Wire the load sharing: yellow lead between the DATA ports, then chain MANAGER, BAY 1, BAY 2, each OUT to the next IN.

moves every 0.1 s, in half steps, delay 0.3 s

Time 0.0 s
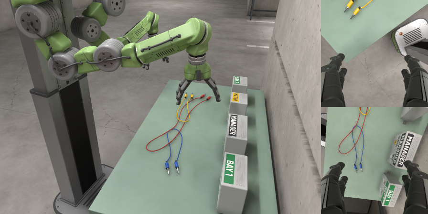C531 R534615460510599510600491498126t518426647i518574647m482574647r482426647e454575464 L491639610509600498420506441126t518574647i518426647m482426647r482574647e436601557

R498498500 L498498500
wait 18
R496504498 L496504498
R496518498e500520500 L496518498e500520500
R496536500e500536500 L498534500e500536500
R498548500e500548500 L498548500e500548500
R498548500e500548500 L498550500e500548500
R498548500e500548500 L498548498e500548500
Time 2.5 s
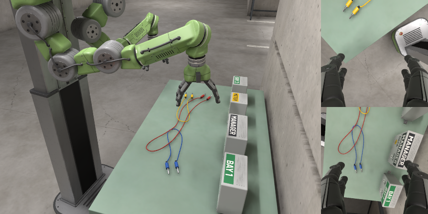C531 R534618460510599510600491498126t518426647i518574647m482574647r482426647e454576464 L491642610509600498420506441126t518574647i518426647m482426647r482574647e436602557

R498542500e500544500 L498542498e500544500
R496530498e502536500 L498532500e500538500
R496514498e502520500 L496516500e502522502
hold
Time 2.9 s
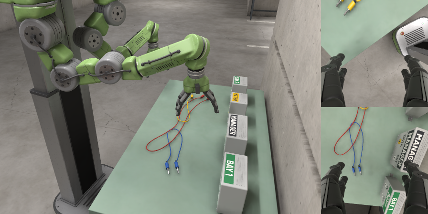C531 R534629460509599510600491498126t518426647i518574647m482574647r482426647e454587464 L491653610509600498420506441126t518574647i518426647m482426647r482574647e436612557

hold
hold
hold
Rt500502500i500498500m500498500r500502500 L502500498t500498500i500502500m500502500r500498500
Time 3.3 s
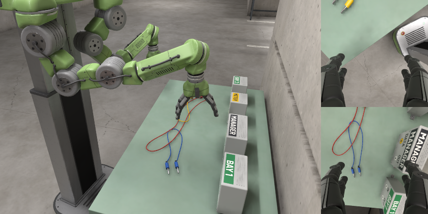C531 R534632460510599510600491498126t518426647i518574647m482574647r482426647e454591464 L491656610509600498420506441126t518574647i518426647m482426647r482574647e436617557

Rt500508500i500492500m500492500r500508500 L506502496500502500500t500492500i500508500m500508500r500492500
Rt500512500i500488500m500488500r500512500 L510502492500504500500t500488500i500512500m500512500r500488500
Rt500510500i500489500m500489500r500511500 L512502490500506500500t500489500i500511500m500511500r500489500
Rt500508499i500489499m500489499r500510499 L514504490502508500500t500492500i500511500m500511500r500489500
Rt500506500i500489500m500489500r500511500 L516506490502510500500t500495500i500511500m500511500r500489500
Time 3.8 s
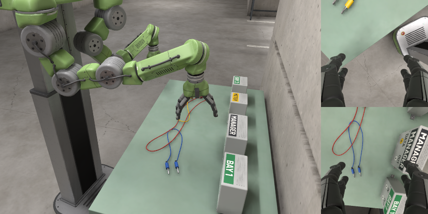C531 R534632460509599510600491498124t518430647i518570647m482570647r482430647e454591464 L492656609509600498420506441125t518570647i518430647m482430647r482570647e436617557

Rt500505500i500489500m500489500r500511500 L520506488502512500500t500495500i500511500m500511500r500489500
R496500498t500506500i500488498m500488498r500512499 L524506484500514500500t500494500i500511500m500511500r500489500
R490504492498492496500t500507500i500489495m500489495r500511495 L526508481500516500500t500493499i500511495m500511495r500489495
R480508486496482492500t500508500i500488489m500488489r500512489 L528510481502516500500t500492500i500511491m500511491r500489491
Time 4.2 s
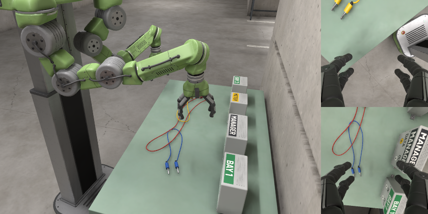C531 R534632460510599510600491498096t518442647i518555647m482555647r482445647e454591464 L495657607508600499416506446097t518558647i518445647m482445647r482555647e436618558

R472514481490470486500t500509499i500487486m500487486r500513486 L530508479502518500500t500491499i500512485m500512485r500488485
R465518475484460480500t500509494i500489489m500489489r500511489 L532510477502520502500t500491495i500511488m500511488r500489488
R459522469480450478500t500509491i500490494m500490494r500510494 L534510477502520502500t500491491i500511493m500511493r500489493
R455526467476444481500t500509488i500491498m500491498r500509498 L534510477502520502500t500491489i500510498m500510498r500490498
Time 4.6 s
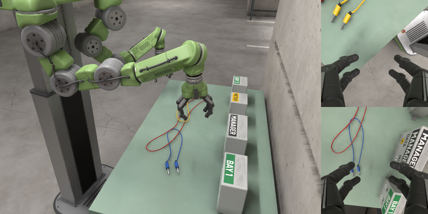C531 R532633459512599509599488505072t518451647i518539641m482539641r482461641e451593464 L501659604507600499411506455073t518549646i518460642m482460642r482540642e438619560

R455528465472442483500t500511490i500495500m500495500r500505500 L536510477500520500500t500489489i500505500m500505500
R455528465472442487500t500510493i500495500m500495500r500505500e434542503 L536512477500520500500t500490493i500505500m500505500r500495500
R455528463470440493500t500508497i500496500m500496500r500505500e446544501 L536512477502520500500t500492496i500505500m500505500r500495500e512506506
R455528463470440497500t500507499r500504500e474524501 L536512477502520500500t500493499e522504508
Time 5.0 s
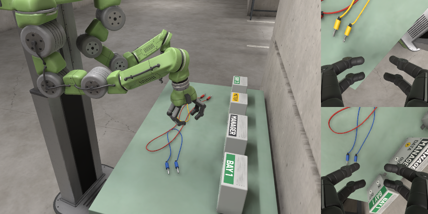C531 R525638453525597501589477540045t518464637i518525630m482525630r482474631e438603465 L509662599505600499405505469046t518536638i518474631m482474631r482526631e441620562

R455526463470440501500t500506500 L534510477502518502500t500494500r500498500
R453528463472438503500 L534510479502518502500
R453530463474438507500t500499500r500501500 L534512477502520500500t500496500
R455528463474438509500t500503498i500493497m500493497r500507497 L534514477500520498500t500498498i500506497m500506497r500494497
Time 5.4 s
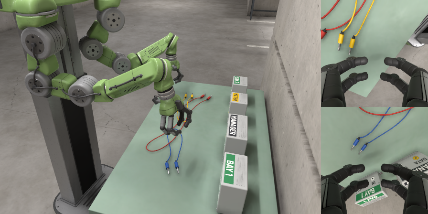C531 R516643445532594494561484578028t518475631i518520630m482520630r482480631e425611465 L516665595504600500402504483029t518525630i518480631m482480631r482520631e446621564

R455528461474440511500t500502500i500500501m500500501r500499500 L534514477500520498500t500499500i500501500m500501500r500499500
R453528461474440513500t500504499i500496499m500496499r500504498 L532514479502518500500i500499501m500499501r500501501
R455528463476438514500t500501501i500503501m500503501r500497501 L530512481502518500500t500500501
R455526463478438516500i500502501m500502501 L528512483500516500500
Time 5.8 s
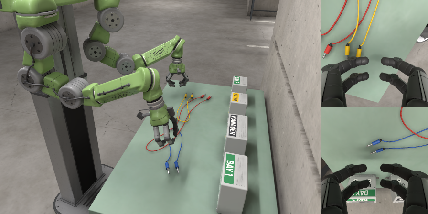C531 R507649437533594490521503598023t518478630i518518630m482518630r482483630e416613466 L524667590503600500400503497021t518519630i518482630m482482630r482518630e451622565

R455528463478438516500 L524512484500514500500i500499500m500499500r500501500
R455526463480438518500 L522510486500512502500
R457526463482438518500 L518512488498510502500
R457526463486440518500 L514512492498508502500
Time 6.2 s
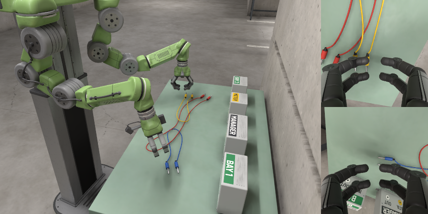C531 R498655429529595488476519595020t518481630i518518630m482518630r482483630e411613466 L531671586502600501401502510022t518519631i518481631m482481631r482518631e456623566

R459526467488444516500 L510512494
R465520471490450512500 L506510496500504500500
R472516477492462508500 L502510498
R478512482494476504500 L500508498
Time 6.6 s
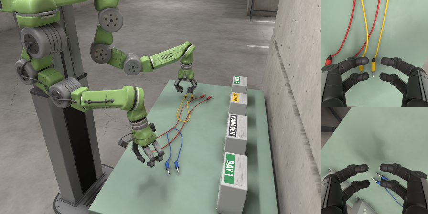C531 R489661421522597488435524572021t518481631i518518631m482519631r482482630e408613466 L535673583500600500402500517022t518519631i518481631m482481631r482519631e461623566

R486508490496488502500
hold
hold
hold
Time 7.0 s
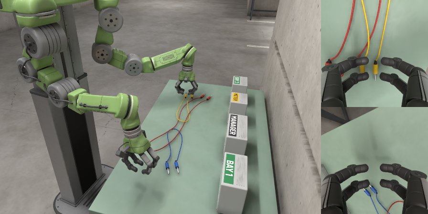C531 R483665416519597488416522549021t518481631i518518631m482519631r482482630e407612465 L536676583500600500402500519022t518519631i518481631m482481631r482519631e462624566

R498498500
hold
R496496500 L496498500
hold
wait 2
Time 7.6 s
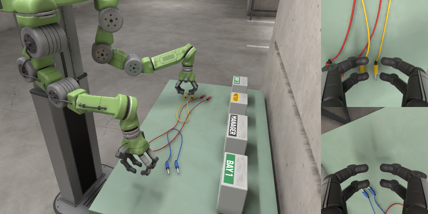C531 R482665415519597488415522547021t518481631i518518631m482519631r482482630e406612465 L536676583500600500402500519022t518519631i518481631m482481631r482519631e462624566

L496510504500498500500
L496522506500496500500
L494530506500496500500
L494528506500496500500
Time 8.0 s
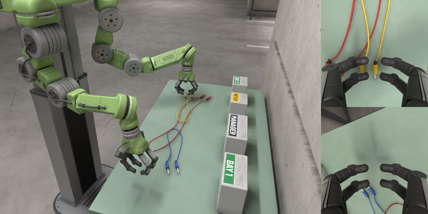C531 R482665415519597488415522547021t518481631i518518631m482519631r482482630e406612466 L536676583500600500402500519022t518519631i518481631m482481631r482519631e461624566

L494526504
L494518502
L486510502
L476504505
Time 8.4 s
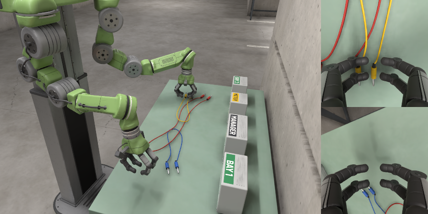C531 R482665415519597488415522548021t518481631i518518631m482519631r482482630e406612466 L535682584500600500401500516022t518519631i518481631m482481631r482519631e461627566

L470500505
L474500505
L488504502
L500510500
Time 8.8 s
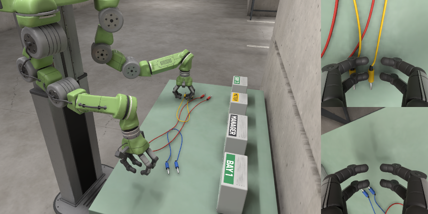C531 R482665415519597488415522548021t518481631i518518631m482519631r482482630e406612466 L532684585500600500401500516022t518519631i518481631m482481631r482519631e458628566

L504512498
L502512498
L498508500
hold
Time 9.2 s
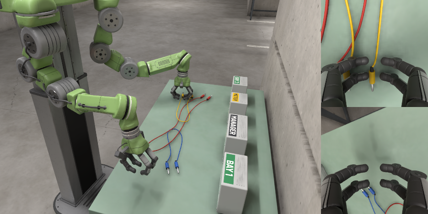C531 R482665415519597488415522548021t518481631i518518631m482519631r482482630e406612466 L530686585500600500401500516022t518519631i518481631m482481631r482519631e456629565

hold
hold
Lt500495500i500505500m500505500r500495500
hold
hold
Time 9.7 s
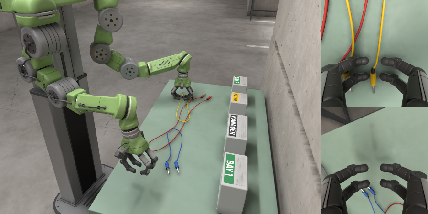C531 R482665415519597488415522548021t518481631i518518631m482519631r482482630e406612465 L531686585500600500401500516022t518519630i518481630m482481630r482519630e456629565

Lt500497501i500504501m500504501r500496501
Li500504501m500504501r500496501
Lt500497501i500504501m500499501r500501501
Lt500497500i500505500m500499500r500501500
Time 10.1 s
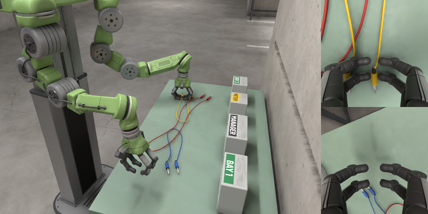C531 R482665415519597488415522548021t518481631i518518631m482519631r482482630e406612465 L531687585500600500401500516013t518514630i518485630m482485630r482514630e456629565

Lt500496500i500505500
Lt500496500i500505500
Li500505500
Lt500497500i500505500
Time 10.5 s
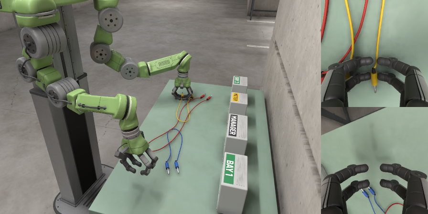C531 R482665415519597488415522548021t518481631i518518631m482519631r482482630e406612465 L531686585500600500401500516005t518511631i518490631m482486631r482514631e456629565

Lt500496500
Lt500500499i500501499m500501499r500499499
L496506500t500493494i500513491m500513493r500487493
Lt500485489i500523482m500523485r500477485
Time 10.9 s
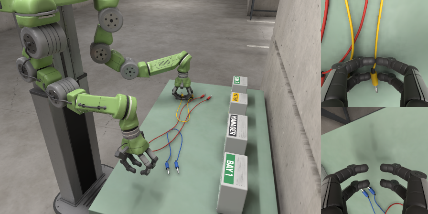C531 R482665415519597488415522548021t518481631i518518631m482519631r482482630e406612465 L531686585500600500401500516000t518508631i518494631m482485631r482514630e456629565

Lt500480485i500529475m500528479r500472479
hold
hold
hold
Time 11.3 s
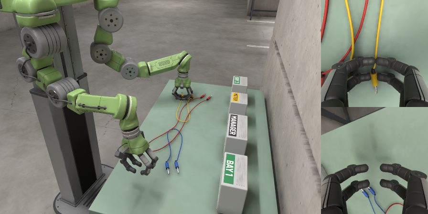C531 R482665415519597488415522548021t518481631i518518631m482519631r482482630e406612465 L531687585500600500401500516000t518508630i518494630m482487629r482512629e456629566

Lm500528480
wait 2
L498488498
L500470494500504500500
L508452484502516496500t500480484i500529474r500473480
L513446470502532492500
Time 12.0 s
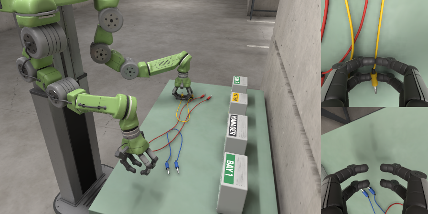C531 R482665415519597488415522548021t518481631i518518631m482519631r482482630e406612465 L531687585500600500401500516000t519507630i518494630m482488629r482511629e456629566

L519454458504546490500
L521466452506556488500i500530474
L525476449506560484500
R498500500 L525484449506560484500
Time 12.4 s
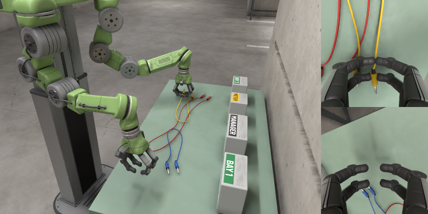C531 R482665415519597488415522548021t518481631i518518631m482519631r482482630e406612466 L533678581503600501404503527000t519507630i518494631m482488629r482511629e456627565

L525490449508560484500e490500490
L525494449508558486500e494498492
L527496447508560488500e500500492
L527500447508560490500e506502492
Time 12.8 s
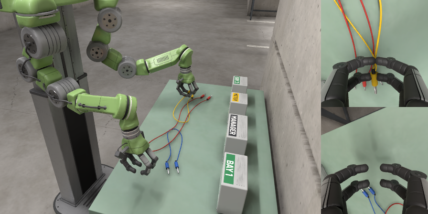C531 R482665415519597488415522548021t518481631i518518631m482519631r482482630e406612466 L538673571514599502424509565000t519508631i518495631m482488629r482511629e454626563

L529500447510560492500e514500492
L529502447510560496500e524496492
Re500502500 L531504447510558504500e542486489
L533506447510558512500
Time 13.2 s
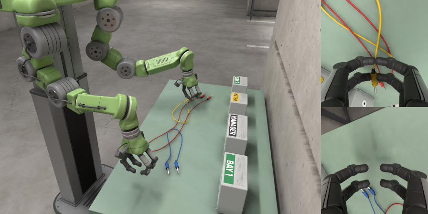C531 R482665415519597488415522548021t518481631i518518631m482519631r482482630e406612466 L544672560523597500460509591000t519508631i518495631m482488629r482511629e454626561

L535508449510558518500
L537510451508554522500
L539510455507546524500
L537510461504538522500
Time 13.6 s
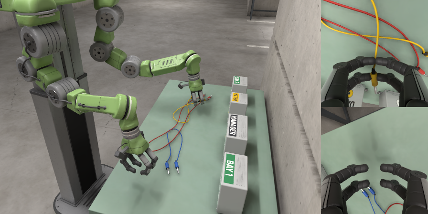C531 R482665415519597488415522547021t518481631i518518631m482519631r482482630e406612466 L551674549520598498502502600000t519508631i518495631m482488629r482511629e463623558

L533506469502524512500
L528504479502512504500
L514500490
L504498498
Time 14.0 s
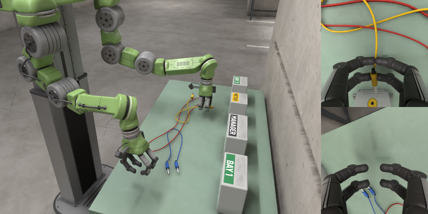C531 R482665415519597488415522547021t518481631i518518631m482519631r482482630e406612466 L559676539502600500536500593000t519508631i518495631m482488629r482511629e482616553

hold
hold
hold
L506500500
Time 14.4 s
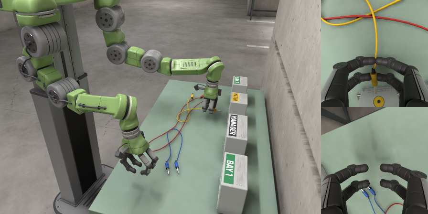C531 R482665415519597488415522547021t518481631i518518631m482519631r482482630e406612466 L563677536500600501541499591000t519508631i518495631m482488629r482511629e487613551

L514500500
L520498498
L520498498
L520498498
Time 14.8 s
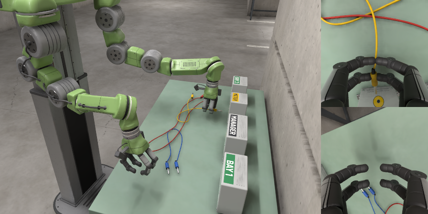C531 R482665415519597488415522548021t518481631i518518631m482519631r482482630e406612466 L563677536500600501541499591000t519508631i518495631m482488629r482511629e488613551

L518498498
L516498496
L512498496
L512498496
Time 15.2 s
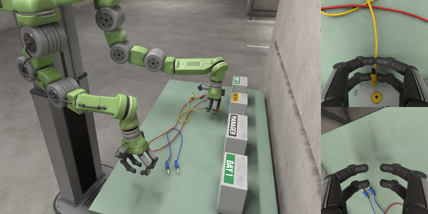C531 R482665415519597488415522548021t518481631i518518631m482519631r482482630e406612466 L568677536500600501540500591000t519508631i518495631m482488629r482511629e492611550

L512498496
L512498496
L512498496
L514498496498498500500
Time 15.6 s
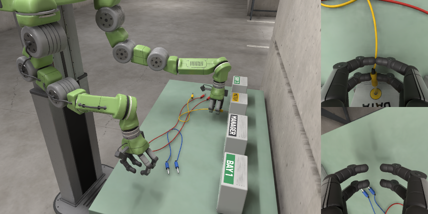C531 R482665415519597488415522548021t518481631i518518631m482519631r482482630e406612466 L571677535500600501540499591000t519508631i518495631m482488629r482511629e496610550

L516496496
L518496496500496498500
L520498494
L522496494500496498500
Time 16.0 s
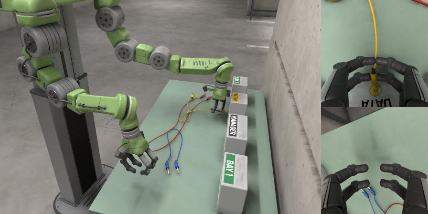C531 R482665415519597488415522547021t518481631i518518631m482519631r482482630e406612466 L574678534500600500540500592000t519508631i518495631m482488629r482511629e499608549

L522496494
L516496496500498500500
hold
hold
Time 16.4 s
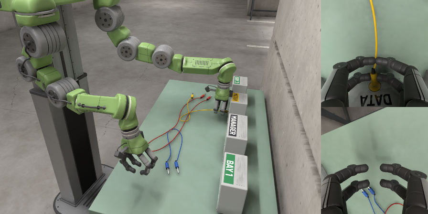C531 R482665415519597488415523547021t518481631i518518631m482519631r482482630e406612466 L577677533500600500538500593000t519508631i518495631m482488629r482511629e502606548

Lr500473480
hold
hold
L506496500t500482485i500527477m500526482r500475483
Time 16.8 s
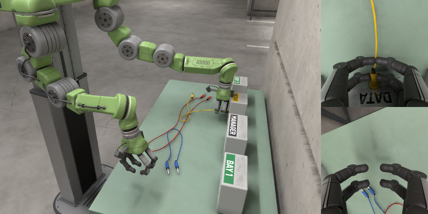C531 R482665415519597488415523547021t518481631i518518631m482519631r482482630e406612466 L578677532500600500537500593000t519508631i518495631m482488629r482511629e503605548

L504496500t500489491i500516487m500518491r500484491
Lt500504498i500495498m500501500r500501500
L504498500t500511500i500486500m500493502r500508502
Lt500512500i500484500m500492501r500509501
Lt500508501i500489501m500493501r500508501
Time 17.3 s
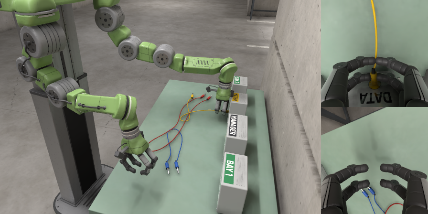C531 R482665415519597488415522548021t518481631i518518631m482519631r482482630e406612465 L578677532500600500537500593000t519508631i518495631m482488629r482511629e503606548

Lt500502500i500496500m500498500r500503500
Lr500499500
Lt500499500
L496496502r500499500
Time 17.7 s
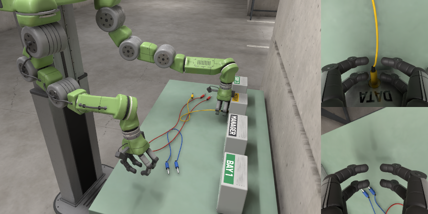C531 R482665415519597488415522548021t518481631i518518631m482519631r482482630e406612466 L579678532500600500537500593023t519520631i518481630m482480631r482520631e503605548

L486486504
L474474507500500498500
L454464513498500490500
L436458517496500482500e406558520
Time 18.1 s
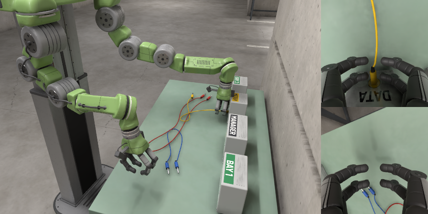C531 R482665415519597488415522548021t518481631i518518631m482519631r482482630e406612466 L578677532500600500537500593023t519519631i518480630m482480631r482519630e503605548

L418458522496500476500e380572524
L405462526495500472500e367568527
L397466528498500482500e379546527
L391472530500500498500
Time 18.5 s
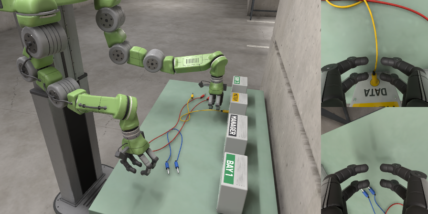C531 R482665415519597488415522547021t518481631i518518631m482519631r482482630e406612466 L569669535510599498537498593022t519519631i518480630m482480631r482519630e490612551

L399478528502500512500
L410482524504500520500
L430486519504500518500
L448490515502500512500
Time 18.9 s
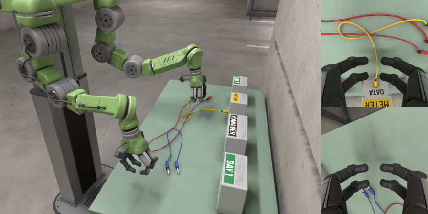C531 R482665415519597488415522548021t518481631i518518631m482519631r482482630e406613466 L547662541520598496536496593022t519519631i518480630m482480631r482519630e464623556

Re500502500 L468496509e480484504
L486498504
hold
hold
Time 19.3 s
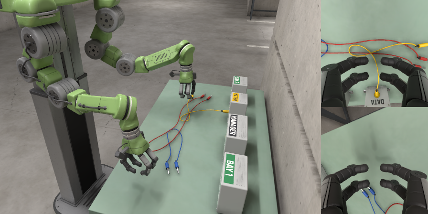C531 R482665415519597488415522548021t518481631i518518631m482519631r482482630e406613465 L534660545511599498537498593022t519519631i518480630m482480631r482519630e455620558

hold
hold
hold
Re504510498
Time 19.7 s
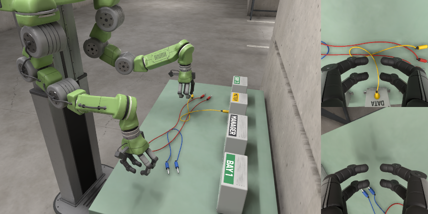C531 R482665415519597488415522548021t518481631i518518631m482519631r482482630e406613465 L533660545510599499537498593022t519519631i518480630m482480631r482519630e454619559

hold
hold
Re506518496
hold
Re506520496
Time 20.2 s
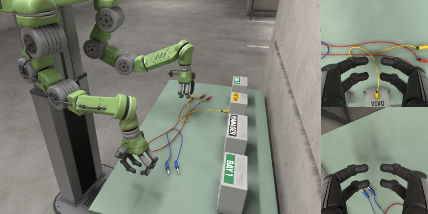C531 R482665415519597488415522548021t518481631i518518631m482519631r482482630e406614465 L533660545510599498537498593022t519519631i518480630m482480631r482519630e454619559

hold
hold
B501503501
B505511504
B511523509
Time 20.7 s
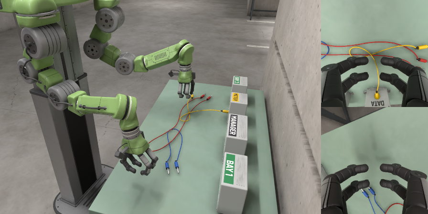C531 R482665415519597488415522548021t518481631i518518631m482519631r482482630e407615465 L533660545510599498537498593022t519519631i518480630m482480631r482519630e454619558

B516535514
B521546518
B524553521
B526558523
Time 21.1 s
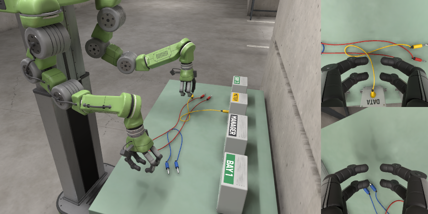C531 R488665420520597489414523546021t518481631i518518631m482519631r482482630e411615468 L537659551511599499535497594022t519519631i518480630m482480631r482519630e458619562

B526559524
B525557523
B523553522
Re506518497 B521546519
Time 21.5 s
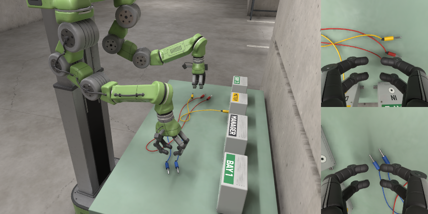C531 R515665443519598489411522541021t518481631i518518631m482519631r482482630e432615484 L556660577510600499529498596022t519519631i518480630m482480631r482519630e473619581

B517537515
B512526510
B506514505
hold
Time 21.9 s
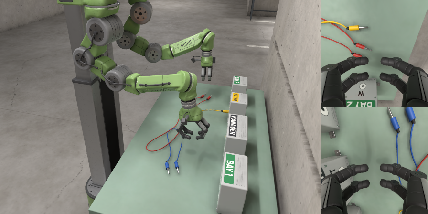C531 R537665466520597490409522535021t518481631i518518631m482519631r482482630e453615503 L570660602510600499523498597022t519519631i518480630m482480631r482519630e488619601

hold
hold
hold
hold
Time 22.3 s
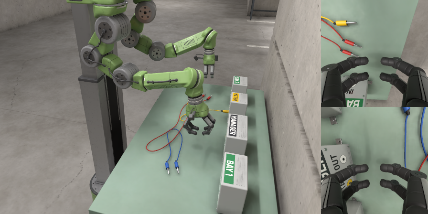C531 R542665471520597491409522534021t518481631i518518631m482519631r482482630e459615509 L573660607510600500522498597022t519519631i518480630m482480631r482519630e492619608

Re506518497
Re504518497
hold
hold
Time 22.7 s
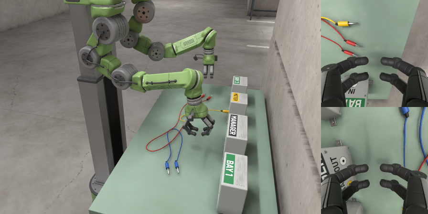C531 R542665471520597491409522534021t518481631i518518631m482519631r482482630e459615509 L573660607510600500522498597022t519519631i518480630m482480631r482519630e492619608

Re506518497
hold
hold
R500500518 L498502516
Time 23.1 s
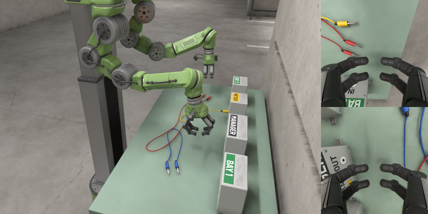C531 R541665471520597491409522534021t518481631i518518631m482519631r482482630e459615509 L572660607510599500522498597022t519519631i518480630m482480631r482519630e492619608

R499500538500498500500e493518507 L496502534e500498502
R500500563 L495504556502500498500
R499500583502496498500 L494506574504500497500
R501500601504494497500 L490508591507500495500
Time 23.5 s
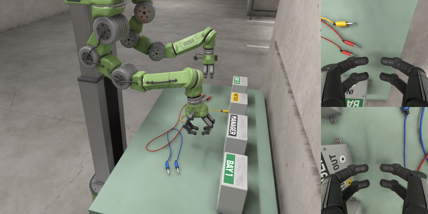C531 R542665473520597491409522534021t518481631i518518631m482519631r482482630e459615509 L573660609510600500522498597022t519519631i518480630m482480631r482519630e492619608

R501504611507494493500 L486510603509500495500
R501504617507494491500 L484510607509498495500
R501506617510494489500 L480510606507498495500
R501506615511494491500 L474510603509500495500
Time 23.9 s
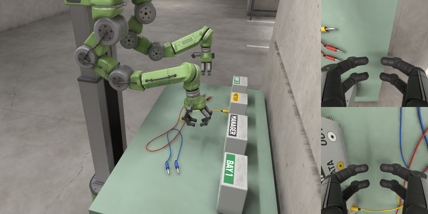C531 R542666491522597493408524531021t518481631i518518631m482519631r482482630e455618512 L571662625512599503522494597022t519519631i518480630m482480631r482519630e491620610

R503506615513492494500 L472508601509500495500
R503506615512492498500 L474508589509500495500
R503508617510492499500 L480508578507500495500
R503506617510494501500 L484506558
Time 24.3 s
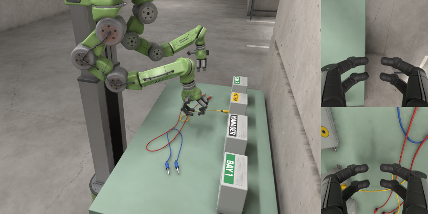C531 R543667516529596499408528529021t518481631i518519631m482519631r482482630e449621514 L567664648516598508522489597022t519519631i518480630m482480631r482519630e489622613

R503508617507494505500 L491502539
R505508616504494513500 L495500520502498500500
R505510616502492518500
R507512616499494522500
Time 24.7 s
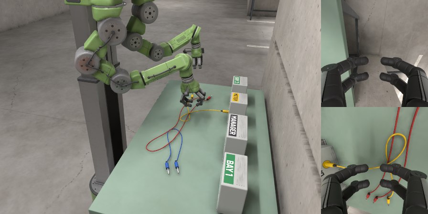C531 R544669541528596507407526526021t518481631i518519631m482519631r482482630e452623515 L563666663518598511521485597022t519519631i518480630m482480631r482519630e489623616

R507514616495494526500
R506514604491496525500
R504514587489496523500
R500518561494498515500
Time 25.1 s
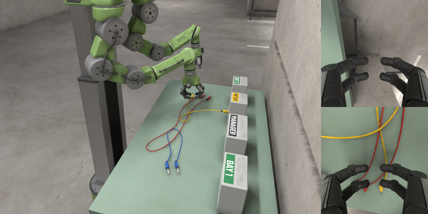C531 R544672565515599506403513522021t518481631i518519631m482519631r482482630e466622523 L563666664518598512521485597022t519519631i518480630m482480631r482519630e489623616

R499516536497498508500 L496496497
R498512514
hold
hold
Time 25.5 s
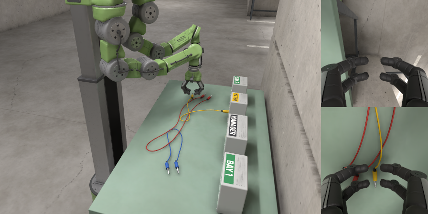C531 R545676581500600499402500519021t518481631i518519631m482519631r482482630e481617536 L563666665518598511521485597022t519519631i518480630m482480631r482519630e489623616

R498498498
R498500500
R501506510
R501512520
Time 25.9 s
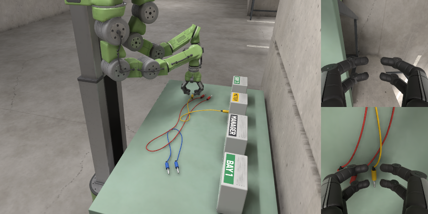C531 R545677583500600499402500519021t518481631i518519631m482519631r482482630e482617538 L563666664518598512521485597022t519519631i518480630m482480631r482519630e489623616

R503516525
R503516525
R503514525
R501516524
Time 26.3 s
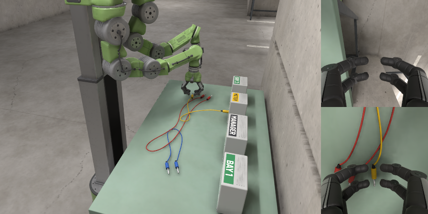C531 R545678585500600499402500519021t518481631i518519631m482519631r482482630e483617539 L563666664518598512521485597022t519519631i518480630m482480631r482519630e489623616

R500520514
R497522504
R498518498
R498514498
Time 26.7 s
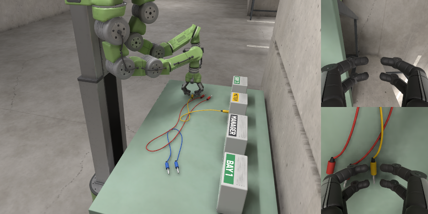C531 R546682591500600499402500519021t518481631i518519631m482519631r482482630e486617543 L563666664518598512521485597022t519519631i518480630m482480631r482519630e489623616

hold
R496502497
R495500489
R494498481
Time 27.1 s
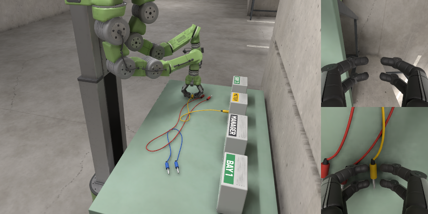C531 R546686591500600499402500519021t518481631i518519631m482519631r482482630e486618543 L563666664518598512521485597022t519519631i518480630m482480631r482519630e489623616

R493498475
R493498475
R493498475
R493500477
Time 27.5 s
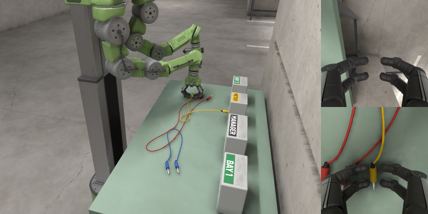C531 R546686589500600500402500519021t518481631i518519631m482518631r482482630e485619542 L563666664518598511521485597022t519519631i518480630m482480631r482519630e489623616

R495500477
R495500477
R496502487
R498504500
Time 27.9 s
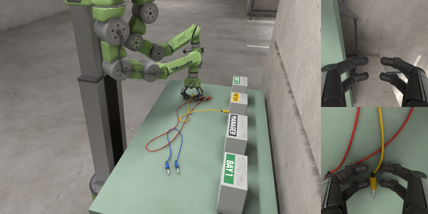C531 R545686584500600500402500519021t518481631i518519631m482519631r482482630e483621539 L563666664518598511521485597022t519519631i518480630m482480631r482519630e489623616

Rm500501500
R498504502i500501500
hold
Rt500505501i500496501m500496501r500504501
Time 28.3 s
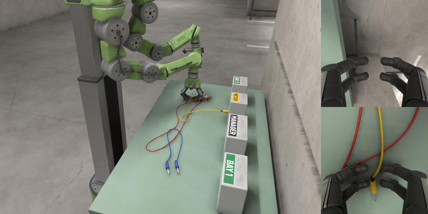C531 R545686582500600500402500519021t518481630i518518630m482518630r482482630e482621537 L563666664518598512521485597022t519519631i518480630m482480631r482519630e489623616

hold
Rt500504500i500495500m500496500r500505500
Rt500503500i500495500m500495500r500505500
Rt500503500i500495500m500495500r500505500
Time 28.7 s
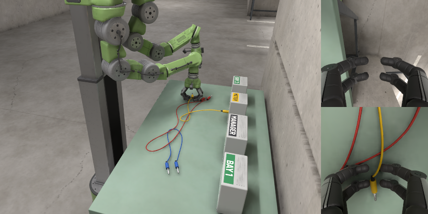C531 R545686582500600500402500519017t518484631i518517631m482517630r482483630e482621538 L563666664518598512521485597022t519519631i518480630m482480631r482519630e489623616

Rt500503500i500495500m500501500r500499500
Rt500503500i500495500m500501500r500499500
R496506499500498500500t500504500i500495500
Ri500495500
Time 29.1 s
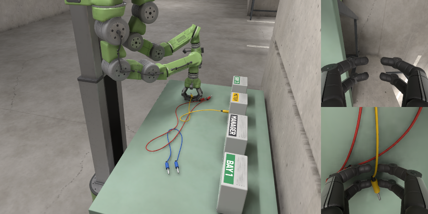C531 R545686582500600500402500519007t518488631i518511631m482514631r482486631e482621538 L563666664518598512521485597022t519519631i518480630m482480631r482519630e489623616

Rt500503500i500495500
Rt500504500i500495500
Rt500502498i500495497m500495498r500505498
Rt500510492i500483488m500483490r500517490
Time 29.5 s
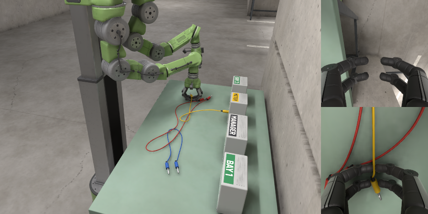C531 R545686582500600500402500518000t518492631i518507631m482514630r482485630e482621537 L563666664518598512521485597022t519519631i518480630m482480631r482519630e489623616

Rt500517487i500474479m500474481r500527481
Rt500519486i500472476m500473479r500528479
Rt500518487i500472478m500474481
Rr500527481
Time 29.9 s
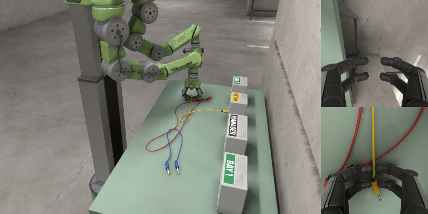C531 R545687582500600499402500518000t518492629i518507629m482512629r482487629e482621538 L563666664518598511521485597022t519519631i518480630m482480631r482519630e489623616

hold
hold
Rt500517489
hold
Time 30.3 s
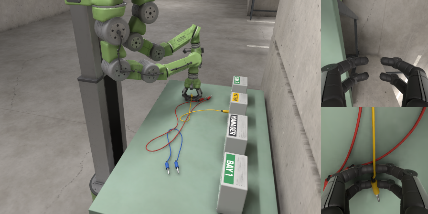C531 R545687582500600500402500518000t518494628i518507628m482511628r482488628e482621537 L563666664518598512521485597022t519519631i518480630m482480631r482519630e489623616

R497492496
R497476492500502500500
R499458480504510497500
R498448457510522489500
R495448433513536481500
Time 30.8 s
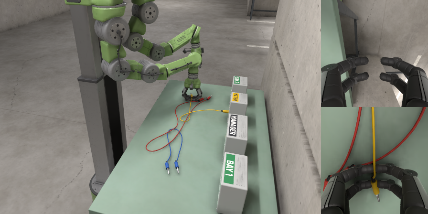C531 R545687582500600500402500518000t518494628i518507628m482511628r482488628e481621537 L563666664518598512521485597022t519519631i518480630m482480631r482519630e489623616

R493456414515548478500
R493468404517554478500
R495476398517558480500
R498484397516560484500
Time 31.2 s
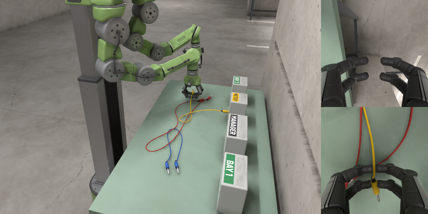C531 R545677574508600505406506533000t518494628i518507628m482511628r482488628e474622530 L563666664518598511521485597022t519519631i518480630m482480631r482519630e489623616

R498490395513562490500
R498494393510564497500
R498498393508562501500
R500502391508562503500
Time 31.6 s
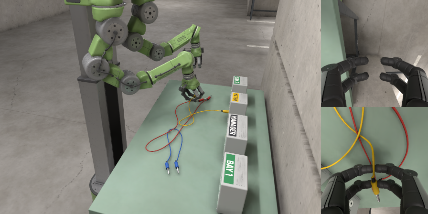C531 R544671554525596511428511568000t518494628i518507628m482511628r482488628e459628518 L563666664518598511521485597022t519519631i518480630m482480631r482519630e489623616

R501504389507564507500
R502506393507562511500
R504510396506562517500
R506512398505560523500
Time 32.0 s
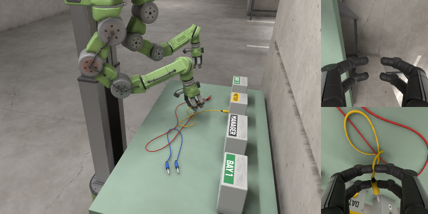C531 R545671531530595506465505594000t518494628i518507628m482511628r482488628e452630514 L563666664518598511521485597022t519519631i518480630m482480631r482519630e489623616

R509514400504558527500
R515514405504554527500
R517516416505546525500
R519514434504534519500
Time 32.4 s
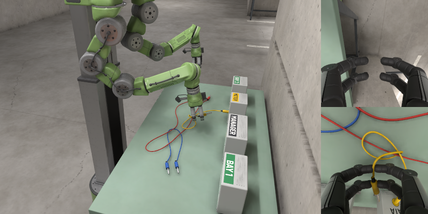C531 R545673509519598499509499600000t518494628i518507628m482511628r482488628e458629513 L563666664518598511521485597022t519519631i518480630m482480631r482519630e489623616

R522512455501518510500
R517506476
R507502491500502500500
hold
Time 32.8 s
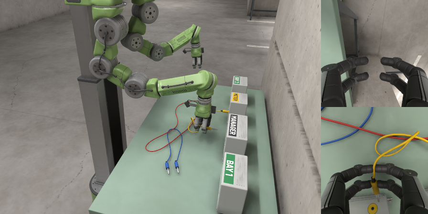C531 R548677491501600500542499591000t518494628i518507628m482511628r482488628e473626508 L563666664518598512521485597022t519519631i518480630m482480631r482519630e489623616

R498498500
hold
hold
hold
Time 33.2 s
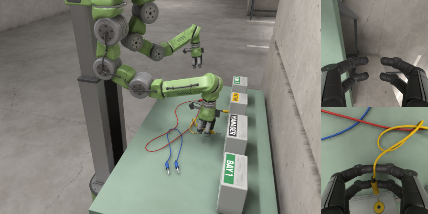C531 R551678488500600500545500589000t518494628i518507628m482511628r482488628e477625507 L563666664518598512521485597022t519519631i518480630m482480631r482519630e489623616

R505500495
R511502491500498500500
R516502488
R516500488
R515500492
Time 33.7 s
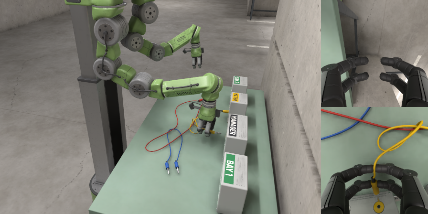C531 R551678488500600500545500589000t518494628i518507628m482511628r482488628e477625506 L563666664518598512521485597022t519519631i518480630m482480631r482519630e489623616

R515498494
R513498496
R513498496
R513500496
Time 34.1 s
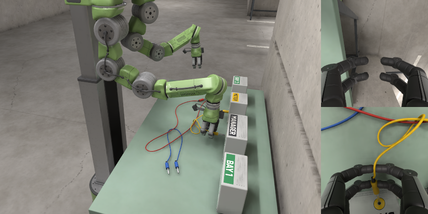C531 R555678486499600500544500590000t518494628i518507628m482511628r482488628e481624505 L563666664518598512521485597022t519519631i518480630m482480631r482519630e489623616

R513500494
R515498494500496498500
R519496492498494498500
R524496489498492498500
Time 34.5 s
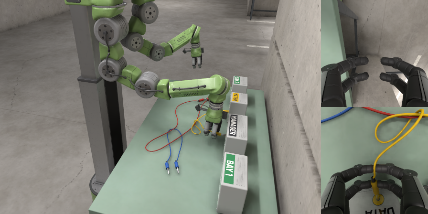C531 R558678485500600500544500590000t518494628i518507628m482511628r482488628e484623504 L563666664518598512521485597022t519519631i518480630m482480631r482519630e489623616

R521500491500490500500
R524496489500492500500
R528496488500494500500
R528496488
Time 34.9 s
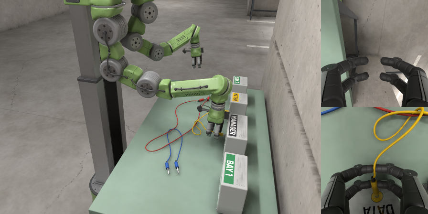C531 R560678484500600500541500591000t518494628i518507628m482511628r482488628e487623504 L563666664518598511521485597022t519519631i518480630m482480631r482519630e489623616

R517500492
R509498495498498500500
hold
hold
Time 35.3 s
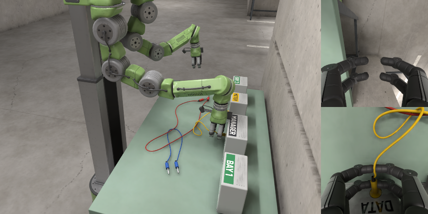C531 R563678483500600500537500593000t518494628i518507628m482511628r482488628e490622503 L563666664518598511521485597022t519519631i518480630m482480631r482519630e489623616

hold
R507498495t500516489i500473480m500475483
R504498497t500511493i500479487m500481489r500521487
R504498497t500498500i500498498m500496498r500506497
Rt500489503i500511502m500507503r500495502
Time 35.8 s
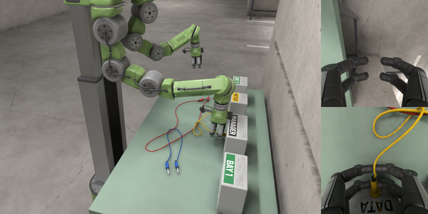C531 R563678483500600500537500593000t518494628i518507628m482510627r482488628e489622503 L563666664518598511521485597022t519519631i518480630m482480631r482519630e489623616

Rt500488503i500514502m500509503r500493502
Rt500490502i500515502m500509502r500493501
Rt500497501i500506501m500504501r500496501
Ri500501500r500499500
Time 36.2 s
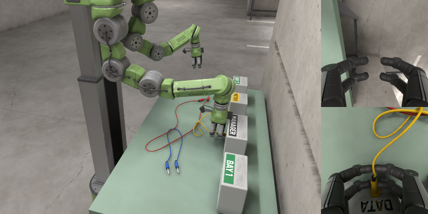C531 R564678483501600499536500593002t518489629i518508628m482513629r482486629e489622503 L563666664518598512521485597022t519519631i518480630m482480631r482519630e489623616

Rt500501500m500499500
R494496499r500501500
R488486500
R476476499500502498500
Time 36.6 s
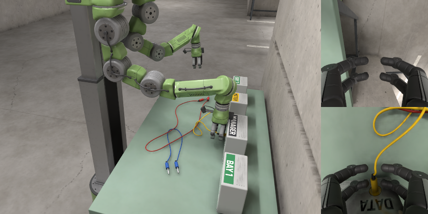C531 R564678483500600499536500593023t518481631i518520630m482520631r482480631e490622503 L563666664518598512521485597022t519519631i518480630m482480631r482519630e489623616

R457466492499510490500
R440460482496522481500
R424462466493536475500
R416470452494546473500e397522519
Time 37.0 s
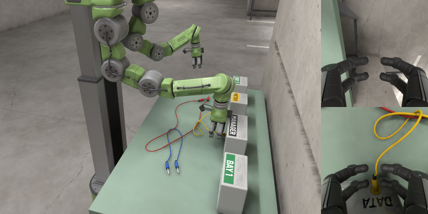C531 R562675483501600499537500593022t518481631i518520630m482519631r482481631e487621503 L563666664518598512521485597022t519519631i518480630m482480631r482519630e489623616

R413482442500554484500e418512513
R414492436506558499500e453504504
R416504432509558509500
R418508433510558513500
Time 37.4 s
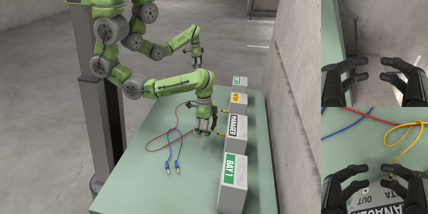C531 R548668476517598494557495582022t518481631i518520630m482519631r482481631e468627507 L563666664518598511521485597022t519519631i518480630m482480631r482519630e489623616

R420514433512560516500
R422520435512558516500
R429526440510550513500
R442530452509542509500
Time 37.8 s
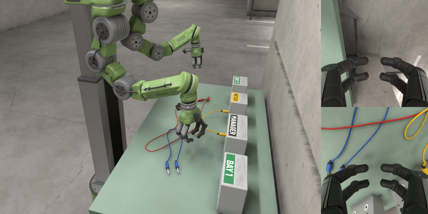C531 R530667463512599493585493552022t518481631i518520630m482519631r482481631e460627506 L563666664518598512521485597022t519519631i518480630m482480631r482519630e489623616

R462530467505528507500
R478526481501514504500
R491516493
hold
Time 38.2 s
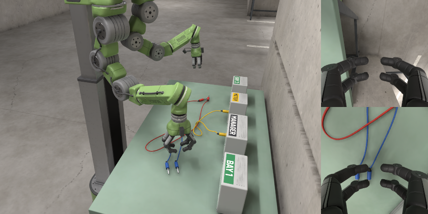C531 R516673451502600499599498517022t518481631i518520630m482519631r482481631e460627503 L563666664518598512521485597022t519519631i518480630m482480631r482519630e489623616

hold
hold
hold
hold
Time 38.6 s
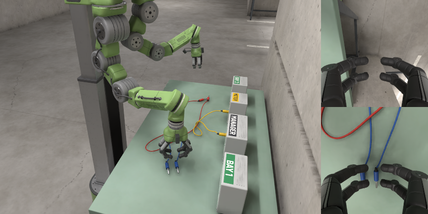C531 R513677448500600500599500511022t518481631i518520630m482519631r482481631e460628502 L563666664518598512521485597022t519519631i518480630m482480631r482519630e489623616

hold
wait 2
R502512500
R504522499
R506526497
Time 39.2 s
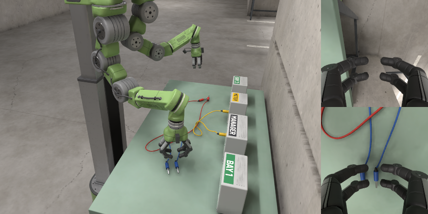C531 R513676448500600500599500511022t518481631i518520630m482519631r482481631e460628502 L563666664518598512521485597022t519519631i518480630m482480631r482519630e489623616

R507524495
R504524499
R504518501
R510510503
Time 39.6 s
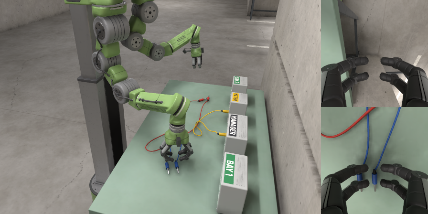C531 R515681448500600500599500511022t518481631i518520630m482519631r482481631e461630502 L563666664518598512521485597022t519519631i518480630m482480631r482519630e489623616

R520504503
R524500503
R522500503
R510504501
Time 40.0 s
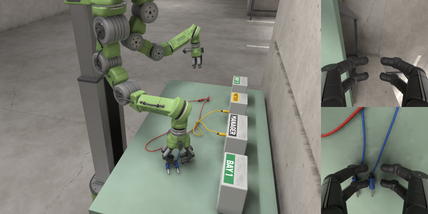C531 R517684448500600500599500511022t518481631i518520630m482519631r482481631e461631501 L563666664518598512521485597022t519519631i518480630m482480631r482519630e489623616

R496510499
R492512499
R496512499
hold
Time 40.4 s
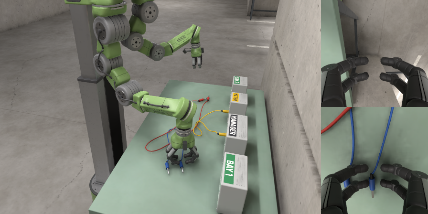C531 R520685448500600500599500511022t518481631i518520630m482519631r482481631e464631500 L563666664518598512521485597022t519519631i518480630m482480631r482519630e489623616

hold
hold
Rt500502500i500498500m500497500r500503500
R498506502t500504500i500496500m500495500r500505500
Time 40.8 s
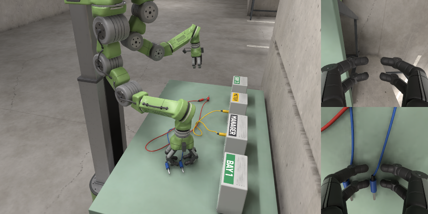C531 R520686448500600499599500511022t518481630i518519630m482519630r482481630e463632500 L563666664518598512521485597022t519519631i518480630m482480631r482519630e489623616

hold
Rt500503501i500496501m500496501r500504501
Rt500502501i500496501m500496501r500504501
Rt500503501i500496501m500498501r500500501
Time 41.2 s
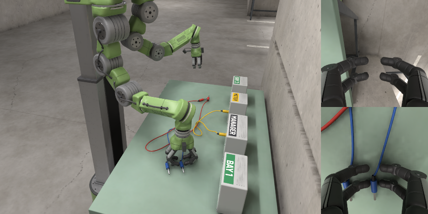C531 R520687448500600499599500511017t518484630i518517630m482516630r482484630e463632500 L563666664518598512521485597022t519519631i518480630m482480631r482519630e489623616

Rt500503500i500495500m500501500r500499500
Rt500504500i500495500
Rt500504500i500495500
Ri500495500
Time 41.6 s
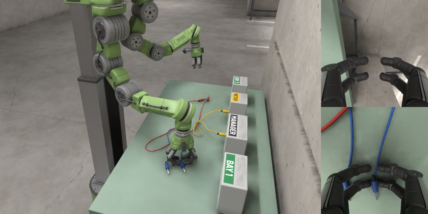C531 R520686448500600499599500511009t518488631i518513631m482513631r482486631e463632500 L563666664518598512521485597022t519519631i518480630m482480631r482519630e489623616

R496506499t500503500i500496500
Rt500503500i500496500
Ri500496500
Rt500503500i500495500
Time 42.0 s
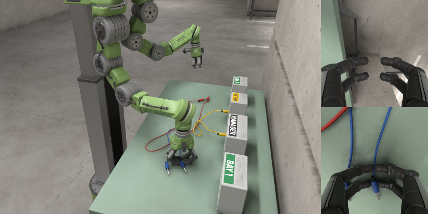C531 R520687448500600499599500511000t518492630i518508630m482514630r482485630e463632500 L563666664518598512521485597022t519519631i518480630m482480631r482519630e489623616

Rt500502498i500495497m500495498r500505498
Rt500510493i500484489m500483490r500517490
Rt500517487i500475479m500474481r500526481
Rt500519485i500472476m500473479r500528479
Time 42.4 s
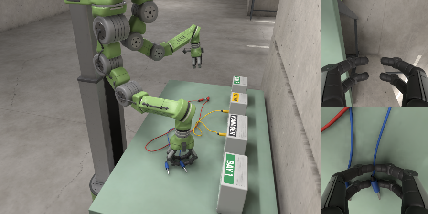C531 R520686448500600500599500511000t518493631i518507631m482515631r482485631e463632500 L563666664518598511521485597022t519519631i518480630m482480631r482519630e489623616

hold
Ri500471476r500526481
Rm500473480r500526482
hold
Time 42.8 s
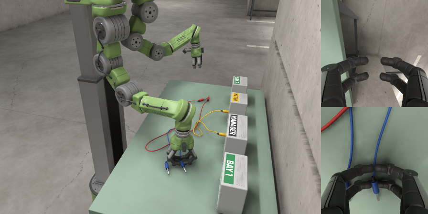C531 R520687448500600500599500511000t518494630i518507630m482512629r482488628e463632500 L563666664518598512521485597022t519519631i518480630m482480631r482519630e489623616

hold
R498488502
R499470504500498500500
R509450511498484498500t500519484
R517442522496468497500i500471475
R528452532497452496500r500527481
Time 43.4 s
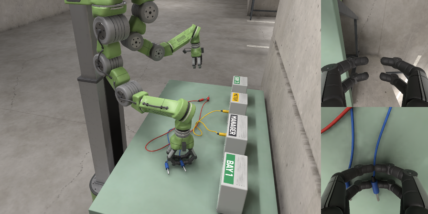C531 R520685448500600500599500511000t518493630i518507630m482512629r482488628e463632500 L563666664518598512521485597022t519519631i518480630m482480631r482519630e489623616

R533472539497442496500e503480510 Le500502500
R535488539496436497500
R537498539498436500500
R541504538498436502500
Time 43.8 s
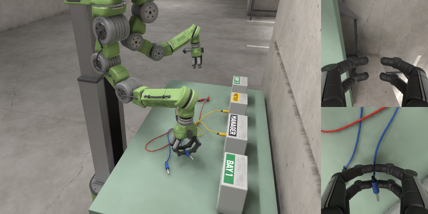C531 R525675453503600498593498536000t518493630i518507630m482512629r482489628e464628501 L563666664518598512521485597022t519519631i518480630m482480631r482519630e489623616

R544508536500438502500
R546510530503444504500
R547512522503454506500
R543510510501470504500
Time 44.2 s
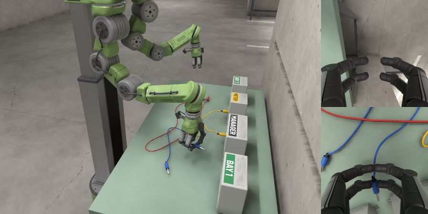C531 R533675462503600497567500575000t518493630i518507630m482512629r482489628e466626503 L563666664518598512521485597022t519519631i518480630m482480631r482519630e489623616

R534508501502486500500
R518504498
R506500499
hold
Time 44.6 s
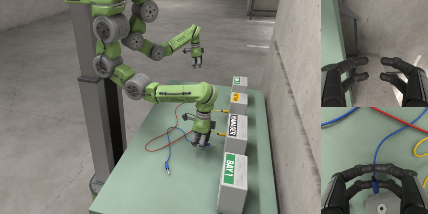C531 R543678465500600500542501591000t518493630i518507630m482512629r482489628e474624501 L563666664518598512521485597022t519519631i518480630m482480631r482519630e489623616

hold
hold
R506498497
R513498494
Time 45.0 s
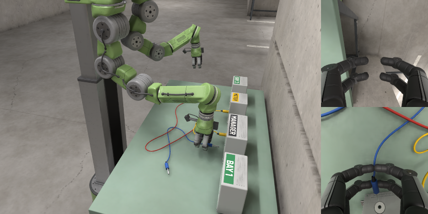C531 R545678465500600500542500591000t518493630i518507630m482512629r482489628e476624500 L563666664518598512521485597022t519519631i518480630m482480631r482519630e489623616

R517498492
R517500494
R517498494
R515498494
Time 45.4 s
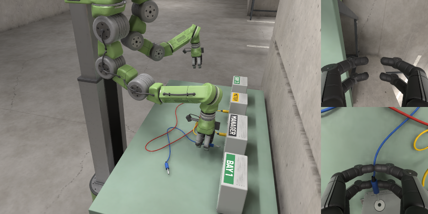C531 R547678464500600500542500591000t518493630i518507630m482512629r482489628e478623499 L563666664518598512521485597022t519519631i518480630m482480631r482519630e489623616

R513498496
R513498496
R513500496
R513500496
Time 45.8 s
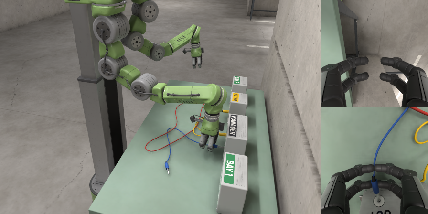C531 R550678463500600500542500591000t518493630i518507630m482512629r482489628e481622497 L563666664518598512521485597022t519519631i518480630m482480631r482519630e489623616

R515498496500498500500
R519496492498496500500
R521498491500494500500
R521498491500492500500
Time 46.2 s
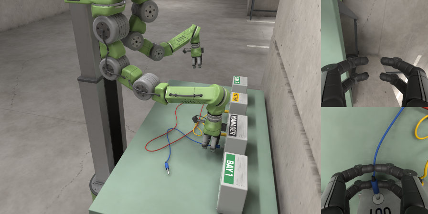C531 R553678463500600500542500591000t518493630i518507630m482512629r482489628e484622496 L563666664518598512521485597022t519519631i518480630m482480631r482519630e489623616

R526498489500492500500
R528498488498494500500
R523498491
R513498494
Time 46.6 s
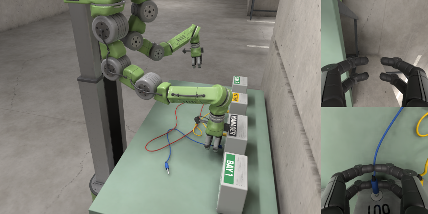C531 R555678462500600500538500592000t518493630i518507630m482511628r482489628e486621495 L563666664518598511521485597022t519519631i518480630m482480631r482519630e489623616

Rm500473481r500526482
hold
hold
hold
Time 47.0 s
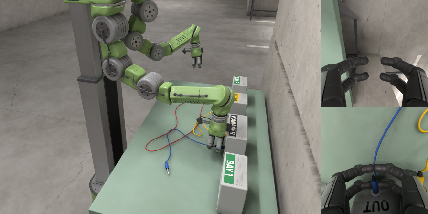C531 R557678461500600500537500593000t518493630i518507630m482512628r482489628e488620495 L563666664518598511521485597022t519519631i518480630m482480631r482519630e489623616

R507498495t500517486i500474478m500475483r500524484
R504498497t500509493i500485489m500484492r500516493
Rt500494499i500504498m500501500r500499501
Rt500488500i500512500m500507502r500492503
Rt500487500i500515500m500508501r500492502
R500500498t500492501m500507501r500493501
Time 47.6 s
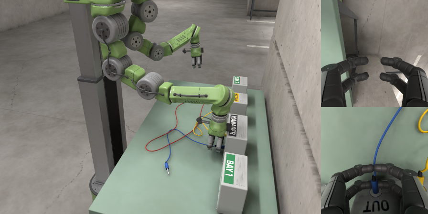C531 R557678461500600499537500593000t518493630i518507630m482512629r482489628e488620495 L563666664518598512521485597022t519519631i518480630m482480631r482519630e489623616

Rt500498501i500504501m500503501r500498501
R494496501i500500501
R488486502r500501500
R475476503500502498500i500499500m500499500
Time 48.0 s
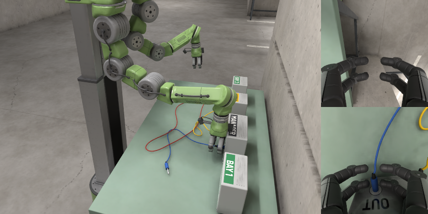C531 R558678461500600499536501593023t518480630i518519630m482519630r482481631e489620494 L564666664518598512521485597022t519519631i518480630m482480631r482519630e489623616

R458464500497510492500
R438460496494522485500
R423464490491536479500
R411474484491546477500
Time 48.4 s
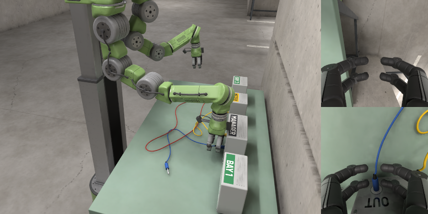C531 R556675461501600499537500593023t518480631i518519631m482520631r482481631e486620495 L563666664518598512521485597022t519519631i518480630m482480631r482519630e489623616

R408484478498554486500
R411492472506558497500
R413500468511560506500
R415508469513558512500
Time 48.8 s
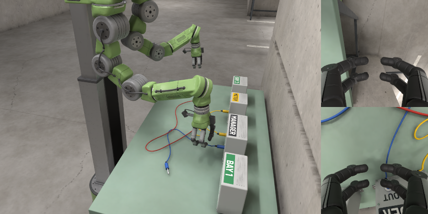C531 R541668459514599492557499582023t518481631i518519631m482519631r482481631e468626502 L563666664518598512521485597022t519519631i518480630m482480631r482519630e489623616

R415514471514558514500
R419520471514556514500
R427524474513550512500
R438528478507542507500e488498500 Le500502500
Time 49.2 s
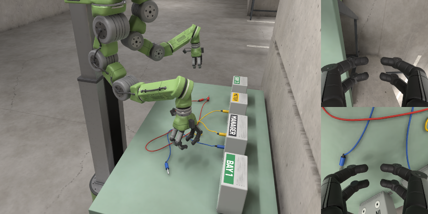C531 R523668453510599493585496552023t518481631i518519631m482519631r482481631e460627504 L563666664518598512521485597022t519519631i518480630m482480631r482519630e489623616

R457530486503528504500
R475528493502514502500
R488518496
hold
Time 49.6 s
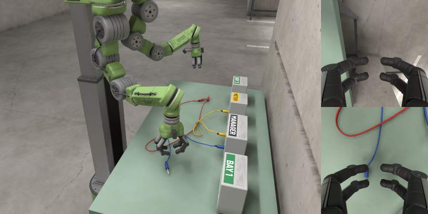C531 R508673448501600499598499518023t518481631i518519631m482519631r482481631e457627504 L563666664518598512521485597022t519519631i518480630m482480631r482519630e489623616

hold
hold
R498508500500508500500
R498518498500516500500
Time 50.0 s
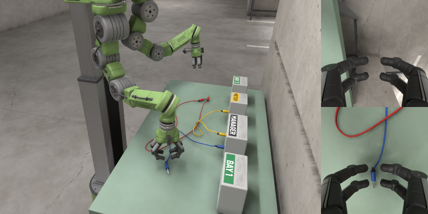C531 R505677447500600500599500512023t518481631i518519631m482519631r482481631e456628504 L563666664518598512521485597022t519519631i518480630m482480631r482519630e489623616

R499526496500520500500
R499528496498520500500
R498528498498514500500
R498524500500508500500
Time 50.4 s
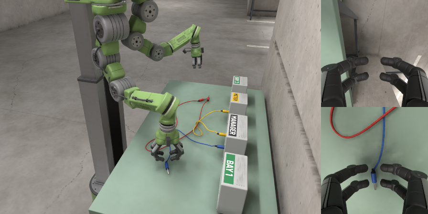C531 R505679447500600500600500504023t518481631i518519631m482519631r482481631e456629504 L563666664518598512521485597022t519519631i518480630m482480631r482519630e489623616

R498522500
R498520500
hold
hold
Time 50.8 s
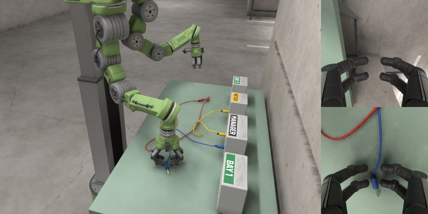C531 R505685446499600500600501495023t518481631i518519631m482519631r482481631e456632504 L563666664518598512521485597022t519519631i518480630m482480631r482519630e489623616

hold
Rt500502500i500497500m500497500r500503500
Rt500504500i500495500m500495500r500505500
R496506501t500504500
Rt500503500i500496500m500495500r500505500
R498504502t500503501i500496501m500496501r500504501
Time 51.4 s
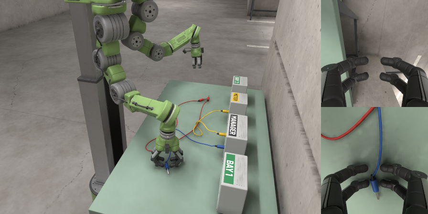C531 R505686446500600500600500495021t518481630i518518630m482518630r482482630e456632504 L563666664518598512521485597022t519519631i518480630m482480631r482519630e489623616

Ri500496501m500501501r500499501
Rt500503500i500495500m500501500r500499500
Rt500504500i500495500
Rt500504500i500495500
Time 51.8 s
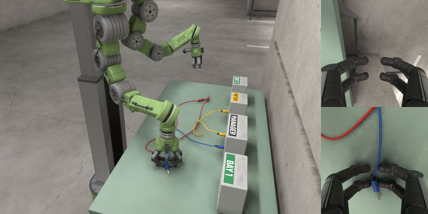C531 R505686446500600500600500495011t518486630i518513630m482514630r482486631e456632505 L563666664518598512521485597022t519519631i518480630m482480631r482519630e489623616

Rt500503500i500495500
Rt500503500i500495500
Rt500503500
Rt500499500i500499500
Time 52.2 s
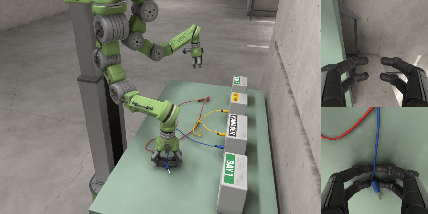C531 R505687446500600500600500495001t518491630i518508630m482514630r482485630e456632504 L563666664518598512521485597022t519519631i518480630m482480631r482519630e489623616

Rt500507496i500488493m500488494r500512494
Rt500514490i500478483m500477485r500523485
Rt500519485i500472475m500472478r500529478
Ri500472477m500473480
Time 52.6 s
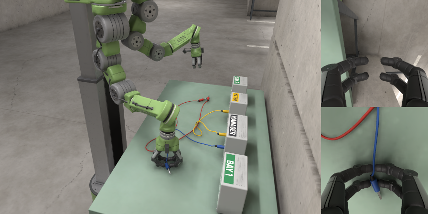C531 R505686446500600500600500495000t518491631i518507631m482515630r482485631e456632504 L563666664518598512521485597022t519519631i518480630m482480631r482519630e489623616

Rt501517488m500474481r500527480
Ri500473480r500526481
R498502500
Rt500515490i500476481
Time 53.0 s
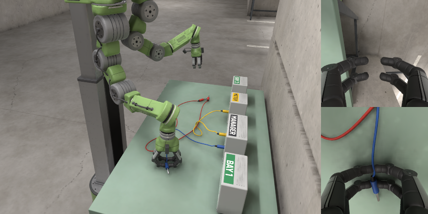C531 R505687446500600500600500495000t518493627i518506628m482511628r482488628e456632505 L563666664518598512521485597022t519519631i518480630m482480631r482519630e489623616

Rm500474482
Rt499516489r500527482
R498498500i500475480
R498484500
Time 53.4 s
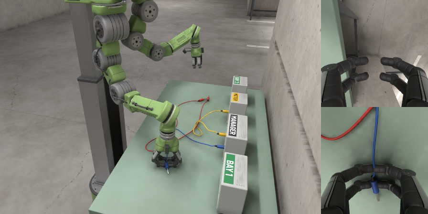C531 R505687446500600500600500495000t519494628i518504628m482511628r482488628e456633505 L563666664518598512521485597022t519519631i518480630m482480631r482519630e489623616

R500468498500498498500t500516488r500527481
R510452489498484498500i500474479
R517444482496470497500
R526452473494456497500
R531470468493446495500
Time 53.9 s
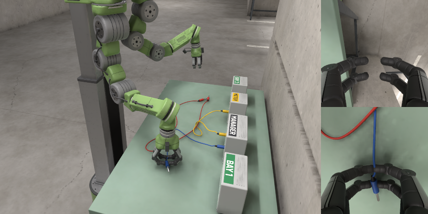C531 R505683446500600500600500497000t518494628i518504628m482511628r482488629e456632504 L563666664518598512521485597022t519519631i518480630m482480631r482519630e489623616

R535484464491440495500
R535492464488440496500
R537498465488440498500
R537504463492440499500
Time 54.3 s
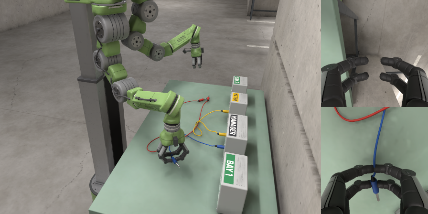C531 R512675440504600496595498530000t518494628i518504628m482511628r482488628e460628500 L563666664518598512521485597022t519519631i518480630m482480631r482519630e489623616

R539506463497440504500
R543510461503442508500
R545512464509450511500
R545512468509460511500
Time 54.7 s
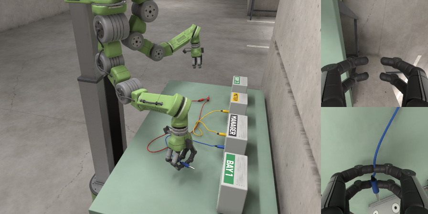C531 R520675432507599492573500568000t518494628i518504628m482511628r482488629e465626495 L563666664518598512521485597022t519519631i518480630m482480631r482519630e489623616

R539508477505476507500
R532506486502490502500
R517502494
R504498501
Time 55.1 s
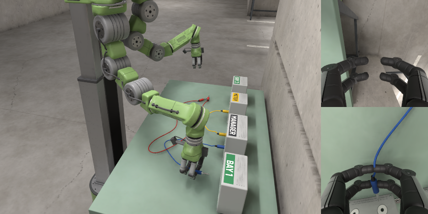C531 R529678424500600499546501589000t518494628i518504628m482511628r482488629e476620483 L563666664518598512521485597022t519519631i518480630m482480631r482519630e489623616

hold
hold
hold
R506498497
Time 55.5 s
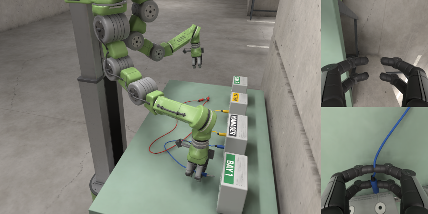C531 R533678423499600500544500590000t518494628i518504628m482511628r482488629e480618480 L563666664518598512521485597022t519519631i518480630m482480631r482519630e489623616

R515498494
R519496492500498500500
R517498494
R515498496
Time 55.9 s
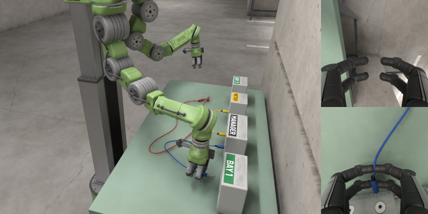C531 R534678423500600500544500590000t518494628i518504628m482511628r482488629e481618479 L563666664518598512521485597022t519519631i518480630m482480631r482519630e489623616

R514498498
R515498496
R513500496
R515498496
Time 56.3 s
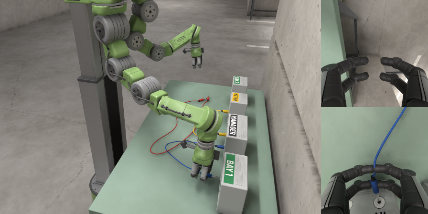C531 R538678421499600500544500590000t518494628i518504628m482511628r482488629e484617477 L563666664518598512521485597022t519519631i518480630m482480631r482519630e489623616

R515498496
R517496494500498498500
R519498492500496500500
R519498492500492500500
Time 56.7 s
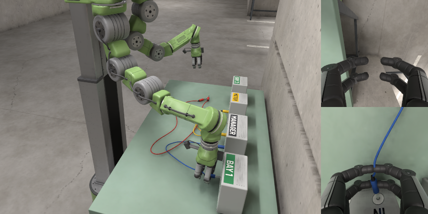C531 R540678421499600500544500590000t518494628i518504628m482511628r482488628e486615476 L563666664518598512521485597022t519519631i518480630m482480631r482519630e489623616

R521496491498490500500
R526498487498492500500
R526498489500494500500
R515498492
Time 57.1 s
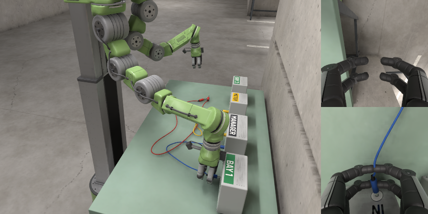C531 R543678420500600500540500592000t518494628i518504628m482511628r482488628e488614474 L563666664518598511521485597022t519519631i518480630m482480631r482519630e489623616

R511498493
R511498493500498500500
hold
hold
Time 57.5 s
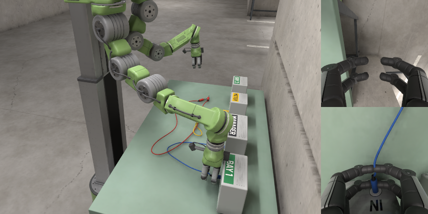C531 R545678419500600500537500593000t518494628i518504628m482511628r482488628e490612473 L563666664518598511521485597022t519519631i518480630m482480631r482519630e489623616

R509498495t500514490i500477482m500476484r500525483
R505498495t500507496i500488492m500485493r500516492
Rt500492501i500508501m500502501r500499500
Rt500487503i500515503m500508503r500493502
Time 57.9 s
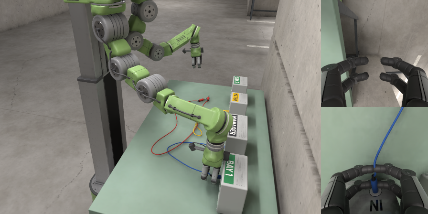C531 R545678419500600500537500593000t518494628i518504628m482511628r482488628e491612473 L563666664518598511521485597022t519519631i518480630m482480631r482519630e489623616

Rt500487503i500517503m500508502r500492502
Rt501493501i500514502m500507501r500493501
Rt501498500i500505500r500498500
R498498502i500499500m500501500
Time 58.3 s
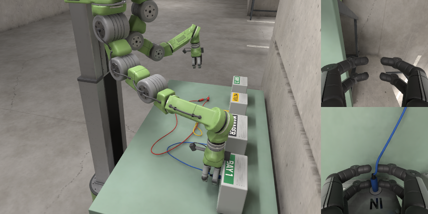C531 R546678419500600500536500593013t518484630i518513630m482516630r482484630e491612473 L563666664518598512520485597022t519519631i518480630m482480631r482519630e489623616

Rm500499500
R498496502
R489486509
R480474517500500500500m500499500
R472464543496496497500
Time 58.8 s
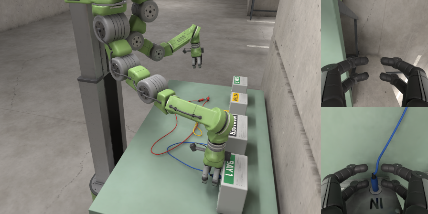C531 R546678419501600500536500593023t519480631i518520631m482520631r482480630e491612473 L563666664518598512521485597022t519519631i518480630m482480631r482519630e489623616

R473458567493492493500
R477462594489486489500
R481466609486482484500
R486474617488480484500
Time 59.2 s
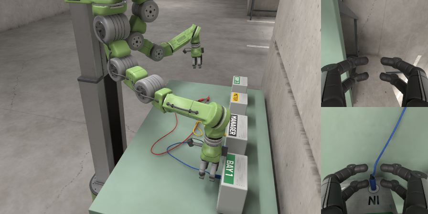C531 R543673422501600499535501593023t519480631i518519631m482519631r482480630e486614477 L563666664518598512521485597022t519519631i518480630m482480631r482519630e489623616

R492480620492480487500
R498486619495480491500
R500490619499480494500
R502492619503478496500
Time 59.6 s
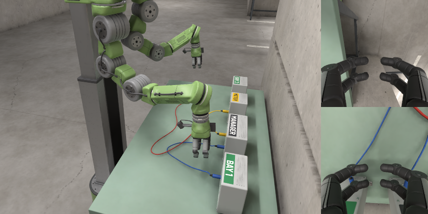C531 R540666444513599490525507597022t519480631i518519631m482519631r482480630e472622495 L563666664518598512521485597022t519519631i518480630m482480631r482519630e489623616

R504496622504478497500
R504498620504478497500
R504500620505478495500
R506502620505478495500
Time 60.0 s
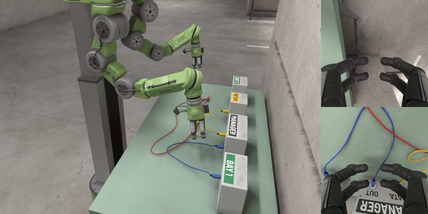C531 R540663468519598489511509599022t519480631i518519631m482519631r482480630e462626507 L563666664518598512521485597022t519519631i518480630m482480631r482519630e489623616

R508504620505478493500
R508504618505478493500
R508506618505478495500
R510508618504478499500
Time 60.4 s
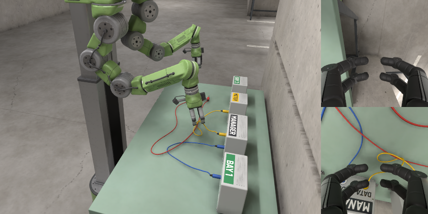C531 R542663493524597494496507600022t519480631i518519631m482519631r482480630e455627512 L563666664518598512521485597022t519519631i518480630m482480631r482519630e489623616

R512510619504478503500
R514512619505478507500
R514514619505478511500
R516514619502478514500
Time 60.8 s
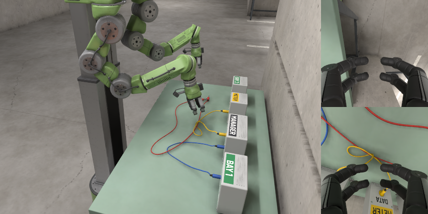C531 R544664518527596500481506598022t519480631i518519631m482519631r482480630e454629514 L563666664518598512521485597022t519519631i518480630m482480631r482519630e489623616

R517516617498478516500
R519520617495478520500
R519524614495480522500
R517526601495482520500
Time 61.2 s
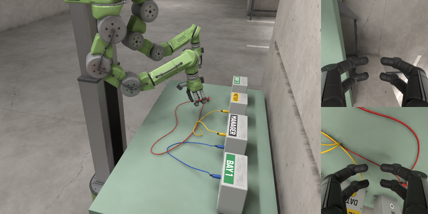C531 R547667543520598505466502594022t519480631i518519631m482519631r482480630e464628519 L563666664518598512521485597022t519519631i518480630m482480631r482519630e489623616

R515528585494486515500
R510526560497490510500
R505522537
R500514516
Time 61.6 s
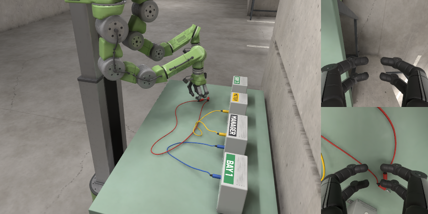C531 R551672566505600502453501588022t519480631i518519631m482519631r482480630e480624530 L563666664518598512521485597022t519519631i518480630m482480631r482519630e489623616

hold
hold
R498500498500500500500
hold
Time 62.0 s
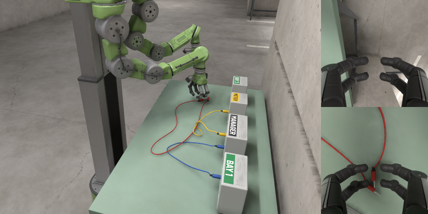C531 R553677575500600500449500586022t519480631i518519631m482519631r482480630e486622536 L563666664518598512521485597022t519519631i518480630m482480631r482519630e489623616

hold
R498504500500504500500
R498510498500512500500
R498518498500518500500
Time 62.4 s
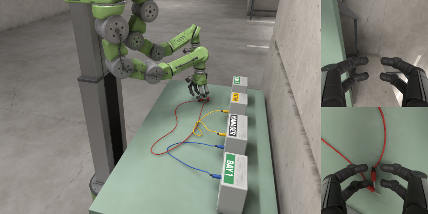C531 R553677575500600500449500586022t519480631i518519631m482519631r482480630e486622536 L563666664518598512521485597022t519519631i518480630m482480631r482519630e489623616

R500522498500522500500
R500524500500518500500
R500520500500512498500
R498518498
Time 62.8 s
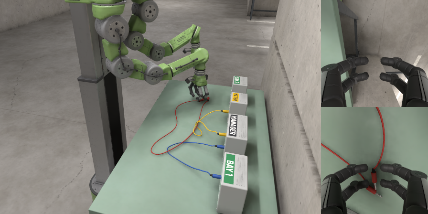C531 R553679575500600500456500590022t519480631i518519631m482519631r482480630e486623536 L563666664518598512521485597022t519519631i518480630m482480631r482519630e489623616

R496518497
R496516497502502500500
R498514500
R498510500500500500500
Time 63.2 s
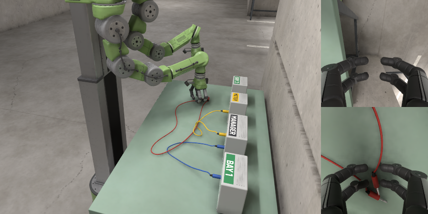C531 R553684575500600499464501593022t519480631i518519631m482519631r482480630e486625536 L563666664518598511521485597022t519519631i518480630m482480631r482519630e489623616

hold
hold
Rt500502500i500498500m500498500r500502500
Rt500504500i500495500m500496500r500504500
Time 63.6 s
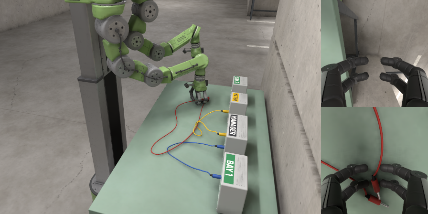C531 R553686575500600500465500594022t519481630i518519630m482519630r482481630e486625536 L563666664518598512521485597022t519519631i518480630m482480631r482519630e489623616

Rm500496500r500504500
Rt500503501i500496501m500496501r500504501
Rt500503501i500496501m500496501r500504501
Ri500496501m500496501r500501501
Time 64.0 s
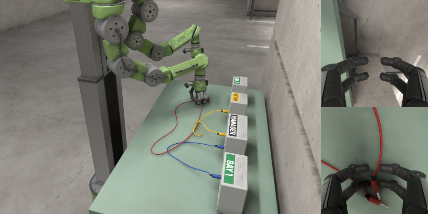C531 R553687575500600500465500594016t519483630i518516630m482516630r482483630e486625536 L563666664518598511521485597022t519519631i518480630m482480631r482519630e489623616

Rt500503500i500495500m500501500r500499500
Rt500504500i500495500
R497506496t500504500i500495500
Rt500503500i500495500
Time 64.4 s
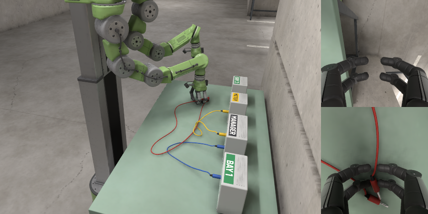C531 R553686575500600500465500594008t519487631i518511631m482513631r482485631e486625536 L563666664518598512521485597022t519519631i518480630m482480631r482519630e489623616

Rt500503500i500495500
Rt500504500i500495500
R496506497i500499500
Rt500503497i500494496m500494497r500506497
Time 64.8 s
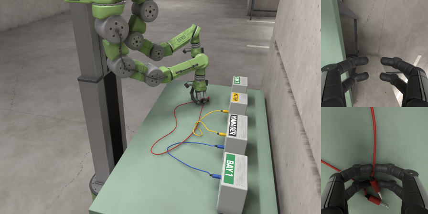C531 R553686575500600500465500594001t519491630i518507630m482514630r482484630e486625536 L563666664518598512521485597022t519519631i518480630m482480631r482519630e489623616

Rt500510493i500482488m500482490r500518490
Rt500516487i500473478m500474481r500527481
Rt500518486i500472476m500473479r500528479
Rt499516488i500475479m500474481r500528481
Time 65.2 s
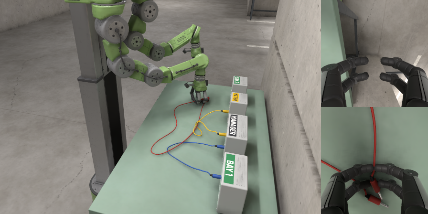C531 R553687575500600500465500594000t519492630i518507630m482513629r482485630e487625536 L563666664518598512521485597022t519519631i518480630m482480631r482519630e489623616

hold
hold
hold
R495486493i500474479
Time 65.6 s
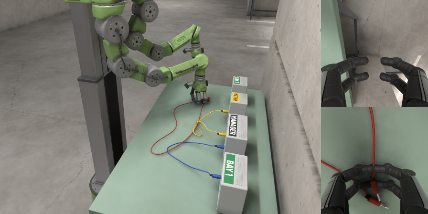C531 R553687575500600500465500594000t518494628i518503628m482510628r482487628e486626536 L563666664518598512521485597022t519519631i518480630m482480631r482519630e489623616

R492470483
R489458458503504494500t501517487m500474481
R483454433506508489500
R478458406506514485500i500474478
R474466392507516481500r500528480
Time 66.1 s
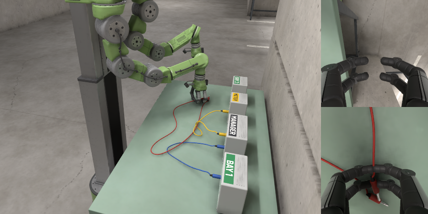C531 R553684573500600500465500594000t518494629i518503628m482511628r482487629e486625535 L563666664518598511521485597022t519519631i518480630m482480631r482519630e489623616

R473476383507518481500
R475480382504518482500
R475484382500518486500
R475488382498518488500
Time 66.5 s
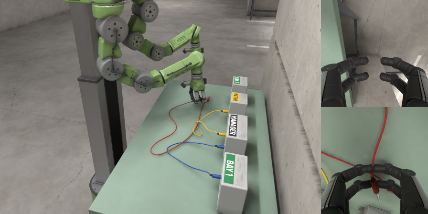C531 R549676556511599504473499596000t519494629i518504629m482511628r482487629e473630524 L563666664518598511521485597022t519519631i518480630m482480631r482519630e489623616

R477492382497518492500
R478494380497518496500
R480494380496520501500
R480496380495520505500 L499498496
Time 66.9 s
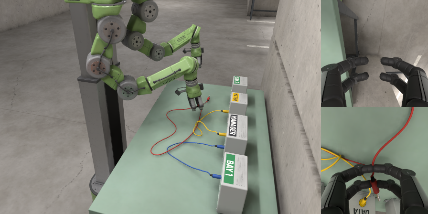C531 R545672532523597504485499599000t519494629i518504629m482511628r482487629e458633516 L563666664518598511521485597022t519519631i518480630m482480631r482519630e489623616

R480498380495518509500e507484493 L496498481498494500500e498502498
R480500378494518511500e507488495 L495498463496484499500e489502489
R480498380496518512500 L496498441492472503500
R480500380497518510500 L498496423487460508500
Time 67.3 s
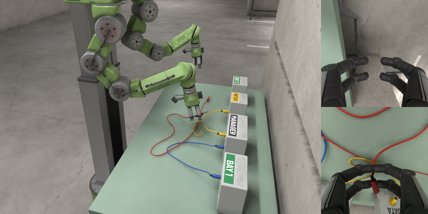C531 R541671507523597500499500600000t519494629i518504629m482511628r482487629e453633513 L563666664518598511521485597022t519519631i518480630m482480631r482519630e489623616

R478502380495518505500 L502494407482450514500
R477504382494518503500 L505496400480444517500
R475504382492520501500 L506496392484440516500
R475504382492520499500 L509494384489438511500
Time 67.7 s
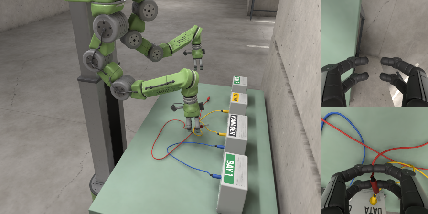C531 R537671482516599496511502599000t519494629i518504629m482511628r482487629e457630511 L563665653514599509502491600022t519519631i518480630m482480631r482519630e488623614

R475506382494518499500 L506496380493440505500
R475508382496518499500 L504496379496440503500
R478508380500518502500 L498496379498442502500
R480508378503518506500 L492494378498442500500
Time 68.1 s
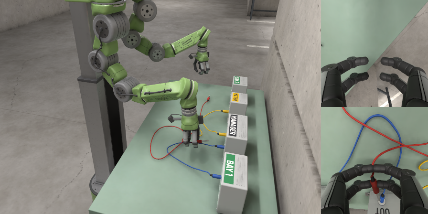C531 R532672458514599490524506597000t519494629i518504629m482511628r482487629e461630505 L564665630501600502461499592022t519519631i518480630m482480631r482519630e491622612

R484510381509518511500 L486496381498442500500
R487512383512518514500 L477496386498442500500
R494512394513516512500 L467496401498448500500
R500510409511512510500 L458496420496458497500
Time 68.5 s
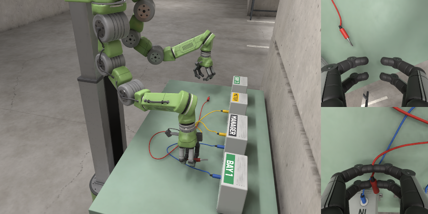C531 R528674433511599490536506593000t519494629i518504629m482511628r482487629e468628493 L564664605500600501426499568022t519519631i518480630m482480631r482519630e491625608

R506508436507508505500 L459498446496472499500
R511502461 L466498471498484500500
R510500483 L479498491498492500500
R504496497498500500500
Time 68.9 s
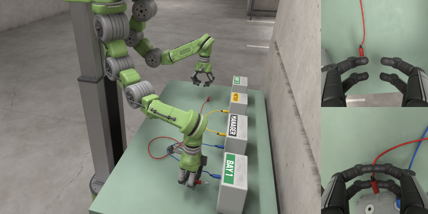C531 R526677411501600499546500589000t519494629i518504629m482511628r482487629e479619473 L558663583501600501407500536022t519519631i518480630m482480631r482519630e489629605

hold
R500498502 L500500502500500502500
hold
hold
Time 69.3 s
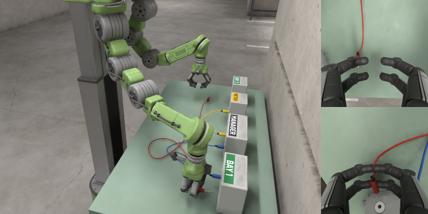C531 R528678405501600500548499588000t519494629i518504629m482511628r482487629e482615468 L553663579501600500404501528022t519519631i518480630m482480631r482519630e486629605

hold
hold
L499500504
R499496504 L501500504
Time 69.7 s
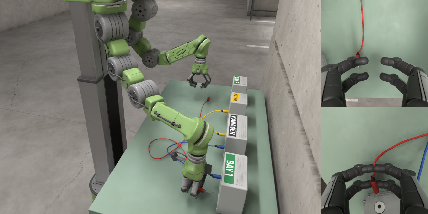C531 R528678405501600500547500588000t519494629i518504629m482511628r482487629e482615468 L553663579500600500404500528022t519519631i518480630m482480631r482519630e486629605

hold
hold
R497498504
hold
R502498498 L497500504
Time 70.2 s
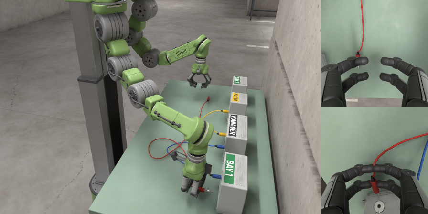C531 R528678405501600500547500588000t519494629i518504629m482511628r482487629e482615468 L554663580500600500404500528022t519519631i518480630m482480631r482519630e486629605

R509496493
R515496490
R517496492
R517498494
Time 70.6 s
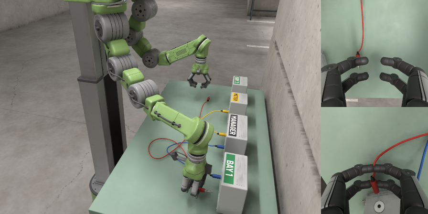C531 R528678405501600500547500588000t519494629i518504629m482511628r482487629e482615468 L553663580500600500404500528022t519519631i518480630m482480631r482519630e486629605

R515498496
R514496498
R514498498
R514498498
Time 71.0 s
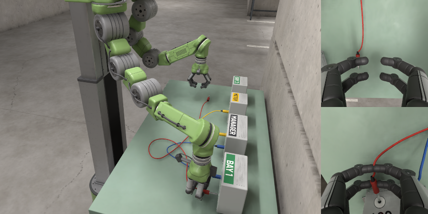C531 R532678403500600500547500588000t519494629i518504629m482511628r482487629e485612465 L554663580500600500404500528022t519519631i518480630m482480631r482519630e486629605

R514498498
R517496496500498500500
R517496494500492500500
R519496494498488502500 L502500500
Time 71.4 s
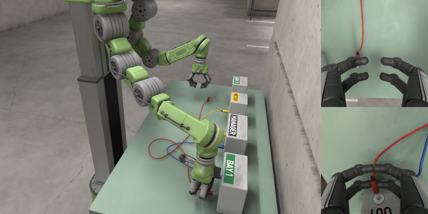C531 R535678402500600500548500588000t519494629i518504629m482511628r482487629e487610463 L553663580500600500404500528022t519519631i518480630m482480631r482519630e486629605

R517498494498488502500
R519496492500488500500
R523496493500488500500
R521496493500490500500
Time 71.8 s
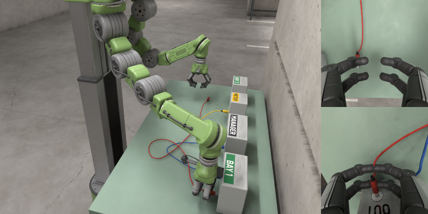C531 R537678401500600500543500590000t519494629i518504629m482510628r482487628e489608462 L553663580500600500404500528022t519519631i518480630m482480631r482519630e486629605

R515496496
Rr500527481
hold
hold
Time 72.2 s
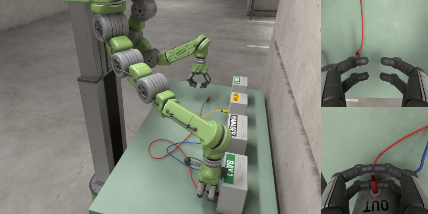C531 R539678400500600500537500593000t519494629i518504629m482511628r482488628e492605460 L553663580500600500404500528022t519519631i518480630m482480631r482519630e486629605

R506496499t500515488i500476480m500476484r500525483 L513508496
R504496501t500507495i500487491m500485493r500517492 L525516491e521502493
Rt500493501i500507500m500502501r500501500 L540524485e532500488
R502496500t500487502i500515502m500508503r500494502 L549530482e540500487
R494486503t500486502i500518502m500509502r500493501 L549538482e540504485
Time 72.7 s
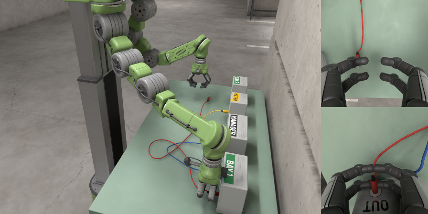C531 R539678400500600500537500593000t519494629i518504629m482510628r482487628e492605460 L554664580500600500404500528022t519519631i518480630m482480631r482519630e487629605

R481472508498500500500i500515501m500508501r500493501 L545540484e536510489
R461458517494500497500t500498500i500507500m500503500r500497500 L527536492e521512493
R442450528489500492500i500499500r500501500 L510528499
R422446540482500487500t500502500m500499500r500501500e425572577 L499514504
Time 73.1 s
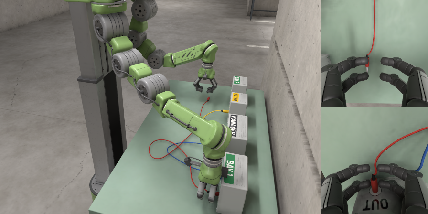C531 R540677400500600500536500593017t519482631i518516630m482517630r482483630e491606460 L564670576499600500404499528022t519519631i518480630m482480631r482519630e495630602

R410452551476500485500e415584594 L496506503
R417462549472500482500
R428470543470500482500
R445480533479500489500
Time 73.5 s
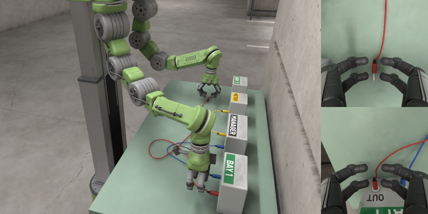C531 R529668405506599491536506593024t519480631i518520630m482520631r482481631e480616472 L568677574500600500404500528022t519519631i518480630m482480631r482519630e497632601

R463486523489500494500
R480494511
hold
R498498502
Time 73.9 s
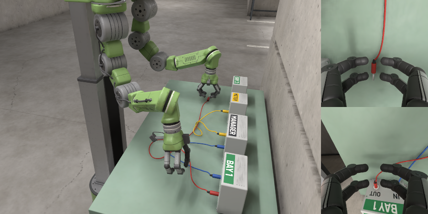C531 R514661413518595473538519591022t519481631i518519630m482519631r482481631e464628490 L567677574500600500404500528022t519519631i518480630m482480631r482519630e497632601

hold
L498500502
L498510502
L496522501500502500500
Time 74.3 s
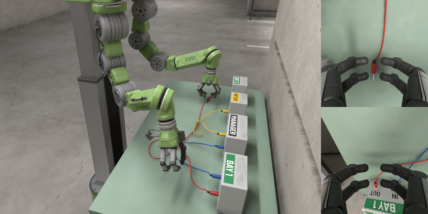C531 R512660414519594471538520590022t519481631i518519630m482519631r482481631e462629493 L568677574500600500404500528022t519519631i518480630m482480631r482519630e497632601

L496528501
L496528503
L498526502
L498522502
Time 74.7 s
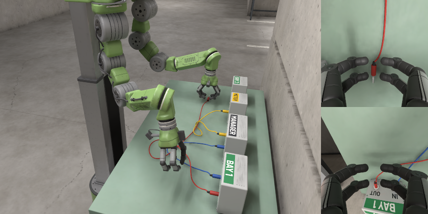C531 R512660414519594471538520590022t519481631i518519630m482519631r482481631e462629493 L567680574500600500404500529022t519519631i518480630m482480631r482519630e497633601

L498520502
L498518502
hold
L498504502
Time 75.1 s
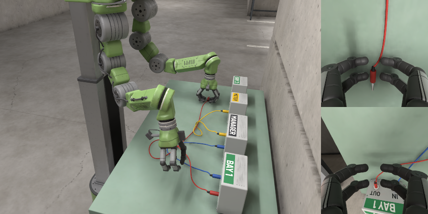C531 R512660414518594471538520590022t519481631i518519630m482519631r482481631e462629493 L567685574500600500404500529022t519519631i518480630m482480631r482519630e496635601

Lt500498500i500502500m500502500r500498500
Lt500496500i500505500m500505500r500496500
hold
Lt500497501i500504501m500504501r500496501
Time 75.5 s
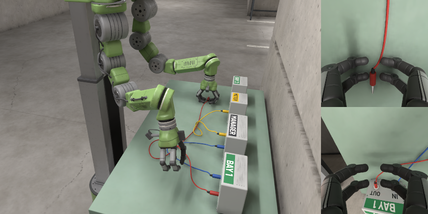C531 R512660414519594471538520590022t519481631i518519630m482519631r482481631e462629493 L567686574500600500404500529022t519519630i518481630m482481630r482519630e496636601

Lt500497501i500504501m500504501r500496501
Li500504501m500504501r500496501
Lt500497500i500505500m500499500r500501500
L497506504t500496500i500505500r500501500
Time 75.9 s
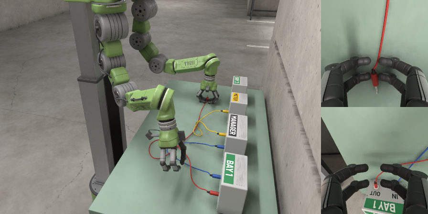C531 R512660414519594471538520590022t519481631i518519630m482519631r482481631e462629493 L567686574500600500404500529013t519514630i518486630m482486630r482515630e496636601

Lt500496500i500505500
Lt500496500i500505500
Lt500497500i500505500
Lt500497500i500505500
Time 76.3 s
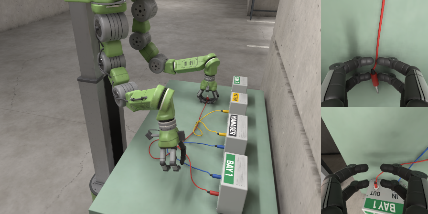C531 R512660414519594471538520590022t519481631i518519630m482519631r482481631e462629493 L567686574500600500404501529003t519510630i518491630m482485630r482514630e496636601

Lt500496500i500505500
Lt500497498i500506497m500506498r500495498
Lt500489492i500517488m500518490r500482490
Lt500482486i500526477m500527481r500473481
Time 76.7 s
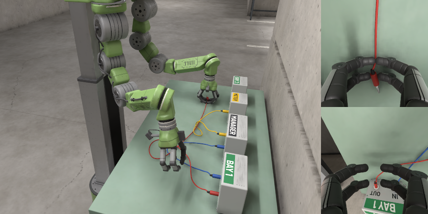C531 R512660414519594471538520590022t519481631i518519630m482519631r482481631e462629493 L567686574501600500404501529000t519509631i518494631m482485631r482514631e496636601

Lt500480484i500529474m500528478r500472478
hold
Lm500527481
Lm500527481r500473480
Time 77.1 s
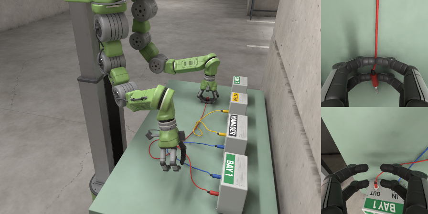C531 R512660414518594471538520590022t519481631i518519630m482519631r482481631e462629493 L567687574500600499404501529000t519507630i518495630m482488629r482511629e496636601

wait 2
L497488504502502500500
L497470504502506500500
L501454508500520500500
L502452512500534500500
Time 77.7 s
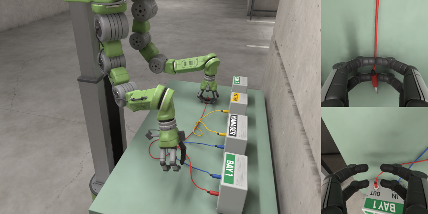C531 R512660414519594471538520590022t519481631i518519630m482519631r482481631e462629493 L567686574500600500404500529000t519507630i518495630m482488628r482511629e496636601

L504462517500548500500i500529474
Re500502500 L506472519500558498500e501476504
L507484521500562498500
L508490519500562500500
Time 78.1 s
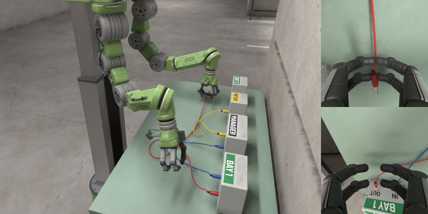C531 R512660414519594471538520590022t519481631i518519630m482519631r482481631e462629493 L568678576501600500411501546000t519507630i518495631m482488628r482511629e496633601

L508496519500562500500
L508496519502562500500
L508500519502562498500
L508500519502562498500
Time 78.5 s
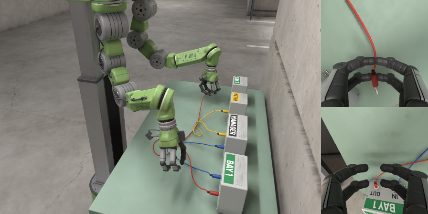C531 R512660414518594471538520590022t519481631i518519630m482519631r482481631e462629493 L569675580501600499439501580000t519507630i518495631m482488628r482511629e496629602

L508502519500562500500
L511502520500564500500
L514506518500564498500
L516506516502560498500
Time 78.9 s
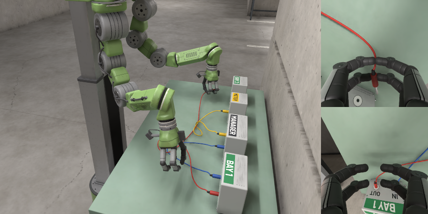C531 R512660414518594471538520590022t519481631i518519630m482519631r482481631e462629493 L571675584501600500480500598000t519507630i518495631m482488628r482511629e497628603

L519506513502554498500
L521506511500546498500
L526508505500530500500
L528506500500516500500
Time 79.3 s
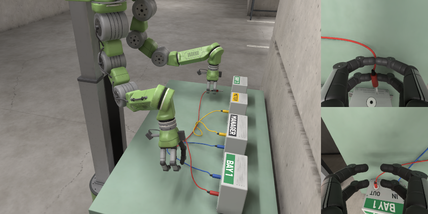C531 R512660414519594471538520590022t519481631i518519630m482519631r482481631e462629493 L574676587502600500525500597000t519507630i518495631m482488628r482511629e499626604

L518502498
hold
hold
hold
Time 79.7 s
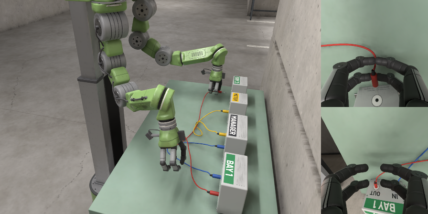C531 R512660414518594471538520590022t519481631i518519630m482519631r482481631e462629493 L580678588501600500543500590000t519507630i518495631m482488628r482511629e503625603

hold
L498500500
hold
hold
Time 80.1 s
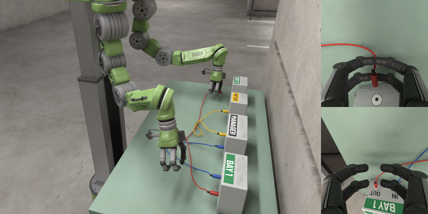C531 R512660414519594471538520590022t519481631i518519630m482519631r482481631e462629493 L580678587502600500543500590000t519507630i518495631m482488628r482511629e504625603

L498498500
hold
hold
L506498499
L515498496
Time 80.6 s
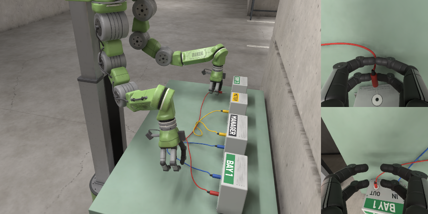C531 R512660414518594471538520590022t519481631i518519630m482519631r482481631e462629493 L580678587502600500543500590000t519507630i518495631m482488628r482511629e504625603

L519498494500500502500
L517498494
L515498496
L515498496
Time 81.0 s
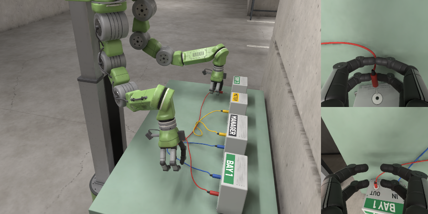C531 R512660414519594471538520590022t519481631i518519630m482519631r482481631e462629493 L582677587502600500543500590000t519507630i518495631m482488628r482511629e506625602

L512498498
L512498498
L512500498
L515498496
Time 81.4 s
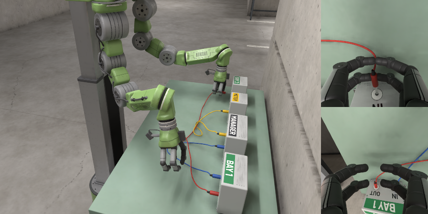C531 R512660414518594471538520590022t519481631i518519630m482519631r482481631e462629493 L585677585501600500543500590000t519507630i518495631m482488628r482511629e510623601

L515498496500498498500
L519498496500496498500
L519500494500494500500
L521500495500492500500
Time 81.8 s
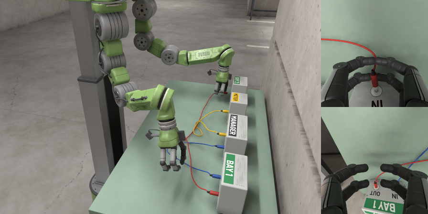C531 R512660414519594471538520590022t519481631i518519630m482519631r482481631e462629493 L588678584500600500543500590000t519507630i518495631m482488628r482511629e513623601

L525498493500492498500
L527496494500494498500
L523498495500496500500
hold
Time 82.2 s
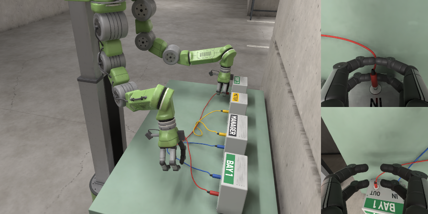C531 R512660414519594471538520590022t519481631i518519630m482519631r482481631e462629493 L590678584500600500539500592000t519507630i518495631m482488628r482511628e515622600

hold
hold
L508496499t500483486i500526477m500525483r500476483
L504496501t500490493i500515488m500517492r500484492
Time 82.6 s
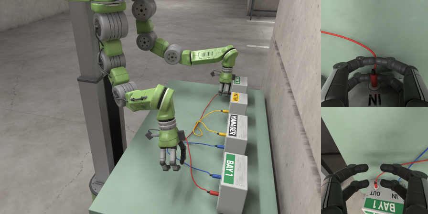C531 R512660414519594471538520590022t519481631i518519630m482519631r482481631e462629493 L592678583501600500536500593000t519507630i518495631m482488628r482511628e517622600

Lt500505499i500495498m500500501r500501501
Lt500511500i500486500m500493502r500508502
Lt500512500i500484499m500493501r500509501
Lt500508501i500489501m500493501r500508501
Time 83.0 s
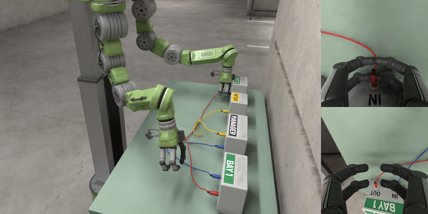C531 R512660414519594471538520590022t519481631i518519630m482519631r482481631e462629493 L592678583501600500536500593000t519508630i518495631m482488629r482511629e517622600

Lt500502500i500496500m500498500r500503500
L494496501
L487486504m500501500r500499500
L477472507
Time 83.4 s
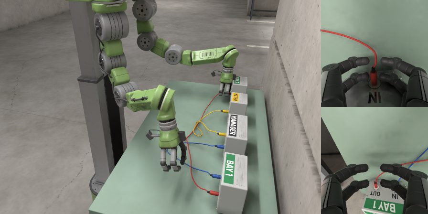C531 R513660414518594471538520590022t519481631i518519630m482519631r482481631e462629493 L593678582501600500536500593022t519519630i518481630m482481631r482519631e517622599

L458454513499500496500
L443442517499500492500
L424434522499500494500
L416430525
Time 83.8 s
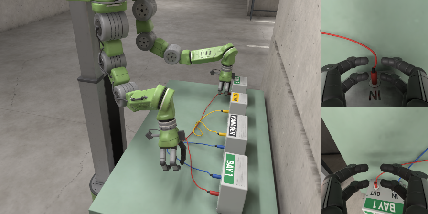C531 R512660414518594471538520590022t519481631i518519630m482519631r482481631e462629493 L591675583501600500536500593023t519519630i518480630m482480631r482520631e515621600

L418438523501500506500
L429448521502500512500
L448462515
L464476511501500508500
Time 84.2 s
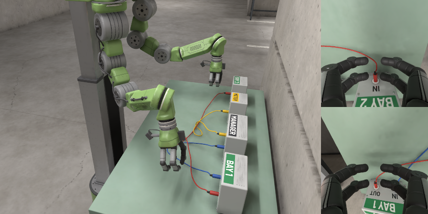C531 R512660414519594471538520590022t519481631i518519630m482519631r482481631e462629493 L577662587507600499536499593023t519519630i518480630m482481631r482519631e500621603

L481488508
hold
hold
hold
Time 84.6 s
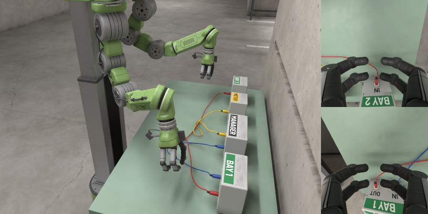C531 R512660414518594471538520590022t519481631i518519630m482519631r482481631e462629493 L565653590501600499537500593023t519519630i518480630m482481631r482519631e493615605

hold
hold
hold
hold
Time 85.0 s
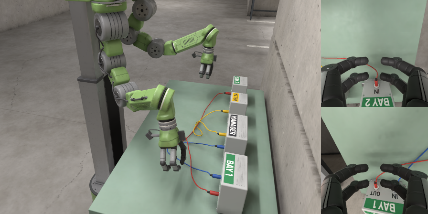C531 R512660414518594471538520590022t519481631i518519630m482519631r482481631e462629493 L564653591500600500536500593023t519519630i518480630m482481631r482519631e493614605

hold
hold
hold
hold
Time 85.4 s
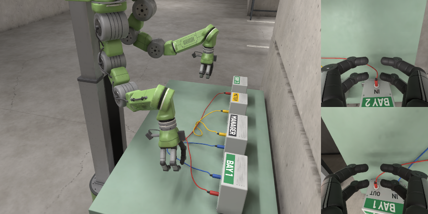C531 R512660414518594471538520590022t519481631i518519630m482519631r482481631e462629493 L564653591500600500536500593023t519519630i518480630m482481631r482519631e493614605

hold
hold
hold
hold
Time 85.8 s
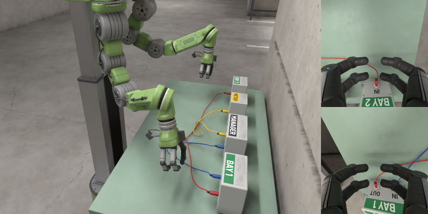C531 R512660414518594471538520590022t519481631i518519630m482519631r482481631e462629493 L564653591500600500536500593023t519519630i518480630m482481631r482519631e493614605

done
